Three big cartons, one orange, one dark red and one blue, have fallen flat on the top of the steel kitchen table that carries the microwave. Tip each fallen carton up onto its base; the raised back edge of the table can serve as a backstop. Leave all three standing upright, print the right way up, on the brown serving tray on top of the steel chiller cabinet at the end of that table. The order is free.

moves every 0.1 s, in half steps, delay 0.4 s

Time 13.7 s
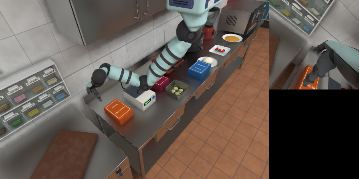C542 R419685442499600499429500570096t515488623i526605624m505606625r484606622l460602603e502667443

hold
B498498500
B493492500
B485483500
B478475500
B471468500
B466462500
B462458500
B459455500
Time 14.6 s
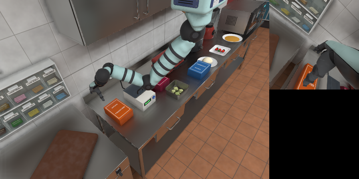C542 R425685443500600499429500570096t515488623i526605624m505606625r484606622l460602603e506667443

B457452500
B457452500
B458453500
B460455500
B463459500
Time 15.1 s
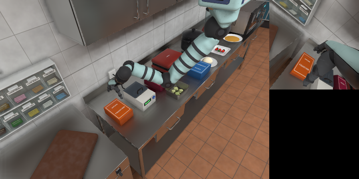C542 R456685444500600499429500570096t515488623i526605624m505606625r484606622l460602603e535667444

B468464500
B473470500
B479477500
B486485500
B494493500
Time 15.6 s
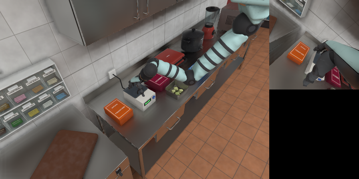C542 R490686446500600499429500570096t515488623i526605624m505606625r484606622l460602603e570667446

hold
hold
hold
hold
hold
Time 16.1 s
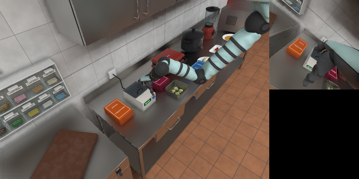C542 R502685447499600499429500570096t515488623i526605624m505606625r484606622l460602603e585667447

Rt500498500i500503499m500501500
Rt500491496i501511494m500507496r500503498l500501499
Rt500483491i502519488m500514492r499508495l499507496
Rt500479487i503523483m500521485r498517489l497515488
Rt500483488i502517484m500520484r498523483l496519484
Rt500490491l496518482
Rm500507494
Rr500504496
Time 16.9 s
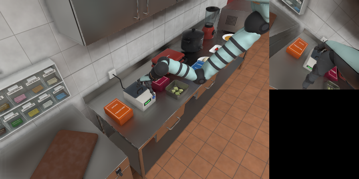C542 R502685447499600499429500570096t515480619i527615620m505613622r484609620l460602603e585667447

Rm500501499l499503496
hold
R500502506
R500504514500500497500
R501506523
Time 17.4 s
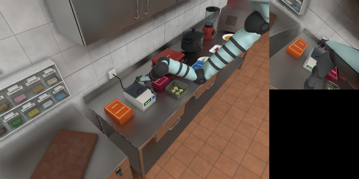C542 R502685447499600499429500570096t515463607i529632605m505633606r481632603l455623584e585667447

R500508530500500497500
R500510538500500494500
R501512545498498493500
R505514554498498493500
R508518562498500493500
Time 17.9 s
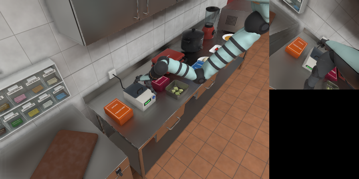C542 R502686450501600499429501570096t515463607i529632604m505633605r481633602l455625581e585667449

R508518568498500493500
R511520576498498493500
R514522582496498493500
R520522587496498493500
R524522591496498493500
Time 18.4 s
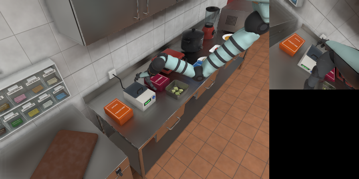C542 R503690463507600498429507570096t515463607i529632604m505633605r481633602l455625581e586667455

R530524597496498493500
R537524601496498493500
R544524602496498493500
R549526603496500496500
R556526604494500497500
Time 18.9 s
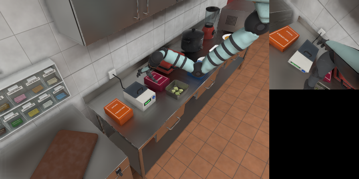C542 R508696486514599494428515568096t515463607i529632604m505633605r481633602l455625581e589667466

R561524604494498497500e540504543
R570526601494498497500e544506538
R575524601494498500500
R580522599496500502500
R587522595497500503500
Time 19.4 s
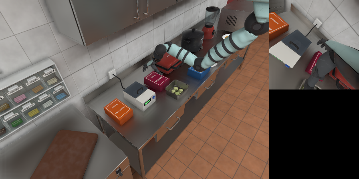C542 R521703515520597489428522566096t515463607i529632604m505633605r481633602l455625581e596667480

R592522589496500504500
R596522587497500506500
R599520582500500506500
R601522573500500506500
R603520569502500507500
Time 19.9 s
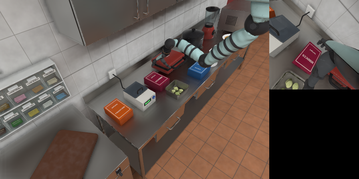C542 R543710542520597484427525563096t515463607i529632604m505633605r481633602l455625581e609668491

R604518562502502507500
R605518555504502507500
R604516550504502507500
R603516542504504507500
R598512539507504507500
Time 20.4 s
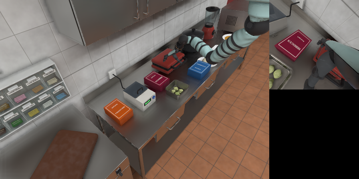C542 R571716564514598483425522563096t515463607i529632604m505633605r481633602l455625581e625668498

R594514531507502504500
R591512525507502504500
R587510521507504504500
R580510517507504504500
R574508515507504504500
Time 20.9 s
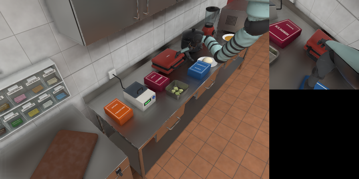C542 R599721577507599487426513565096t515463607i529632604m505633605r481633602l455625581e639668499

R568508512506504503500
R561508508506504503500
R551506507506502503500
R544506503504502501500
R535502503506502500500
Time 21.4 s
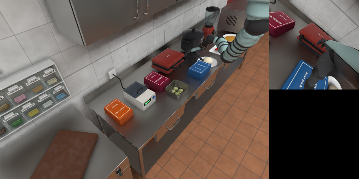C542 R623724583502600494427506568096t515463607i529632604m505633605r481633602l455625581e650668498

R528502502503502500500
R518502501501502501500
R509500503
hold
R501500501
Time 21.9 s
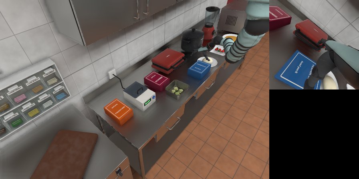C542 R637725585500600499429501570096t515463607i529632604m505633605r481633602l455625581e656669496

hold
R500500500
hold
hold
R499500499
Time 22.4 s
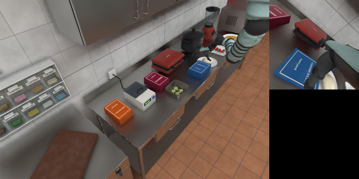C542 R639726585500600500429500571096t515463607i529632604m505633605r481633602l455625581e657669496

hold
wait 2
R500528500
R500556500
R498574496
R500578500
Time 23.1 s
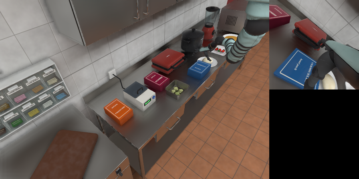C542 R639726585500600500429500571096t515463607i529632604m505633605r481633602l455625581e657669496

R499574499
R500566500
R500554500
R501542499
R501532499501500499500
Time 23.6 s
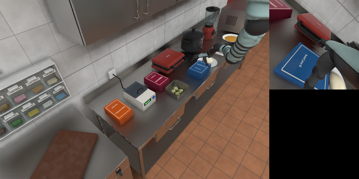C542 R639743585499600499429500571096t515463607i529632604m505633605r481633602l455625581e656669495

R500522500
R499514499
hold
hold
R498508496t498501501i500499502m500498502r500498502l500498503
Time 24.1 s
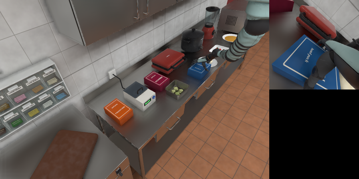C542 R639754585500600500429500571096t516462606i529632604m505633605r481633602l455625581e656667499

Rt498503503i499496505m500495505r501495505l501496506
Rt498503502
R498510496i499494506m500495505r501495505l501496505
Rt498500500i500498501m500494505r501495504l501496505
R498508493m500494504r501494504l501496505
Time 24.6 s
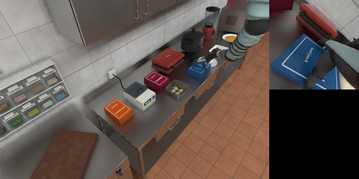C542 R639755585502600499429502571096t517462606i529632605m505633606r481632603l455624583e655667500

R497510489503508503500i499495503m500499500r500499501l501495505
R495512485502516504500t498509506i499490506m500496500r500498501
R494512478502522504500t499518512i499485509m500493502r500496502
R492512471503530503500t502526515i499481509m500490503r500494503
R490512466503534503500i499483508
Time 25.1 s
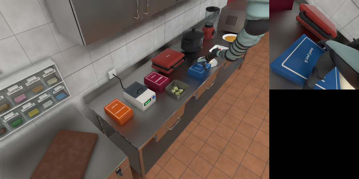C542 R639755585502600499430502571096t517462607i529629608m505626613r482627608l457617591e655667500

R489514468502536504500t505522513i499486507m500492503l500499500
R490514469502538504500t508517511i500491505m500495502r500497502
R493514469503540503500t510513510i500495504m500497502
R495514470503540503500t507513509i500493504m500497501
R496514472503540503500t507514510i500491505m500495502
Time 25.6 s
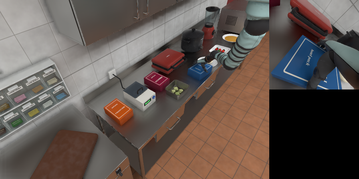C542 R638754581501600499448502586096t507464607i528622612m505624613r482626608l458613595e650675486

R498514473504542501500
R499514475503542500500t506516511i499489505m500494502r500496502l500501499
R501514476501542501500
R502514477503542503500t506517512i499488505m500494502
R502514477503540500500t506518512
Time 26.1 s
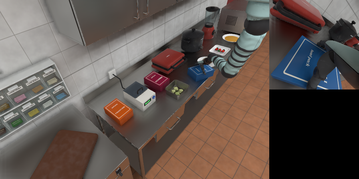C542 R637754576501600499479501598096t507463606i528622613m505623614r482626609l458611597e644681473

R504514479503540500500t506519513i499488506
R504514481503540500500t506515510i500491505m500495502
R506514481503540500500t507510508i500494504m500497502r500498501
R506514481503542500500t507506505i500496503m500498501
R508514483503542500500t507504503i500496502m500499500r500499501
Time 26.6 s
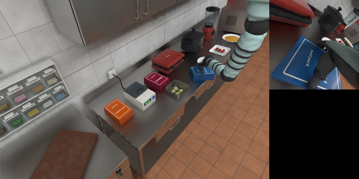C542 R638754573500600498513501599096t507464607i528621613m505623614r482626609l458611597e639683466

R508514483504540498500
R509514484503540497500
R509514484501540499500
R508514486501538499500t505506506m500498501r500497501
R508514486501534499500
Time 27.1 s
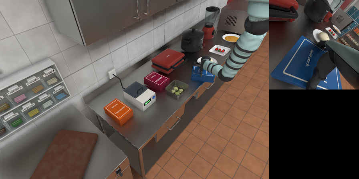C542 R640754570499600499545501589096t508463606i528623613m505624614r482626609l458611597e636683466

R508514486503532497500t505508506i500494503m500497501
R508514486503528497500
R505514489503524497500t504503503i500497502m500498501r500499501
R504512490503516497500t501501502i500499501m500500501r500499500l500501500
Rt500500501i500501500m500501500r500501500
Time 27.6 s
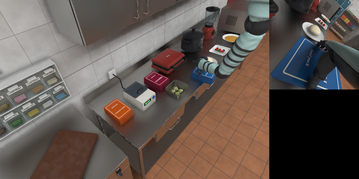C542 R642754568499600499570501572096t509463607i528623612m505624614r482626608l458611597e632681472

R501510493t501500500i500500499m500501499r500500499
R501504493i500500499r500501499l500501500
R501486493t502499500i500500499m500501498l500501499
R498462496i500503498m500503497r500503497l499503498
R493442499510496495500t502499500i501507494m500506493r500504496l499504497
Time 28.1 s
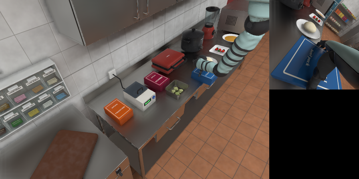C542 R643754567499600499577501564096t508463607i528625612m505625614r482628607l458612596e630680476

R490434499518488492500t504499499m500507493r499505495
R493440493524482489500r500503497l499504496
R493446496527480489500t503498499m500502499r500501499l499504496
R494456497528480488500l498508492
R496462499526480486500t502500500
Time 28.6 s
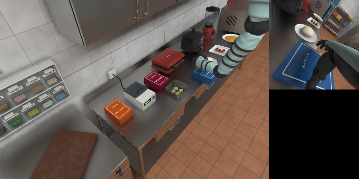C542 R643745567502600504576496565096t511464608i529630607m505630608r481632603l457614594e630680473

R497468497526480486500l498507491
R500472497528480485500t501499499
R503478497526480484500l499504495
R501480499526480484500
R501482499528480485500
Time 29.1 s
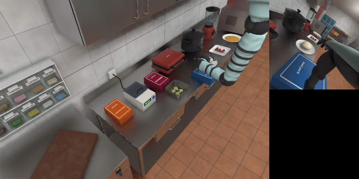C542 R642731566511595529561471574096t515463607i529632605m505634605r481633602l456621588e635684457

R503486497528480485500
R504490498528480482500
R504494496526482484500
R503498494528482485500
R503502494525482485500
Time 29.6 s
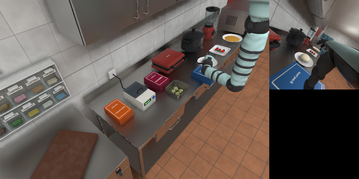C542 R642725567517582554540444573096t515462607i529632605m505634606r481633602l455625582e641685444

R503508494522484488500
R501510496520488491500
R501506496511494494500
hold
hold
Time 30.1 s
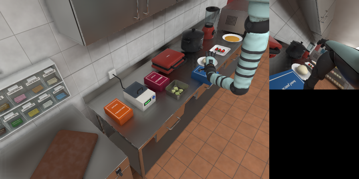C542 R643723566518564575517423561096t515462607i529632605m505634606r481633602l455625582e643684436

hold
Rt500502502i500497504m500498501r500499500
Rt500509508i499493508m500492507r500496504l500499502
Rt500518513i498482515m500484513r501492508l501495507
Rt500522513i497478515m500483514r502483515l503487514
Rt500517509i498481512m500482513r502481515l504484516
Rm500487508l504483514
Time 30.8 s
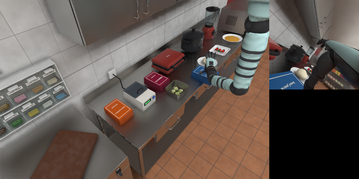C542 R643724566517558580512418556096t515462607i529632605m505633606r481633602l455625582e643684435

Rm500491504r501490505
Rr501493503
hold
Rl500498501 B497496500
B491489500
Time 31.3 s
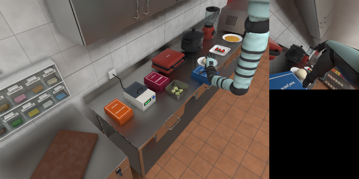C542 R643724566517558580512418557096t516487623i526607624m505610624r483613619l459608599e643684435

Rl500500501 B485481500
B479474500
B473467500
B469461500
B465456500
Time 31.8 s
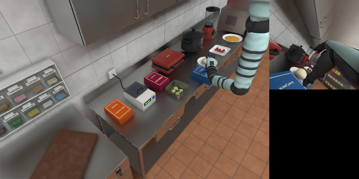C542 R646724566517558580512418556096t516487623i526606624m505606625r484606622l460602603e645684435

B462452500
B460450500
B459449500
B459449500
B460449500
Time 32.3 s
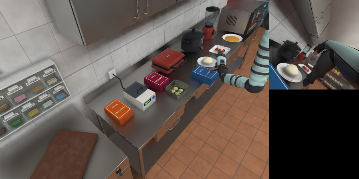C542 R670724569517558580512418556096t516487623i526606624m505606625r484606622l461601604e670684438

B461451500
B464455501
B468460501
B472465500
B476471500
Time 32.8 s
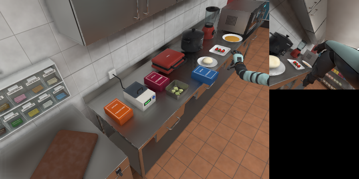C542 R707724573517558580512418556096t516487623i526606624m505606625r484606622l461601604e706684442

B482478500
B489485500
R497500500 B495493500
hold
hold
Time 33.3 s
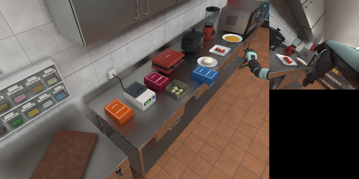C542 R734724576517558580512418557096t516487623i526606624m505606625r484606622l461601604e734684445

hold
hold
hold
R500506500e500506500
R500518500e500518500
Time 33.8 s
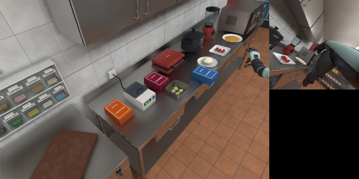C542 R739724577517558580512418557096t516487623i526606624m505606625r484606622l461601604e738684446

R500528500e500530500
R500536500e500538500
R500546500e499540501
R500552500e499540504
R500546500e500540503
R500540500e500540500
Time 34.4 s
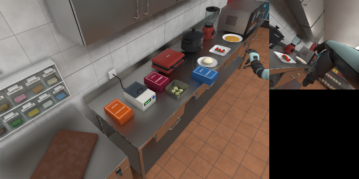C542 R739728577517558580512418557096t516487623i526606624m505606625r484606622l461601604e738688446

R500538500e500540500
R500540500e500540500
R500540500e500540500
R500538500e500540500
R500538500e500540500
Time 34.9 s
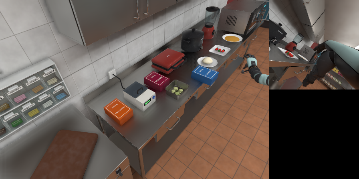C542 R739740577517558580512418556096t516487623i526606624m505606625r484606622l461601604e738699447

R500540500e500540500
R500542500e500540500
R500540500e500540500
R500538500e500540500
R500538500e500540500
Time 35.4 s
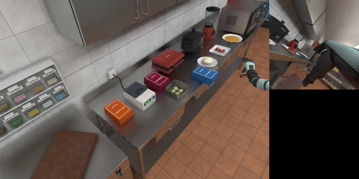C542 R739751577517558580512418556096t516487623i526606624m505606625r484606622l461601604e738710447

R500540500e500540500
R500540500e500540500
R500538500e500540500
R500530500e501540496
R500520500e501532493
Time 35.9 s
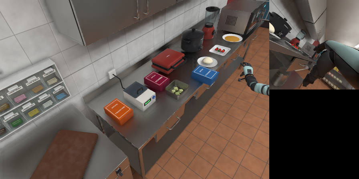C542 R739763577517558580512418556096t516487623i526606624m505606625r484606622l461601604e738722447

R500510500e500516497
hold
hold
hold
hold
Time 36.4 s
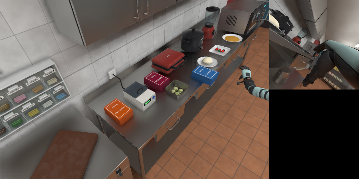C542 R739772577517558580512418557096t516487623i526606624m505606625r484606622l461601604e738732446

R481498488504490501500
R464494474509480503500
R451492462511474502500
R442488459514470502500
R436488457514468502500
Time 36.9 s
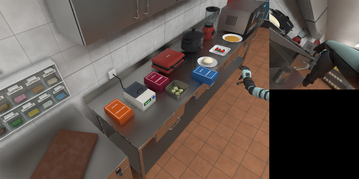C542 R738772577516557580511418556096t516487623i526606624m505606625r484606622l461601604e738732446

R431488454514468505500
R428486451516466507500
R425486451516466507500
R425486451516468507500
R422486451516466507500
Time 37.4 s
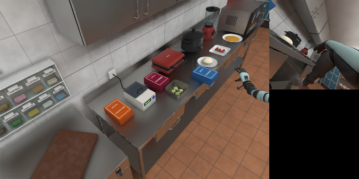C542 R722768566492547588499412547096t516487623i526606624m505606625r484606622l461600604e739731437

R419486452516466507500
R419484454516466507500
R419488457513466507500
R424490461511468505500
R430490467510470504500
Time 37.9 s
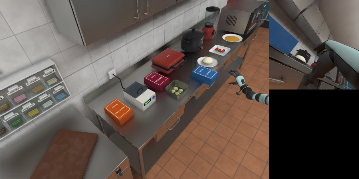C542 R700764552463533587491406532096t516487623i526606624m505606625r484606622l461600604e738730433

R437494474509472503500
R444496481509476503500
R454496487507480501500
R473498494503488500500
hold
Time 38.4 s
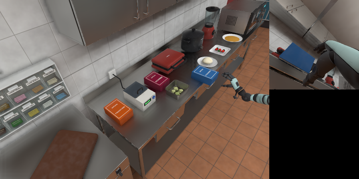C542 R679760541438521575489402518096t516487623i526606624m505606625r484606622l461600604e738732440

R499500499500498500500
hold
hold
hold
hold
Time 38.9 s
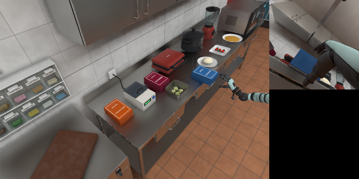C542 R670760538429518569488402513096t516487623i526606624m505606625r484606622l461600604e737733447

R483502515
R466502531
R455500542
R453498544
R457500540
R466500534
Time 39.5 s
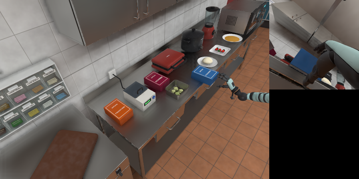C542 R668760540429518568488402513096t516487623i526606624m505606625r484606622l461600604e737733449

R482500519
R495500506
hold
Rt500501500
hold
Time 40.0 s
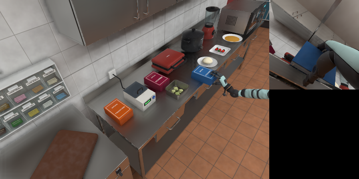C542 R657759551429517568488402512096t515487623i526606624m505606625r484606622l461600604e735733460

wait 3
R503502500
hold
R500500500
hold
hold
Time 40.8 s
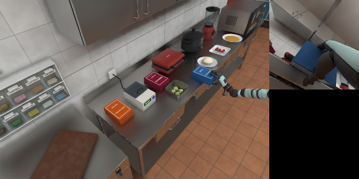C542 R657760551429518568488402513096t516488623i526606624m505606625r484606622l461601604e734733461

Rt499504501i500496501m500499500l500499501
Rt499510501i499492501m500495500r500496500l501496502
Rt500511501i499492501m500494500r500495500
Rt500508501i499494500m500494500l500498501
Rt500501500i499495500m500494500r500496500l500499501
Ri499495500m500494500r500496500l500502499
Ri499494500m500494500r500496500
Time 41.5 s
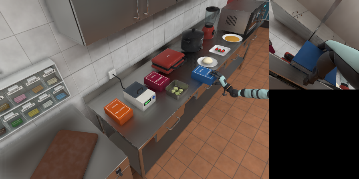C542 R657760551429518568488402513096t515492624i526602625m505605625r484605622l461599605e734733461

Ri499494500m500494500r500496500
Ri500499500m500494500r500496500
Rm500495500r500496500
Rt500514501i499493500m500498500r501494500l500499501
Rt501528500i499485500m500495500r501492500l500498501
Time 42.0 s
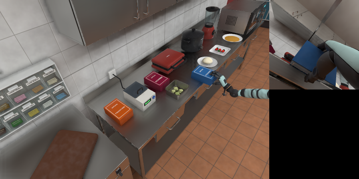C542 R657760551429518568488402512082t515496624i525593625m505595625r485598622l461598605e734733461

Rt502540497i498478499m500490499
Ri498477499m500488499
Rl500497501
Rl500497501
Rm500488499r500494500l500498501
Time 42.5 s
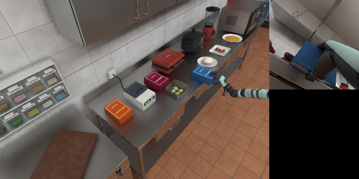C542 R657760551429517568488402512073t515504624i525592625m505593625r485592622l461597606e734733461

Ri498477499l502489504
R496486504493500493500
R492466509485500483500l499499500
R490456510480500481500i498477499r500493500l499500500
R486448515477500478500t500532497l500496501
R482442519474500475500l500492503
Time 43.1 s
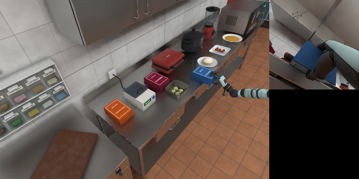C542 R657759551429517569487402512070t516506624i525591625m505592625r485591622l462594607e734733462

R478440523472502474500l498501500
R473442526475502474500l500494502
R470446529475500474500l499499500
R470448532474500475500l499498501
R466454534474500475500i499479499l499498501
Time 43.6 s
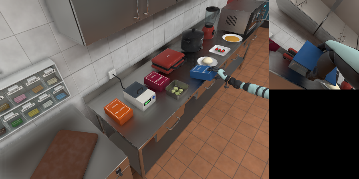C542 R653747555436545562468410531070t516505624i524590625m505591625r485590622l462593608e739733450

R463458537474500475500t499533497i499479499l499498501
R460462539474500475500i499479499l498499500
R459466541477500475500i499479499l498499500
R456472541477500475500l498498500
R456476541475500474500i499480498l498498501
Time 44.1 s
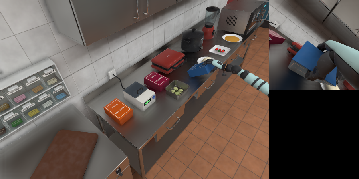C542 R645735563451573548448431551070t516505624i524589626m505590625r485589622l462594607e734733460

R455482542475500474500m500491499l498498501
R453488544477500475500l498498501
R452494545477498475500i499480499l498499500
R451502547477498475500i499480499l498499500
R452508545477500475500i499480499l498499500
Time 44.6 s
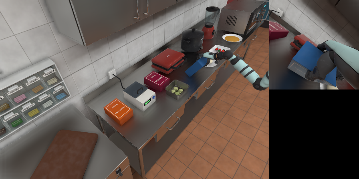C542 R634728574471592528435460564069t516505624i524589626m505589625r485589622l462594607e718727484

R456514538477500478500t500534497i499481499r500495500l498498501
R474514522487498488500i499481499m500492499l498498501
Rt501534497i499481499l497498501
Ri499481499l497499500
Ri499480499l497499500
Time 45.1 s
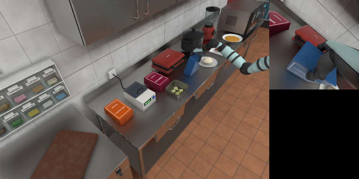C542 R622726586496600504429494570069t515504624i524588626m505589625r486588622l462595607e699708510

R501510496i499480499l497499500
R501504496i499481499l497498501e504504493
R501490496i499481499l497498501e504490493
R500474497i499480499l497499500e504476493
R497452500i499480499l497499500e501462499
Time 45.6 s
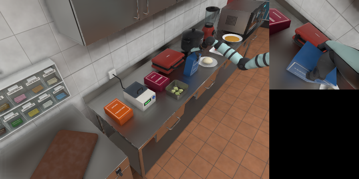C542 R620726588500600500428500570069t514505624i524588626m505589625r486588622l462596606e695700515

R496434504i499479499l497499500e500452506
R499436504i499479499l497498500e499452507
R500450503i499479499l497498500e500456503
R499454501i499479498l496499500e499456501
R499452501i499479498l496499500e499456501
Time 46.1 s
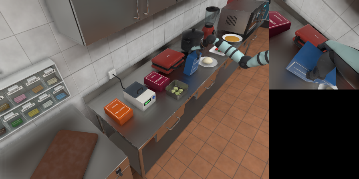C542 R620720587499600500428499569069t515505624i524589626m505589625r485589622l462595607e695695514

R497452503i499479498r500495500l496499500e499458501
R499456501i499480499r500495500l496499500e499460501
R499456501i499480499r500495500l496499500e499460501
R499454501i499480499r500495500l496499500e500460500
R499454501i499480499r500495500l496499500e500458500
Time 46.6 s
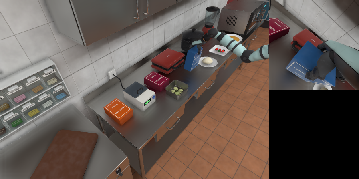C542 R621707587499600501428499569069t516505624i524589626m505589625r486588622l462594607e695683515

R499458501i500480499r500495500l496499500e499460499
R499466501i500480499r500495500l496499500e500464494
R499480501i500480499r500495500l496499500
Ri500480498r500495500l495499500
Ri500480498m501491499r500495500l495499500
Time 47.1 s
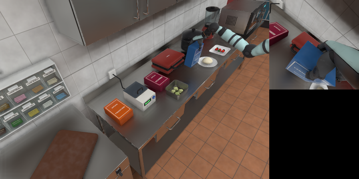C542 R621696587499600501428499570069t516505624i524589626m505589625r486588622l462594607e695672515

Rt499533497i500480499m501491499r500495500l495500500
Ri500480499m501491499r500495500l495500499
Ri500480499m501491499r500495500l495500499
R490494490i500479499m501491499r500495500l494502498
R475498471499496499500t501532496i500480499r500496500l502490503
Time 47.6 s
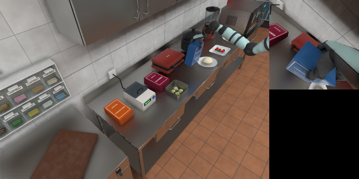C542 R621694587499600501428499570069t516505624i524589626m505589625r486588622l462594607e695668514

R462504450499492499500i500480499r500495500
R453506439499492499500t503532497i500479499r500495500l501491503
R445508430497490497500t502533496i500479498m501490498r500494500l500497501
R440508421497490497500i500479498r500494500l499498501
R438506417497488500500i500479499r500495500l499499501
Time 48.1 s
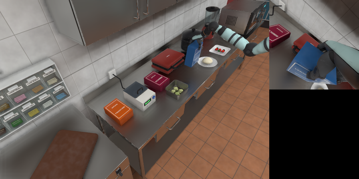C542 R617694583499600500427500568069t513506625i524590626m505590626r485590622l462592607e694668513

R438506414497486500500i500479499m501490499r500494500l499497501
R439504418499488499500i500479499r500495500l499496501
R439502416499488499500t501533496i500479499r500495500l499496501
R441500414497486500500i500479499m501490499r500495500l499497501
R442496415499486501500i500479499m501490499r500495500l499497501
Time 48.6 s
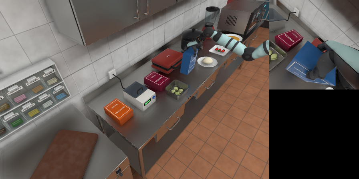C542 R602698561501600497420503560069t515506625i524589626m505590625r485589622l463591608e687671503

R443494411500488500500i500479499m501490499r500495500l498497501
R446494408500488500500i500479499m501490499r500495500l498497501
R448492410500488500500i500479499m501490499r500495500l498497501
R450490410499488499500i500479499r500495500l498497501
R455490405499488499500i500479499m501491499r500495500l498497501
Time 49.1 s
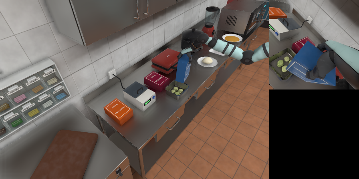C542 R585700537502600495413504549069t515506625i524589626m505590625r485589622l463591608e680671493

R457490405500490500500i500479499m501491499r500495500l498497501
R459490404499490499500i500479499m501491499r500495500l498497501
R463488402499490499500i500479499m501491499r500495500l498497501
R466488405499490499500i500479499m501491499r500495500l498497501
R467490401499490499500i500479499m501491499r500495500l498497501
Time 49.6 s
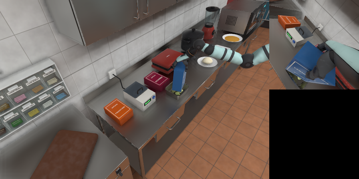C542 R572700511504600495408505539069t515506625i524589626m505590626r485589622l463592608e672669481

R469488402499492499500i500479499m501491499r500495500l497497501
R471488399499492499500i500479499m501491499r500495500l497497501
R474486399500492500500i500479499m501491499r500495500l496503498
R477486399500492500500i500479499m501491499r500495500l496501499
R480486399500494500500t500533496i500479499m501491499r500495500l496501499
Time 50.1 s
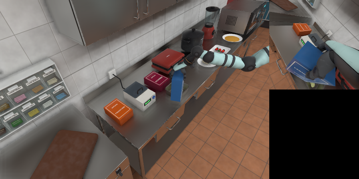C542 R562699484506600493405508530069t515506625i524590626m505590626r485589622l462593608e665666468

R483486399500494500500i500479499m501491499r499495500l497500500
R485484396501494499500i500479499m501491499r499495500l497500500
R485482396501496499500i500479499m501491499r499495500l497500500
R488480396503496500500i500479499m501491499r499496500l496501499
R493480397503496500500i500479499m501491499r499496500l496501499
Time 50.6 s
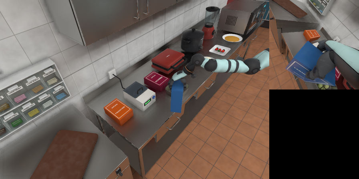C542 R556697452507600493403508523069t516506625i524590626m505590626r485589622l462595607e659658450

R497482401501496501500i500479499m501491499r499496500l497500499
R497480410503496503500i500479499m501491499r499496500l497499500
R500482421504496501500i500479499m501491499r499496500l497499500
R501480429504498501500i500479499m501491499r499496500l497499500
R501486452i500479499m501491499r499496500l497499500
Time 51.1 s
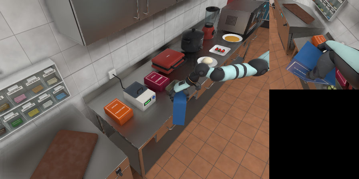C542 R553694426508600495402509520069t515506625i524590626m505590626r485589622l462596606e656650437

R499490480i500479499m501491499r499496500l497499500
Ri500479499m501491499r499496500l497499500
Ri500479499m501491499r499496500l497500500
Ri500479499m501491499r499496500l497500500
Ri500479499m501491499r499496500l497500500
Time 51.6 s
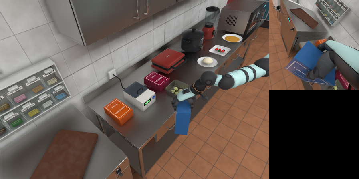C542 R554692408507600498402507518069t515506625i524590626m505590626r485589622l462595607e655641425

Ri500479499m501491499r499496500l496501499
R494492497i500479499m501491499r499496500l496501499
Rt501532496i500479499m501491499r499496500l497500499
R496490499i500479499m501491499r499496500l497499500
Ri500479499m501491499r499496500l497499500
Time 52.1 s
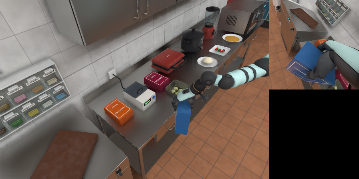C542 R554692408507600498402507518069t515506625i524590626m505590626r485589622l462596606e655641424

Ri500479499m501491499r499496500l497499500
Ri500479499m501491499r499496500l497499500
Ri500479499m501491499r499496500l497499500 B502503500
Ri500479499m501491499r499496500l497499500 B506507500
Ri501479499m501491499r499496500l497499500 B510512500
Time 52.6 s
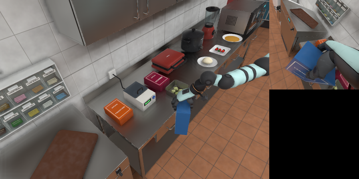C542 R554691408507600498402507518069t515506625i524590626m505590626r485589622l462595607e655640424

Ri501479499m501491499r499495500l497500500 B513517500
Ri501479499m501491499r499495500l497500500 B517521500
Rt499532496i501479499m501491499r499495500l497500500 B520525501
Ri501479499m501491499r499496500l496501499 B523529501
Rt500532496i501479499m501491499r499496500l496501499 B526533500
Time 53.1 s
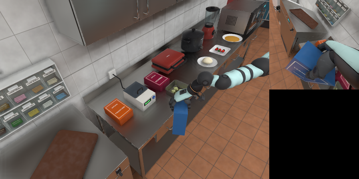C542 R549692408507600498402507518069t516506625i524590626m505590626r485589622l462595607e651640424

Ri501479499m501491499r499496500l497500499 B530537500
Rt501532496i501479499m501491499r499496500l497499500 B532540500
Ri501479499m501491499r499496500l497499500 B534543501
Ri501479499m501491499r499496500l497499500 B537546501
Ri501479499m501491499r499496500l497499500 B539549501
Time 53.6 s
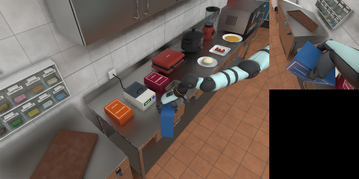C542 R529692405507600498402507518069t514506625i524590626m505590626r485589622l462596606e632640422

Ri501479499m501491499r499496500l497499500 B541551500
Ri501479499m501491499r499496500l497499500 B542553500
Ri501479499m501491499r499496500l497499500 B543554501
Ri501479499m501491499r499496500l497500500 B544555501
Ri501479499m501491499r499496500l497500500 B544556501
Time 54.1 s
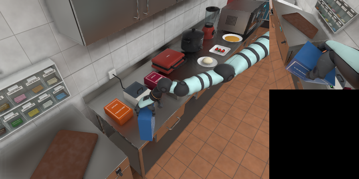C542 R496691401507600498402507517069t515506625i524590626m505590626r485589622l462595607e601640418

Ri501479499m501491499r499496500l497500500 B544556500
Rt500532496i501479499m501491499r499496500l496501499 B545556500
Ri501479499m501491499r499495500l496501499 B545555501
Ri501479499m501491499r499495500l497500499 B544555501
Ri501479499m501491499r499496500l497499500 B542553501
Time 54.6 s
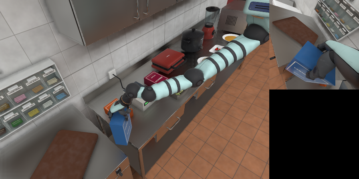C542 R457692395507600498402507517069t515506625i524590626m505590626r485589622l462596607e562640413

Ri501479499m501491499r499496500l497499500 B541551500
Ri501479499m501491499r498496500l497499500 B540550500
Ri501479499m501491499r498495500l497499500 B538548501
Ri501479499m501491499r498495500l497499500 B535545501
Ri501479499m501491499r498495500l497499500 B533541500
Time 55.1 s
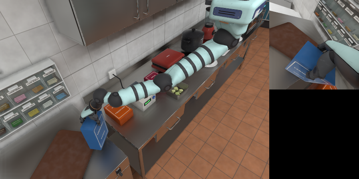C542 R419691390507600498402507517069t515506625i524590626m505590626r485589622l462595607e523640408

Ri501479499m501491499r498495500l497499500 B531538500
Ri501479499m501491499r498495500l497499500 B528535501
Ri501479499m501491499r498495500l497500500 B525531501
Ri501479499m501491499r498495500l497500500 B522527500
Ri501479499m501491499r498495500l497500500 B518523500
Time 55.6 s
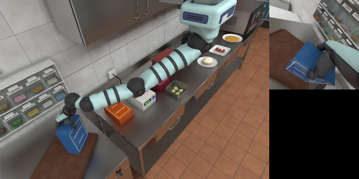C542 R386691386507600498402507517069t515506625i524590626m505590626r485589622l462595607e490640404

Ri501479499m501490499r498496500l496501499 B514519500
Ri501479499m501490499r498496500l496501499 B511514500
Ri501479499m501491499r498495500l496500499 B508510500
Ri501479499m501491499r498495500l497499500 B504505500
Ri501479499m501491499r498495500l497499500
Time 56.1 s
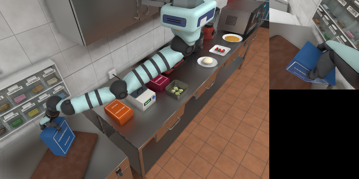C542 R367691383507600498402507517068t514506625i524590626m505590626r485589622l462596606e469640401

Ri501479499m501491499r498495500l497499500
Ri501479499m501491499r498495500l497499500
Ri501479499m501491499r498495500l497499500
Ri501479499m501491499r498495500l497499500
Ri501479499m501491499r498495500l497499500
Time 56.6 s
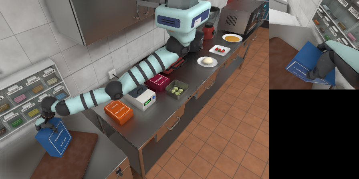C542 R362692383507600498402507517069t515506625i524590626m505590626r485589622l462595607e463640400

Ri501479499m501491499r498495500l497500500
Ri501479499m501491499r498495500l496500500
Ri501479499m501491499r498495500l496500500
Ri501479499m501490499r498495500l496501499
R497498503503498500500t501532496i501479499m501490499r498496500l496501499
R497508511507498501500i501479499m501491499r498496500l496500499
R497520514509498503500i501479499m501491499r498496500l496499500
R500532508i501479499m501491499r498495500l497499500
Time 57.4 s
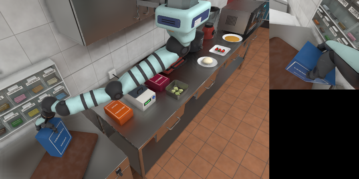C542 R362691383507600498402507517068t515506625i524590626m505590626r485589622l462596606e463640400

R500534503i501479499m501491499r498495500l497499500
R499530501i501479499m501491499r498495500l497499500
R497524500i501479499m501491499r498495500l496499500
R497518497i501479499m501491499r498495500l496499500
R497508497i501479499m501491499r498495500l496500500
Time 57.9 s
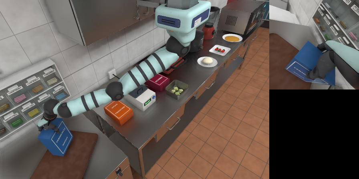C542 R362697385506600503401505515069t515506625i524590626m505590626r485589622l462595607e464642401

R499502499i501479499m501491499r498495500l496500500
Ri501480499m501491499r498495500l496500500
Ri501480499m501491499r498495500l496501499
Ri501480499m501491499r498495500l496501499
R501506501t500516499i501490500m501495499r499498500l498500500
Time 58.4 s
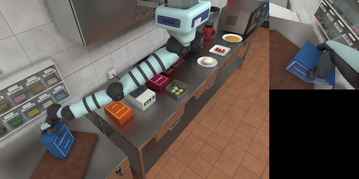C542 R362704385506600503401505515069t515506625i524590626m505590626r485589622l462595607e464643402

Rt500501500i500501500m500500501r500500501
R501504501t500499500m500501500r500501500
R503502500i500501500m500501500r500501500
Rm500501499r500501500l500501500
R501500499t500501500i500501500m500501500r500501500l500502499
R500498500t500496500i500505500m500505500r500505500l499504498
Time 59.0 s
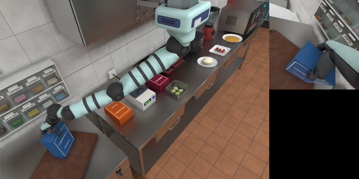C542 R362704385505600502401505515072t515504624i524591626m505591626r485590623l462596606e464643402

Rt500490500i501510500m500508500r499508499
R500498500t501487499m500510500r499511499l499507496
R500496500t501488498i501507499m500510499r499509499l499504498
Rt501494499i500504499r499507500l500502499
R501498499i500503499r500504500
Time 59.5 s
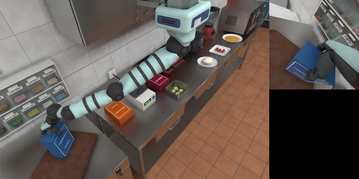C542 R362704385506600503401505515079t514501624i525595626m505594626r485593623l461598605e464643402

R503484500501500501500i500503499
R501462501501500504500i500502499r500501500
R502446507502500507500i500501500
R507438515500502508500i500499500
R513448532496502510500
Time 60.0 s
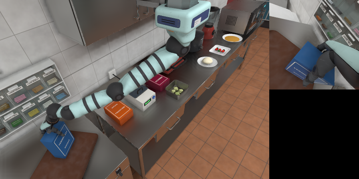C542 R362703385506600503401505515096t515488623i526605624m505606625r484606622l460602603e464643402

R518466553495502511500
R527482573493504513500
R534488580492504514500
R541496587493506513500
R548502591493506513500
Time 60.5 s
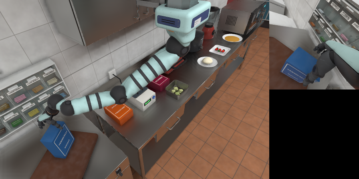C542 R364689390497600501401497517096t515488623i526605624m505606625r484607622l460602603e467649402

R554506591495506514500
R560512591497508514500
R562516585499508513500
R564518584500508508500
R565520582502510507500
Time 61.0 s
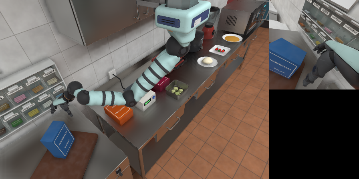C542 R375686413483598495404484522096t515488623i526605624m505606625r484607622l460602603e479669414

R567522578502510507500
R571524576502510507500
R569522575504510507500
R571522574504512507500
R572524572504512504500
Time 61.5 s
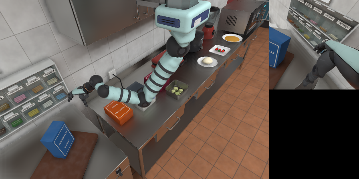C542 R393691437472596497408474530096t515488623i526605624m505606625r484607622l460602603e497686426

R574524571504514504500
R574522571504514504500
R576524571506514503500
R575524569507514501500
R575524566506514503500
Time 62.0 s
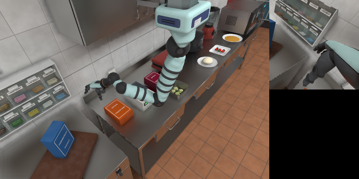C542 R413697457467594503413468538096t515488623i526605624m505606625r484607622l460602603e521696434

R576524568506516503500
R578522566507516501500
R576522565507516501500
R579524565506518500500
R580522563506518500500
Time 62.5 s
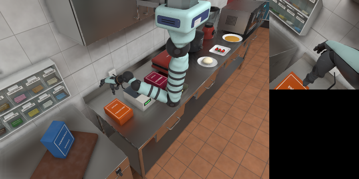C542 R435703477465593513420463548096t515488623i526606624m505606625r484607622l460602603e544699434

R576520562506516503500
R570520557506516503500
R565518548504514501500
R557516541504512501500
R542512529503510500500
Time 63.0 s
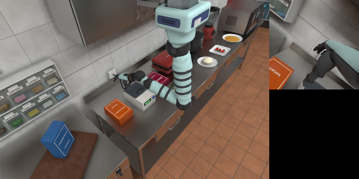C542 R457709495467591524429460558096t515488623i526606624m505606625r484607622l460602603e558697425

hold
R503500503
hold
hold
hold
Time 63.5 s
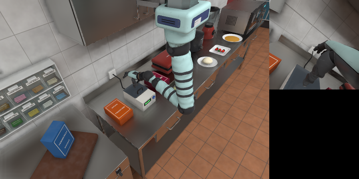C542 R472713506469590530437457564096t515488623i526605624m505606625r484607622l460602603e560696414

hold
R501500501
R503500503
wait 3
B499497500
B497490500
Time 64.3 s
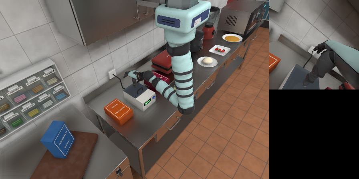C542 R472713506469590530436457564096t515488623i526605624m505606625r484607622l460602603e560696414

B493480500
B490469500
B487460500
B484452500
B481446500
B480441500
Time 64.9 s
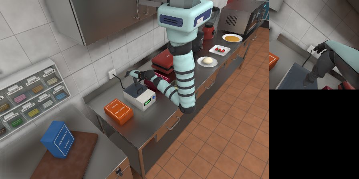C542 R476713508469590530437457564096t515488623i526605624m505606625r484607622l460602603e564696416

B480439500
B480439500
B480441500
B481444500
B483449500
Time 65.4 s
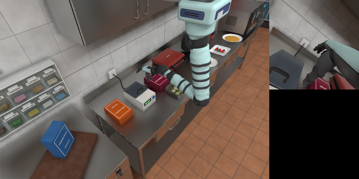C542 R502713521470590530436457564096t515488623i526605624m505606625r484607622l460602603e589696429

B486457500
B489465500
B492474500
B495484500
hold
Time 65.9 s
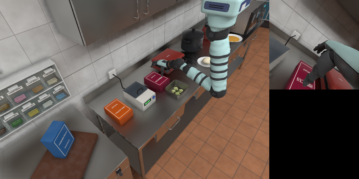C542 R532713537470590530436457564096t515488623i526605624m505606625r484607622l460602603e620696445

hold
hold
hold
hold
R500524500
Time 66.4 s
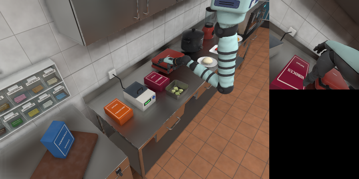C542 R544713544469590530436457564096t515488623i526605624m505606625r484607622l460602603e631696451

R497552500499500499500
R497568497497500497500
R496574499
R499578499499500499500
R499574499499500499500
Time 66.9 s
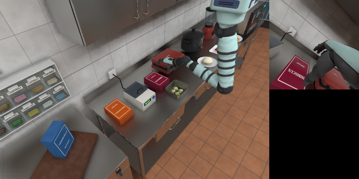C542 R543715543469590530436457564096t515488623i526606624m505606625r484607622l460602603e631696450

R499568499499500499500
R500562500
R500552500
R500542500
R500524500
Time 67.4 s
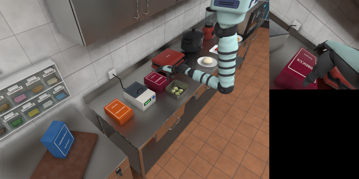C542 R543736543471591529436459565096t515488623i526606624m505606625r484607622l460602603e632695451

hold
hold
hold
R485500513503500503500
R469500529506500506500
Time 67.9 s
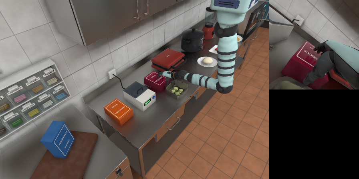C542 R543749543471592528436460565096t515488623i526606624m505606625r484607622l460602603e631696452

R456498543506500506500
R447498552506500506500
R436498563
R436500566t500506502
R435500565t500507502
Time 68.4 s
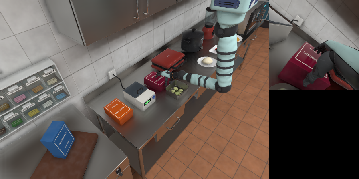C542 R539749546469590530436457564096t515486622i526606624m505606625r484607622l460602603e629697455

R436502563t500507502
R435500562t500507502
R436500563t500507502
R436500563
R439500561t500507502
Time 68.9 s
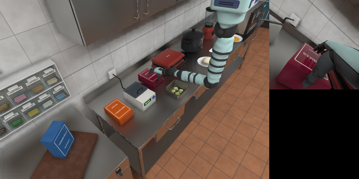C542 R523749562468589532437454563096t515485622i526606624m505606625r484606622l460602603e615699472

R444500555
R453500546
R463498539
R472498529
R483498517
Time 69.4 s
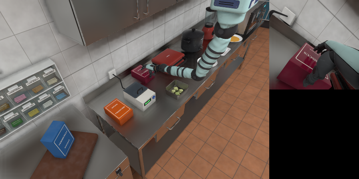C542 R506749580468589532437454563096t515488623i526606624m505606625r484607622l460602603e597695491

Rt502512503
Rt502515504
Rt503516504
Rt503514504
hold
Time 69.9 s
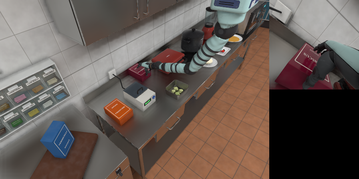C542 R498749588468590531437456563096t514481620i526606624m505606625r484607622l460602603e588690501

R485494513t503512503
R474490522
R471476525
R475452523503502503500t503515504
R476430522501502501500
R474422522500500503500
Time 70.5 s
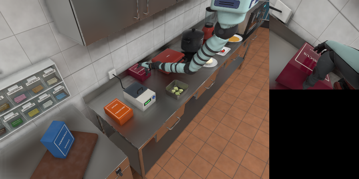C542 R498749588469590531436456564096t514482621i526606624m505606625r484607622l460602603e587689501

R474428522501500504500t501517505
R475430520
R475432520t501519506
R474436522t501521507
R474440522507500507500t502522507
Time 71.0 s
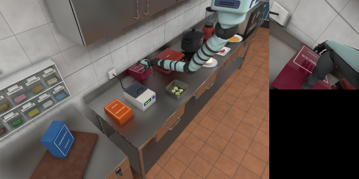C542 R497741590472592528435461565096t515477619i526606624m505606625r484606622l460602603e586689502

R478444520510500510500t501523507
R481448520512502514500t501524508
R479450522513502515500t501524508
R476454522514500514500t501524507
R476460522516500515500t501525508
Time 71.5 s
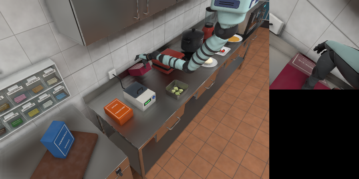C542 R494727592472592528435460565096t514475618i526606624m505606625r484606622l460602603e585688503

R478466523517500517500t502525507
R476472525517500517500
R474478527517500519500t502519505
R471486527517500519500
R469492529517500517500t501507501
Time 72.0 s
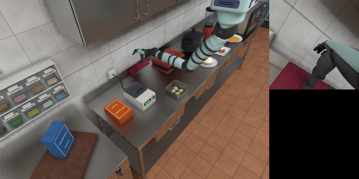C542 R489714597464586537440448561096t514481620i526606624m505606625r484606622l460602603e584687504

R468490530517500517500t501500500
R478490523509500508500t500493499
R490490510493500493500t499487497
R499494501481498482500t499488497
R506502497478496476500t499491497
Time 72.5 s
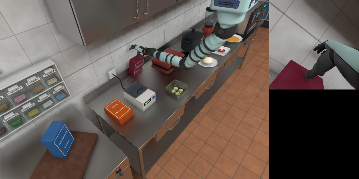C542 R481706605452573548448432552088t516503627i526606624m505606625r484606622l460602603e580683509

R508510497475494474500
R510512496475494474500
R511510497477494475500t500499500
R508510494480494478500
R506506497486496483500
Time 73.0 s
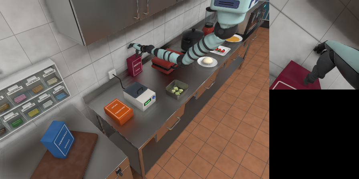C542 R479705607457580542443440556096t515490623i526605624m505606625r484606622l460602603e576679513

R504504499
hold
hold
hold
hold
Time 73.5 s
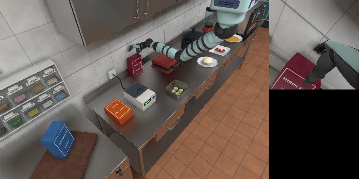C542 R482709605474594523430465562096t515487623i526605624m505606625r484606622l460602603e573673519

R497524500493500493500
R496548501488500486500
R494550503488500486500
R499548501488500486500
R499544501491500489500
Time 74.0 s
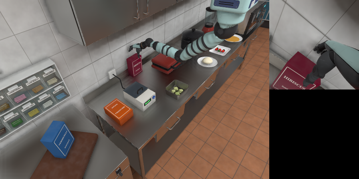C542 R482709605475594522429466562096t515487623i526605624m505606625r484606622l460602603e573673520

R499538501494500492500
R500532500494500494500
R500526497494500494500i500498501m500502500
R503518497i500496502m500504500
R503512497i499494502m500505500
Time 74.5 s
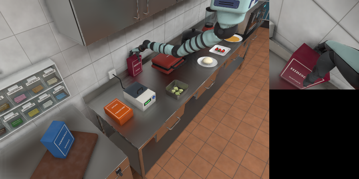C542 R482722606486598512426482565096t515487623i526605624m505605625r484606622l460602603e567665525

Rm500506499
Ri499494502m500506499
Rm500506499
Rt500501500i499492503m500503499r500499500l500499501
Rt500504501i499494502m500498499r500495500l501497502
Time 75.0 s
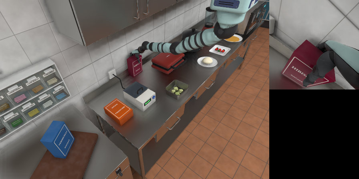C542 R481726606489599509426485566096t515487623i526609623m505603626r484606622l460602603e565660527

Rt500505501m500497499
Rt500507501i500499500m500496499r500495500
Rt500508501m500495500r500495500l501496502
Rt500506500m500495500r500495500l500499500
Rt500505500m500494500r500495500
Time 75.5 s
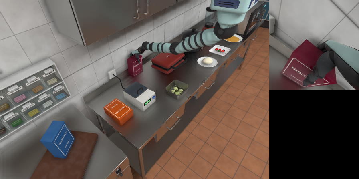C542 R481727606489599509426486566096t515489623i526604625m505603626r484605622l460601604e565660528

Rt500504500m500495500r500495500l500501499
Rt500506500m500495500r500495500
Rt500506500m500495500r500495500
Rt500501500m500495500r500495500
Rm500495500r500495500
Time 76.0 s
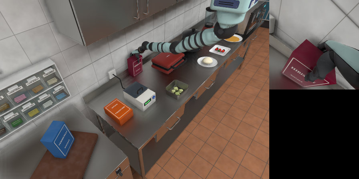C542 R481727606490599509426486565085t515499624i526603625m505596625r485597622l461598605e565660528

Rm500495500r500495500
Rt500507500i500495501m500499500r500501500l500498501
Rt501521500i499488503m500497500l500498501
Rt502535497i499482503m500493499l500498501
R501504496t502539495i499482503m500489499r500497500l500498501
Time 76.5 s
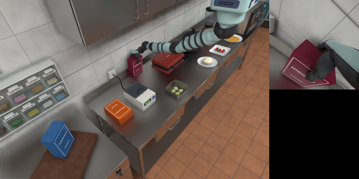C542 R482727606490599509426486565080t515501624i526603625m505589625r485589622l461598605e565660528

Rt502539494i499483502m500489499r500495500l500498501
Rl500498501
Rt503539494i499487501r500499500l500498501
Ri500490501l500498501
hold
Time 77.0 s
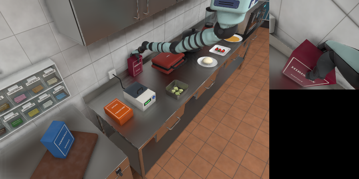C542 R482727606490599508426487566072t515504625i525595627m505588625r486588622l461597606e565659528

R501496496
R504482493
R505462491501498501500i500492501m500488498r500497500l499498501
R504436493503498500500i500492501r500496500l499498501
R500402492508500497500i500492501l499498501
R494388483510500493500i500492501r500497500l499498501
R488386475510498493500t502538493i500492501r500498500l499498501
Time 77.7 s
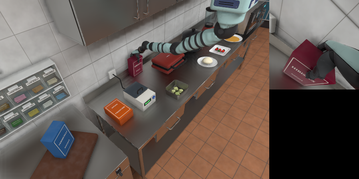C542 R483726604491599508426488566070t515505625i525592627m505588625r486588622l462596606e566662527

R487388471510496493500i501492501l499498501
R484392462507496496500i501492501l499498501
R475396454504494499500i501492501r500497500l498498501
R469408443503492500500i501492501l498498501
R463420431501492501500i501493501l498498501
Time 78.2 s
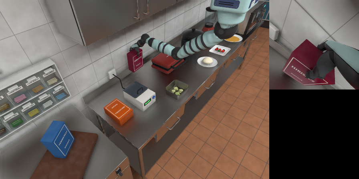C542 R483704600496599513424488564069t516505625i525592627m505588625r486588622l462595607e566668520

R459436422499492504500i501493501l498498501
R456448416497490506500t501538493i501493501l498498500
R454462412499488504500i501492501l498498501
R454472409499488504500i501492501l497501500
R459482407497490506500i501492501r500496500l499494502
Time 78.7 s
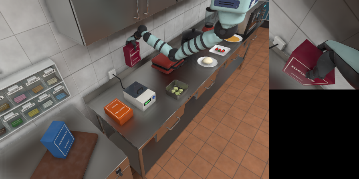C542 R477681585497599516420487559069t516506625i525592627m505588625r486588622l462595607e558666513

R461490407496490504500i501493501l497499500
R463496406496488501500i501493501r500497500l498497501
R464496405496488501500t499538493i501493501r499500500l497498501
R467498404496488501500i502493501m500488499l497498501
R468502403496488501500i502493501r500499500l497498500
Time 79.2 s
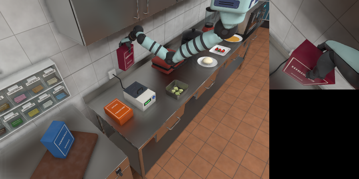C542 R465673560490599513416485551069t515506625i525592626m505588625r486588622l462595607e551666501

R470504402496488501500i502493501r500496500l497499500
R473504402494488500500i502493501l497498500
R474504403496488499500i502493501r500497500l497498501
R475506401497488500500i502493501r500498500l497498501
R477506400497488500500i502493501l497498500
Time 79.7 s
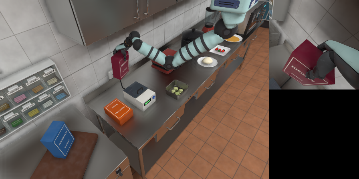C542 R456675532487599508410485542069t516505625i525592627m505588625r486588622l462595607e546666489

R481506401496490499500t500538493i502493501l496499500
R482506400496490499500i502493501r500497500l496498500
R482508400499488499500i502493501l496498501
R484508398499490499500i502493501l496498501
R484504398499490499500i503493501l496498500
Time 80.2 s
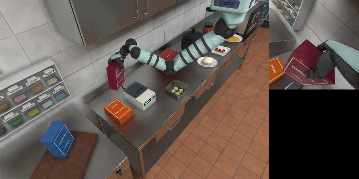C542 R449678504487599503406487532069t515505625i525592627m505588626r486587622l462595607e545667476

R488504397499490499500i503493501l496499500
R490506398499490499500i503493501l496498500
R490506398499490499500i503493501l496498500
R492506398499490499500i503494501l496498500
R494506397500492500500i503494501l496497501
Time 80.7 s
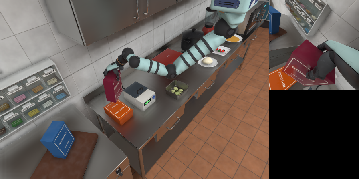C542 R444681476489599500403490523069t515505625i525592627m505588626r486588622l462596606e544666463

R495506398500492500500i503494501l496498501
R497504397500490500500i503493501l495498500
R498504395500490500500i503493501l495499500
R501504395500492500500i503493501r500496500l494501499
R501504398500492500500t503537493i503493501r500494500l496494502
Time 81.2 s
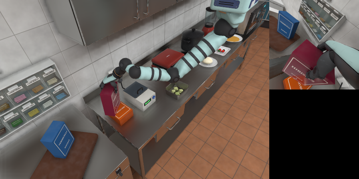C542 R442685447491600498401492514069t515505625i525592627m505588626r486587622l462596606e545664451

R501502398500490500500i503493501l494502498
R504504398500490500500i503493501l494503498
R505502402500492500500i503493501r500495500l495495502
R505500411501492501500i503493501r500495500l502491504
R507498423500494503500i503493501r500495500l499502499
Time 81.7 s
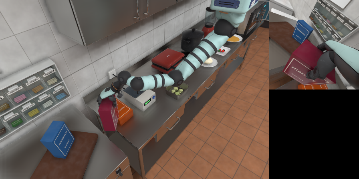C542 R442688418493600498400493505069t513506625i525592626m505589626r486588622l462596606e546659438

R509498433499494501500t502538493i503493501l499501500
R506498459i503493501r500496500l499502499
Ri503493501r500495500l499501500
R497492500i504493501r500495500
Ri504493501r500495500l499500500
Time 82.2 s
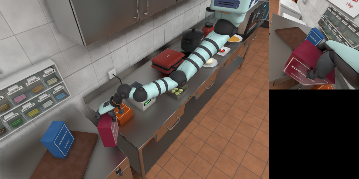C542 R444691392493600499400493497069t515506625i525592626m505588626r486588622l462594607e547652427

Ri504493501r500495500l500497501
Ri504493501r500495500l500497501
R496492499i504493501r500495500l500499500
R494492497i504493501r500495500l501493503
Ri504493501r500495500
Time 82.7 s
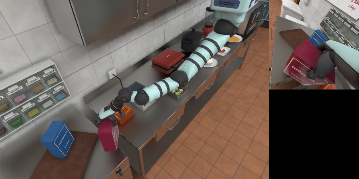C542 R445691387493600498400493496069t515506625i525592626m505589626r486588622l461598606e547650425

Ri504493501r500495500
Ri504493501r499496500l499500500
Ri504494501r499498500l500499500
Ri504494501r499498500l500499500 B501502500
Ri504494501r499496500l499500500 B502509500
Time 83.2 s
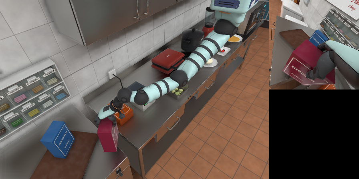C542 R444691387493600498400493496069t516506625i525592626m505588626r486587622l462594607e547649424

Ri504493501r500495500l501495502 B504519500
Ri504493501r500495500 B506531500
Ri505493501r500495500l499500500 B509541500
Ri505494501r499496500l499501499 B511549500
Ri505494501r499497500l499501500 B512555500
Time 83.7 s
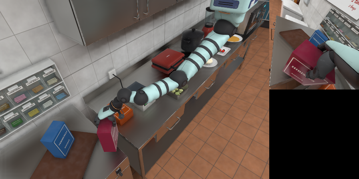C542 R443692386493600499400493496069t515506625i525592626m505589626r486588622l462594607e545650424

Ri505494501r499496500l499500500 B513559500
Ri505493501r500495500l501493503 B514561501
R497492500i505493501r499495500l499501500 B514562501
Ri505494501r499495500l499498501 B513561500
Rt500538493i505494501r499496500l499498501 B512557500
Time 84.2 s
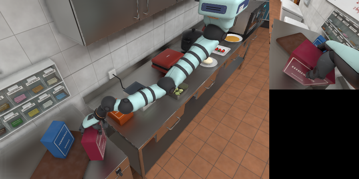C542 R423691373493600498400493496069t515506625i525592626m505589626r486588622l462595607e525650410

Ri505494501r499496500l499498501 B511550500
Ri505493501r499496500l499498501 B510542500
Ri505493501r499496500l499498501 B508534500
Ri505493501r499496500l499498501 B505524500
Ri505494501r499496500l499498501 B503513500
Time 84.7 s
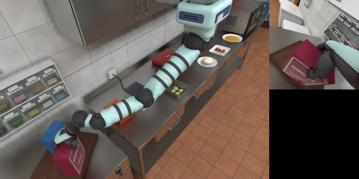C542 R394691353493600498400493496069t516506625i525592626m505588626r486588622l462595607e496650391

Ri505494501r499496500l499498501
Ri505494501r499496500l499498501
Ri505494501r499496500l499498501
Ri505494501r499496500l499498501
Ri505494501r499496500l499498501
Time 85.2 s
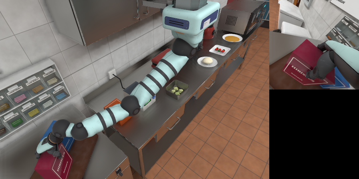C542 R379691344493600498400493496069t515506625i525592626m505589626r486588622l462595607e482649382

Ri505493501r499496500l499498501
Ri505493501r499496500l499498501
Ri505494501r499496500l499498501
Ri505494501r499496500l499498501
Ri505494501r499496500l499498501
R499498496i505494501r499496500l499498501
R500512489501496496500t500538493i505494501m499487498r499496500l499498501
R501524487503496494500i505493501m499487498r499496500l499498501
R500532497i505493501m499487498r499495500l499498501
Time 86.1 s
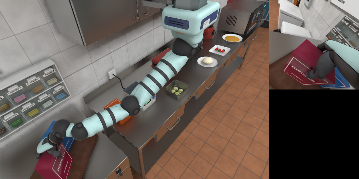C542 R380691344493600498400493496069t515506625i525592626m505589626r486588622l462596607e482650382

R497534503i505494501m499487498r499495500l499498501
R497532503i505494501m499487498r499495500l499497501
R497524500500500500500i505494501m499487498r499496500l499497501
R500516497i505494501m499487498r499495500l499498501
R499510499i505493501m499487498r499495500l498501500
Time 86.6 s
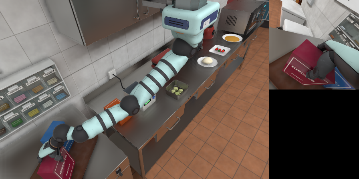C542 R380699343495600500400495494069t515506625i525592626m505589626r486588622l462596606e481649382

Ri505494501m499487498r499495500l498500500
Ri505494501m499487498r499495500l499497501
Ri505494501m499487498r499495500l499496501
Ri505494501m499487498r499495500l499498501
R500504500t501521499i502497501m500493500r499497500l499500500
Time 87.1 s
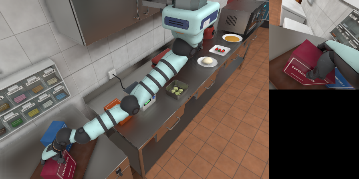C542 R380705343495600500400495494069t514506625i525592626m505588626r486588622l461597606e482650383

Rt500502500i500499500m500499500r500499500l500501500
R500502500t500499500i500501500m500501500r500501500l500500499
hold
R501500499t500501500i500502500m500502500r500502500l500502499
R503498500t500501500r500502500
Rt500498500i500502501m500505500r500505500
R500498500t501492500i501507500m500508500r499508500l499503498
Rt501488499i501508498m500510500r499510500l499504498
R501500501t502486498i501509497m500511500r499509500l499506497
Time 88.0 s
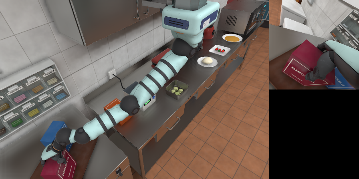C542 R379705343495600500400495494075t514502624i525594626m505590625r485589622l462596606e481650383

R503498500t501488497i501508497m500509500r499508500
Rt500496499i501508497r499506500
R500486500t500501500
R500466500501500504500t500503501i500501499
R501446504500502508500i500497502
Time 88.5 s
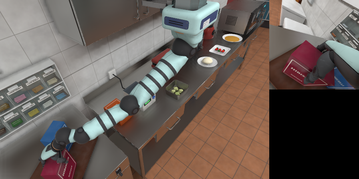C542 R380704343496600500400496494096t515488623i526605625m505603626r484601622l461601604e481650383

R506438514499502510500i500496502
R509442531499504513500t500501500
R516460552497508517500
R527482570497512517500
R535496584497514517500
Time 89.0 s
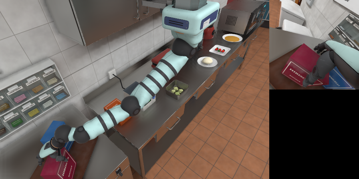C542 R380697343492600500400492494096t515487623i526609623m505607626r484606622l460603603e483651382

R541504587497514517500
R545516591499514516500
R548522588499516513500
R551528588502516510500
R552534584502514507500
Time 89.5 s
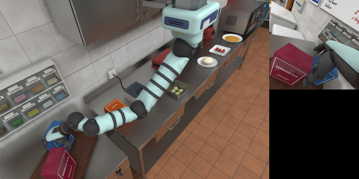C542 R385687358477597498403477503096t516488623i526606624m505607626r484606622l460603603e492666388

R554536582502514507500
R552536581502514507500
R552538581500514506500
R554538580501514504500
R557538577503514503500
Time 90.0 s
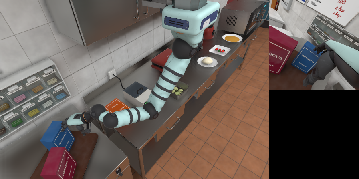C542 R399693383466594501407466516096t516488623i526606624m505607626r484606622l460603603e508684401

R555540575501514501500
R555540575501514501500
R557538577503514503500
R558538575503514503500
R558538575501514501500
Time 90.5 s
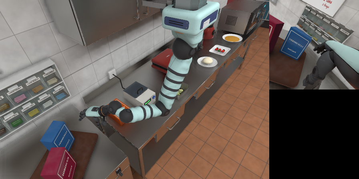C542 R415703405461592507412461528096t516488623i526606624m505607626r484606622l460603603e526694414

R558538575503514500500
R558538573503514500500
R559538571503516500500
R558536570503516500500
R553532563504514501500
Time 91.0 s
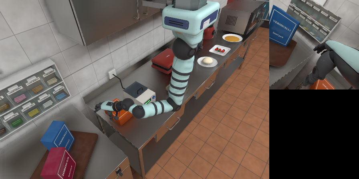C542 R431714426461591514417459539096t516488623i526606624m505607626r484606622l460603603e545699425

R549528559503512500500
R543526550503510500500
R533518535503508500500
R516508515
R501502504
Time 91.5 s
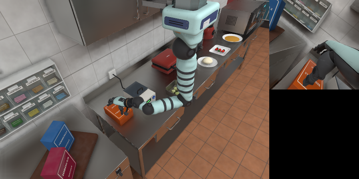C542 R447724446463590521424457549096t516488623i526606624m505607626r484606622l460603603e563698432

hold
hold
hold
hold
R503502500
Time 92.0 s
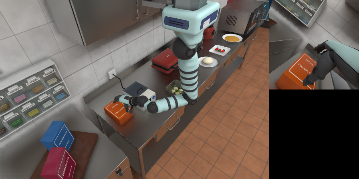C542 R454728454465590525426457552096t516488623i526606624m505607626r484606622l460603603e570697434

hold
hold
hold
hold
hold
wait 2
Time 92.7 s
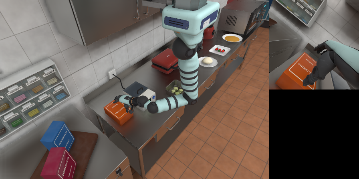C542 R455728454465590525426457552096t516488623i526606624m505607626r484606622l460603603e571697434

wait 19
R500528500499500499500
R499556501496500496500
R500566503
R499564501499500499500
R501560499499500499500
R501550499
R503528500
R500508500
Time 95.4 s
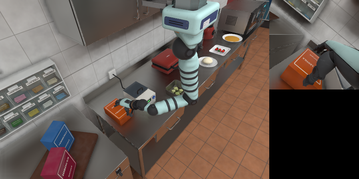C542 R454740454467591523426459553096t516488623i526606624m505607626r484606622l460603603e571697433

hold
hold
hold
hold
R486500514503502503500
R471498530504504507500
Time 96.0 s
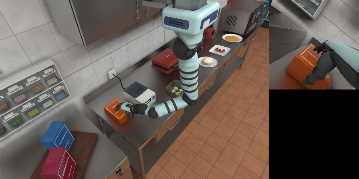C542 R455749454467592523425460553096t516488623i526606624m505607626r484606622l460603603e570697432

R457498545506504508500
R450500555506506506500
R439500563504508504500t499503501
R435500565500506503500
R439500566501506501500t499504501
R439500566501508501500t499506502
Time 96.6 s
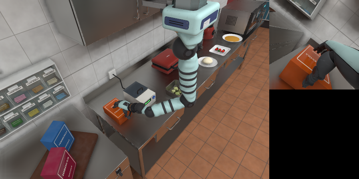C542 R448749462464590526428455554096t516485622i526606624m505607626r484606622l460603603e566698430

R438502565501508501500t499507502
R436500566501506501500
R439500566501506501500t500507502
R440500562501506501500t500507502
R447500555500506500500t500507502
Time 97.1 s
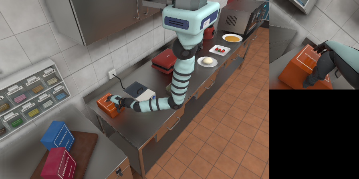C542 R431749480465589529433454558096t515485622i526606624m505607626r484606622l460603603e547699429

R453500549500506500500t501507502
R461500540501504501500
R469498532501502501500t501505501
R483500520t501507501
R489498512
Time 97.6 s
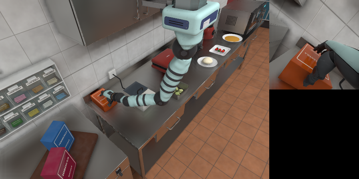C542 R415749497467589531436455562096t514488623i526606624m505607626r484606622l460603603e526695435

hold
Rt502509502
Rt502509503
Rt502509502
R489496509t503510503
R482494516
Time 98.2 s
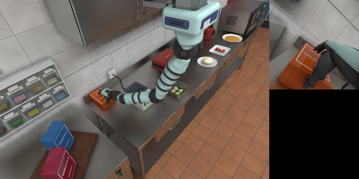C542 R411749501469590531436456563096t514483621i526606624m505607626r484606622l460603603e518692439

R474486525
R475464523501502504500
R478442517500502503500t503516505
R476428516499502501500t501517505
R475428517499500501500t501519506
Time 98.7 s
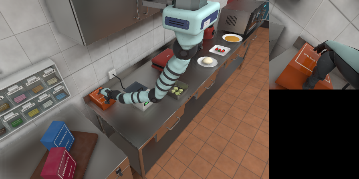C542 R410749502469590531436457563096t514479619i526606624m505607626r484606622l460603603e517692439

R475432517
R476434519t501521507
R476436519t501523508
R475440520504502507500t502524508
R479444519509502508500t501526509
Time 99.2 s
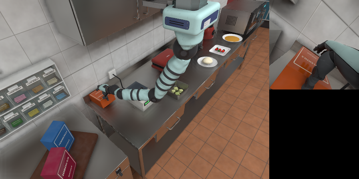C542 R410738503472592527435461565096t515476618i526606624m505607626r484606622l460603603e516692440

R481448517512502511500t502528509
R481450517510500513500t501529509
R479452519512500514500t502530510
R476458522516500515500t502529509
R475464523517500517500t502528508
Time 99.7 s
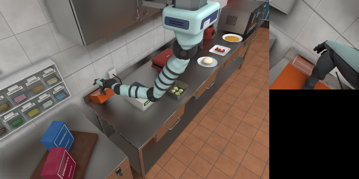C542 R406724506470591530436458564096t514474617i526606624m505607626r484606622l460603603e514691441

R475470526517500517500t503527507
R474476527517500517500t503525506
R474482527517500517500
R472488529517500519500t502509502
R472488529517500519500t500493499
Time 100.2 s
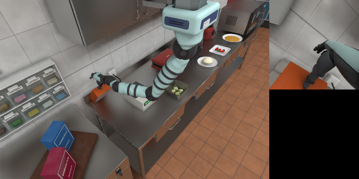C542 R401711511461584539441445560096t514486622i526606624m505607626r484606622l460603603e512690442

R472486529514500514500t499483497
R481488517500500500500t499483496
R494492506486500486500t499488497
R504500499478498476500
R507506498477494475500
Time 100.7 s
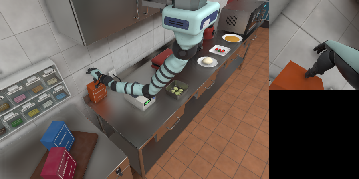C542 R393706520450570550451429550088t516503627i526606624m505607626r484606622l460603603e508687445

R510510498477494475500
R511514497475494474500m500501499
R510510496478494476500
R510508496481494479500
R506504494487496488500
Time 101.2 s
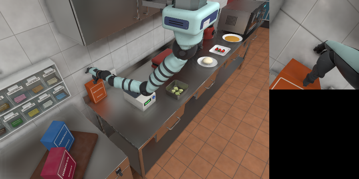C542 R393706520461584538439446558096t515488623i526606624m505606626r484606622l460603603e504684448

hold
Rm500499501
hold
R499506501
R496528501494500492500
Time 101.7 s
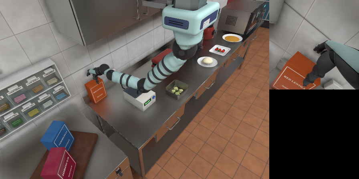C542 R396709519474594521429467562096t515488623i526606624m505607625r484606622l460603603e501681452

R496550501488500486500
R494558500487500485500
R497562500487500485500
R497552500490500487500
R500542500491500492500
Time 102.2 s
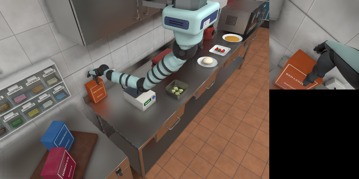C542 R395713519478596518428472563096t515488623i526606624m505606626r484606622l460603603e500680453

R503530497494500494500i500496501m500502499
Ri499495502m500503499
R504508499i499495502m500503499
Ri499495502m500504499
hold
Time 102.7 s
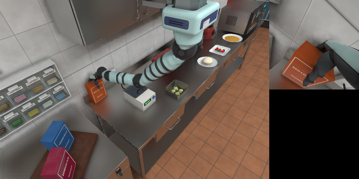C542 R395726519488599509426485565096t515488623i526610623m505604626r484606622l460603603e494674457

Rt500501500m500501499r500499500l500499501
Rt500504501i500497501m500496499r500495500l501496502
Rt500505501i500498501m500496500
Rt500507501m500495500
Rt500507501m500494501r500496500
Rt500506500m500495500
Rt500504500m500495500r500496500l499503498
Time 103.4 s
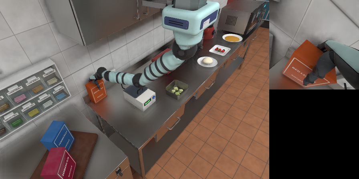C542 R395727519489599508426486566096t515490624i526607624m505602625r484603622l461600604e494674457

Rt500503500m500496500r500496500
Rt500504500m500495500r500496500
Rt500505500m500495500r500496500l500501500
Rm500495500r500496500
Rt500505500m500500499r500496500
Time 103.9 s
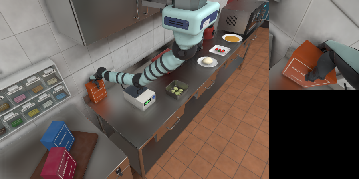C542 R395727519489599508426486566087t515500625i526609623m505594625r485598622l461600604e494674457

Rt500511500i499491503m500497500r500499500
Rt501525499i499484505m500493500r500501500
Rt502537494i498477505m500489499l500498501
Ri499480505m500489499
Rt502539493i499481504m500488498r500499500
Ri499484503
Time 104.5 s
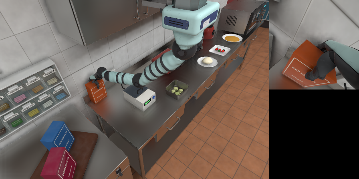C542 R395727519489599508426486566080t515504624i526608623m505591625r485591622l460602603e494674457

Ri499482504r500498500
R506506497i499485503
R508488494
R512468487501498499500
R508442474500492500500
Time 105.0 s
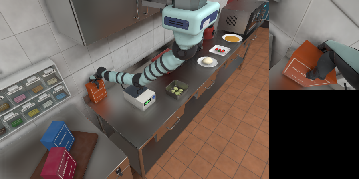C542 R395727519490599508426487566074t515506625i525600626m505589625r485592622l461600604e493673458

R498420459497484503500t506539494i500488503m500490499
R495408439496478504500
R496412427496474504500
R494420419497474503500t505540493i500489502
R494426417500474503500
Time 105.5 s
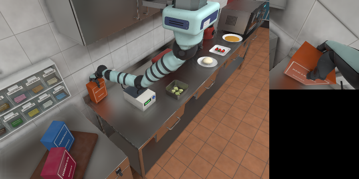C542 R397719514490599506423488563074t512504624i525599626m505588625r485591622l461600604e496676456

R493434410501474504500
R494442405501476504500i500491502m500487498
R494454400501478504500
R491464397501478504500
R490474393501476504500
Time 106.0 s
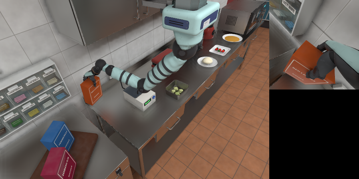C542 R396700492487599502411488543072t515506625i525598627m505589626r485591622l461600604e500680452

R491482391503476506500
R495488390503478506500
R498488390500478506500
R498488393500478506500
R501492395500480506500
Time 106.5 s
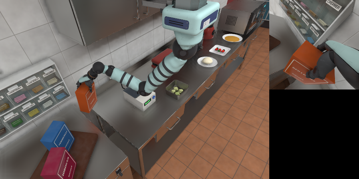C542 R395692464484599501404485522073t515506625i525600626m505589626r485591622l461600604e501682447

R505494391499480504500
R507492392499480504500
R507492395499482504500
R508494397500482503500t505538493i500490502m499487499
R507494404500484503500
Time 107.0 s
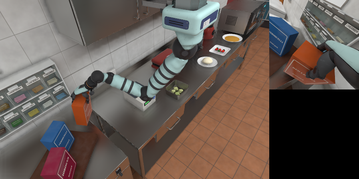C542 R396692435481598499402481502073t515506625i525600626m505589626r485591622l461600604e502685437

R505492411500486503500
R507492421499486501500i500492502m499487499
R507494432499488501500t503538493i501492502m499487498
R502494460i501491502m499487498
Ri500489502m499487498
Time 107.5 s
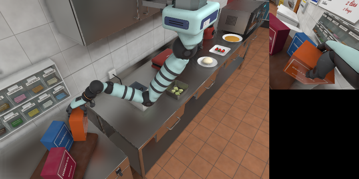C542 R398691406479598496403479486072t516507625i525599626m505590626r485591622l461600604e504686428

R497492500i501490502m499487498
Ri501492502m499487499
Ri501493502m499486499
Ri501492502m499486499 B492498500
Ri501490502m499487498 B478495500
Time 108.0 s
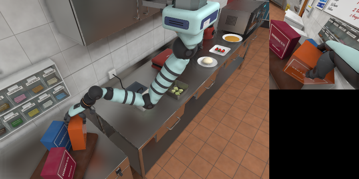C542 R399691395480598494404479479072t516507625i525598626m505590626r485591622l461600604e504686422

Rt503537493i501489503m499487498 B463492500
Ri501491502m499487498 B454490500
Rt503537493i501492502m499487498 B451489500
Ri501490502m499487498 B455490500
Ri501491502m499487498 B465492500
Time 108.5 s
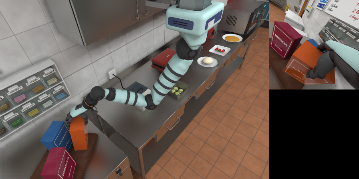C542 R404691391479598494405479479073t515507625i525600626m505590626r485591622l461600604e508686420

R497492500500500503500i501492502m499487499 B479496500
R496492501i501493502m499486499
Ri501492502m499486499
Ri501491502m499487498
Ri501490502m499487498
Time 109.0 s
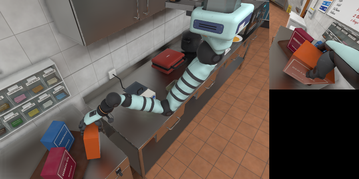C542 R425691379479598494404479480073t515507625i525599626m505590626r485591622l461600604e529686407

Ri502491502m499487498
Rt504537493i502493502m499486498r500495500
Ri502493502m499485498
Ri502492502m499486498
Ri502490502m499487498r500498500
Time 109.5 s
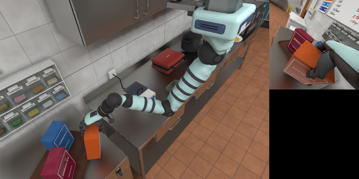C542 R425691378479598494405478479072t515507625i525599626m505590626r485591622l461600604e531687406

Rt503537493i502491502m499487498
R487492502500502500500i502492502m499486499
R462488508501504496500i502493502m499486499r500496500
R438486515504506490500t502537493i502492502m499486499
R425486523504510487500i502491502m499486498r500497500
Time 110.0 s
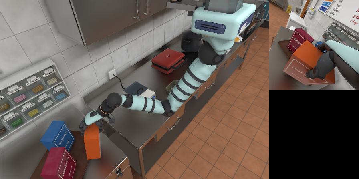C542 R425691378479598494405478479073t516507625i525600626m505590626r485590622l461600604e531687406

R430490524504512484500i502491502m499486498r500498500
R440490525501514484500i502492502m499486498
R451488522501516487500i502493502m499486498r500497500
R459492516500518492500i502492502m499486498r500496500
R462500505499520496500i502491502m499486498
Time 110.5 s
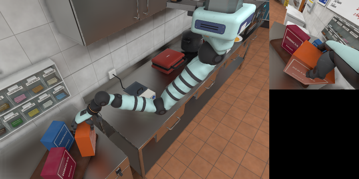C542 R412691382488599497402488485073t515507625i525600626m505590626r485590622l461600604e520679404

R463510498501522499500i502490502m499486498r500498500
R467520491503522500500i502492502m499486499r500497500
R471530486504518501500i502493502m499486499
R480536489504514501500i502493502m499485499r500496500
R489534492i502491502m499485498
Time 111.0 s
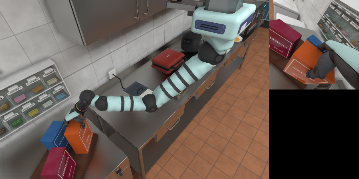C542 R400691386498600497400498502073t515507625i525600626m505590626r485590622l461600604e506665398

R494532494501502501500i502490502m499486498
R497526497t504537493i502491502m499486498r500497500
R499514499i502492502m499485498
R499504499i502493502m499485498r500496500
Ri502492502m499485499
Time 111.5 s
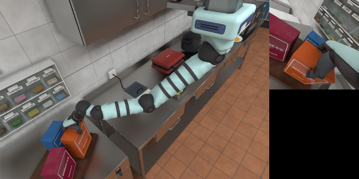C542 R394701384497600500401497515073t515507625i525601626m505590626r485590622l461600604e502659393

Rt503537493i502491502m499486499r500497501
Ri502491502m499486499r500498501
R500506500t502521498i501496501m499492499r500499500
R500504500t500502500i500501500m500499500r500500499
R500502500t500499500i500502500m500501500
Ri500501500r500501500
R503500500t500501500i500499500m500501500
R503500500t500501500i500499500m500502500r500502500
R503500500t501498500i500501500m500505500r500505500
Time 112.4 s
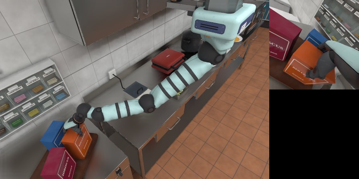C542 R394704384497600500401497515075t515506625i525601626m505591626r485591622l461600604e503660393

R501498501t501495499m500508500r499508500l500501499
Rt500490499i500503499m500510500r499510500l500502499
R500498500t500488499i500503499m500510499r499510500
Rt500489499
R501496499t500494499
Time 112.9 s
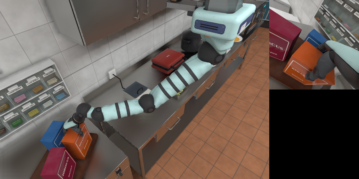C542 R394704384497600500401497515081t515502624i526603625m505593626r485593621l461600604e503660393

R501486499
R501468501500500503500i500499500
R504446501502500507500
R508432500502500510500t500501500i500499500
R518430501502498513500
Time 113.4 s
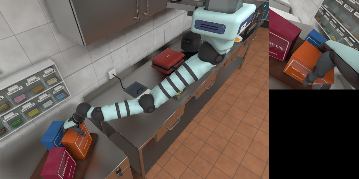C542 R394703384497600500401497515096t515488623i526607624m505606625r484606622l460602603e503660393

R534440508502496516500
R553456512502494516500
R567472512502494516500
R572484511502494513500
R574492510503494511500
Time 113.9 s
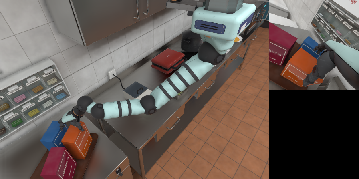C542 R396688384489599501402489514096t515488623i526605624m505606625r484606622l460602603e504661391

R571494510502494510500
R567498509500496508500
R550500509502498507500
R524502504
hold
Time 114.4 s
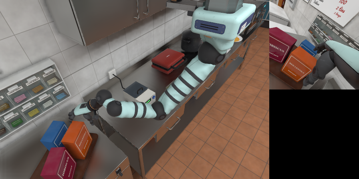C542 R413680387474597501404474509096t515488623i526605624m505606625r484606622l460602603e518675391

hold
hold
hold
hold
hold
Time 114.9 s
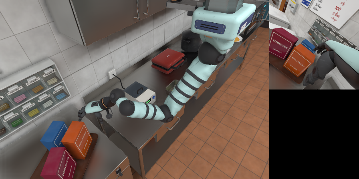C542 R424680388469595501405469506096t515488623i526605624m505606625r484606622l460602603e525681392

hold
hold
hold
hold
hold
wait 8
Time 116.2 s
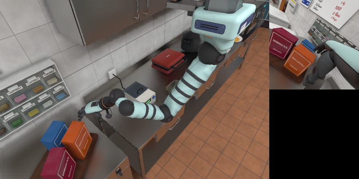C542 R424680388469595501405469507096t515488623i526605624m505606625r484606622l460602603e525681392

hold
hold
hold
hold
hold
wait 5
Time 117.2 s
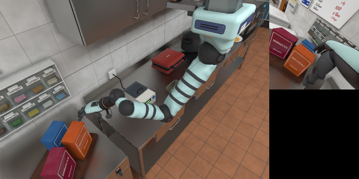C542 R424680388469595501405469507096t515488623i526605624m505606625r484606622l460602603e525681392

done
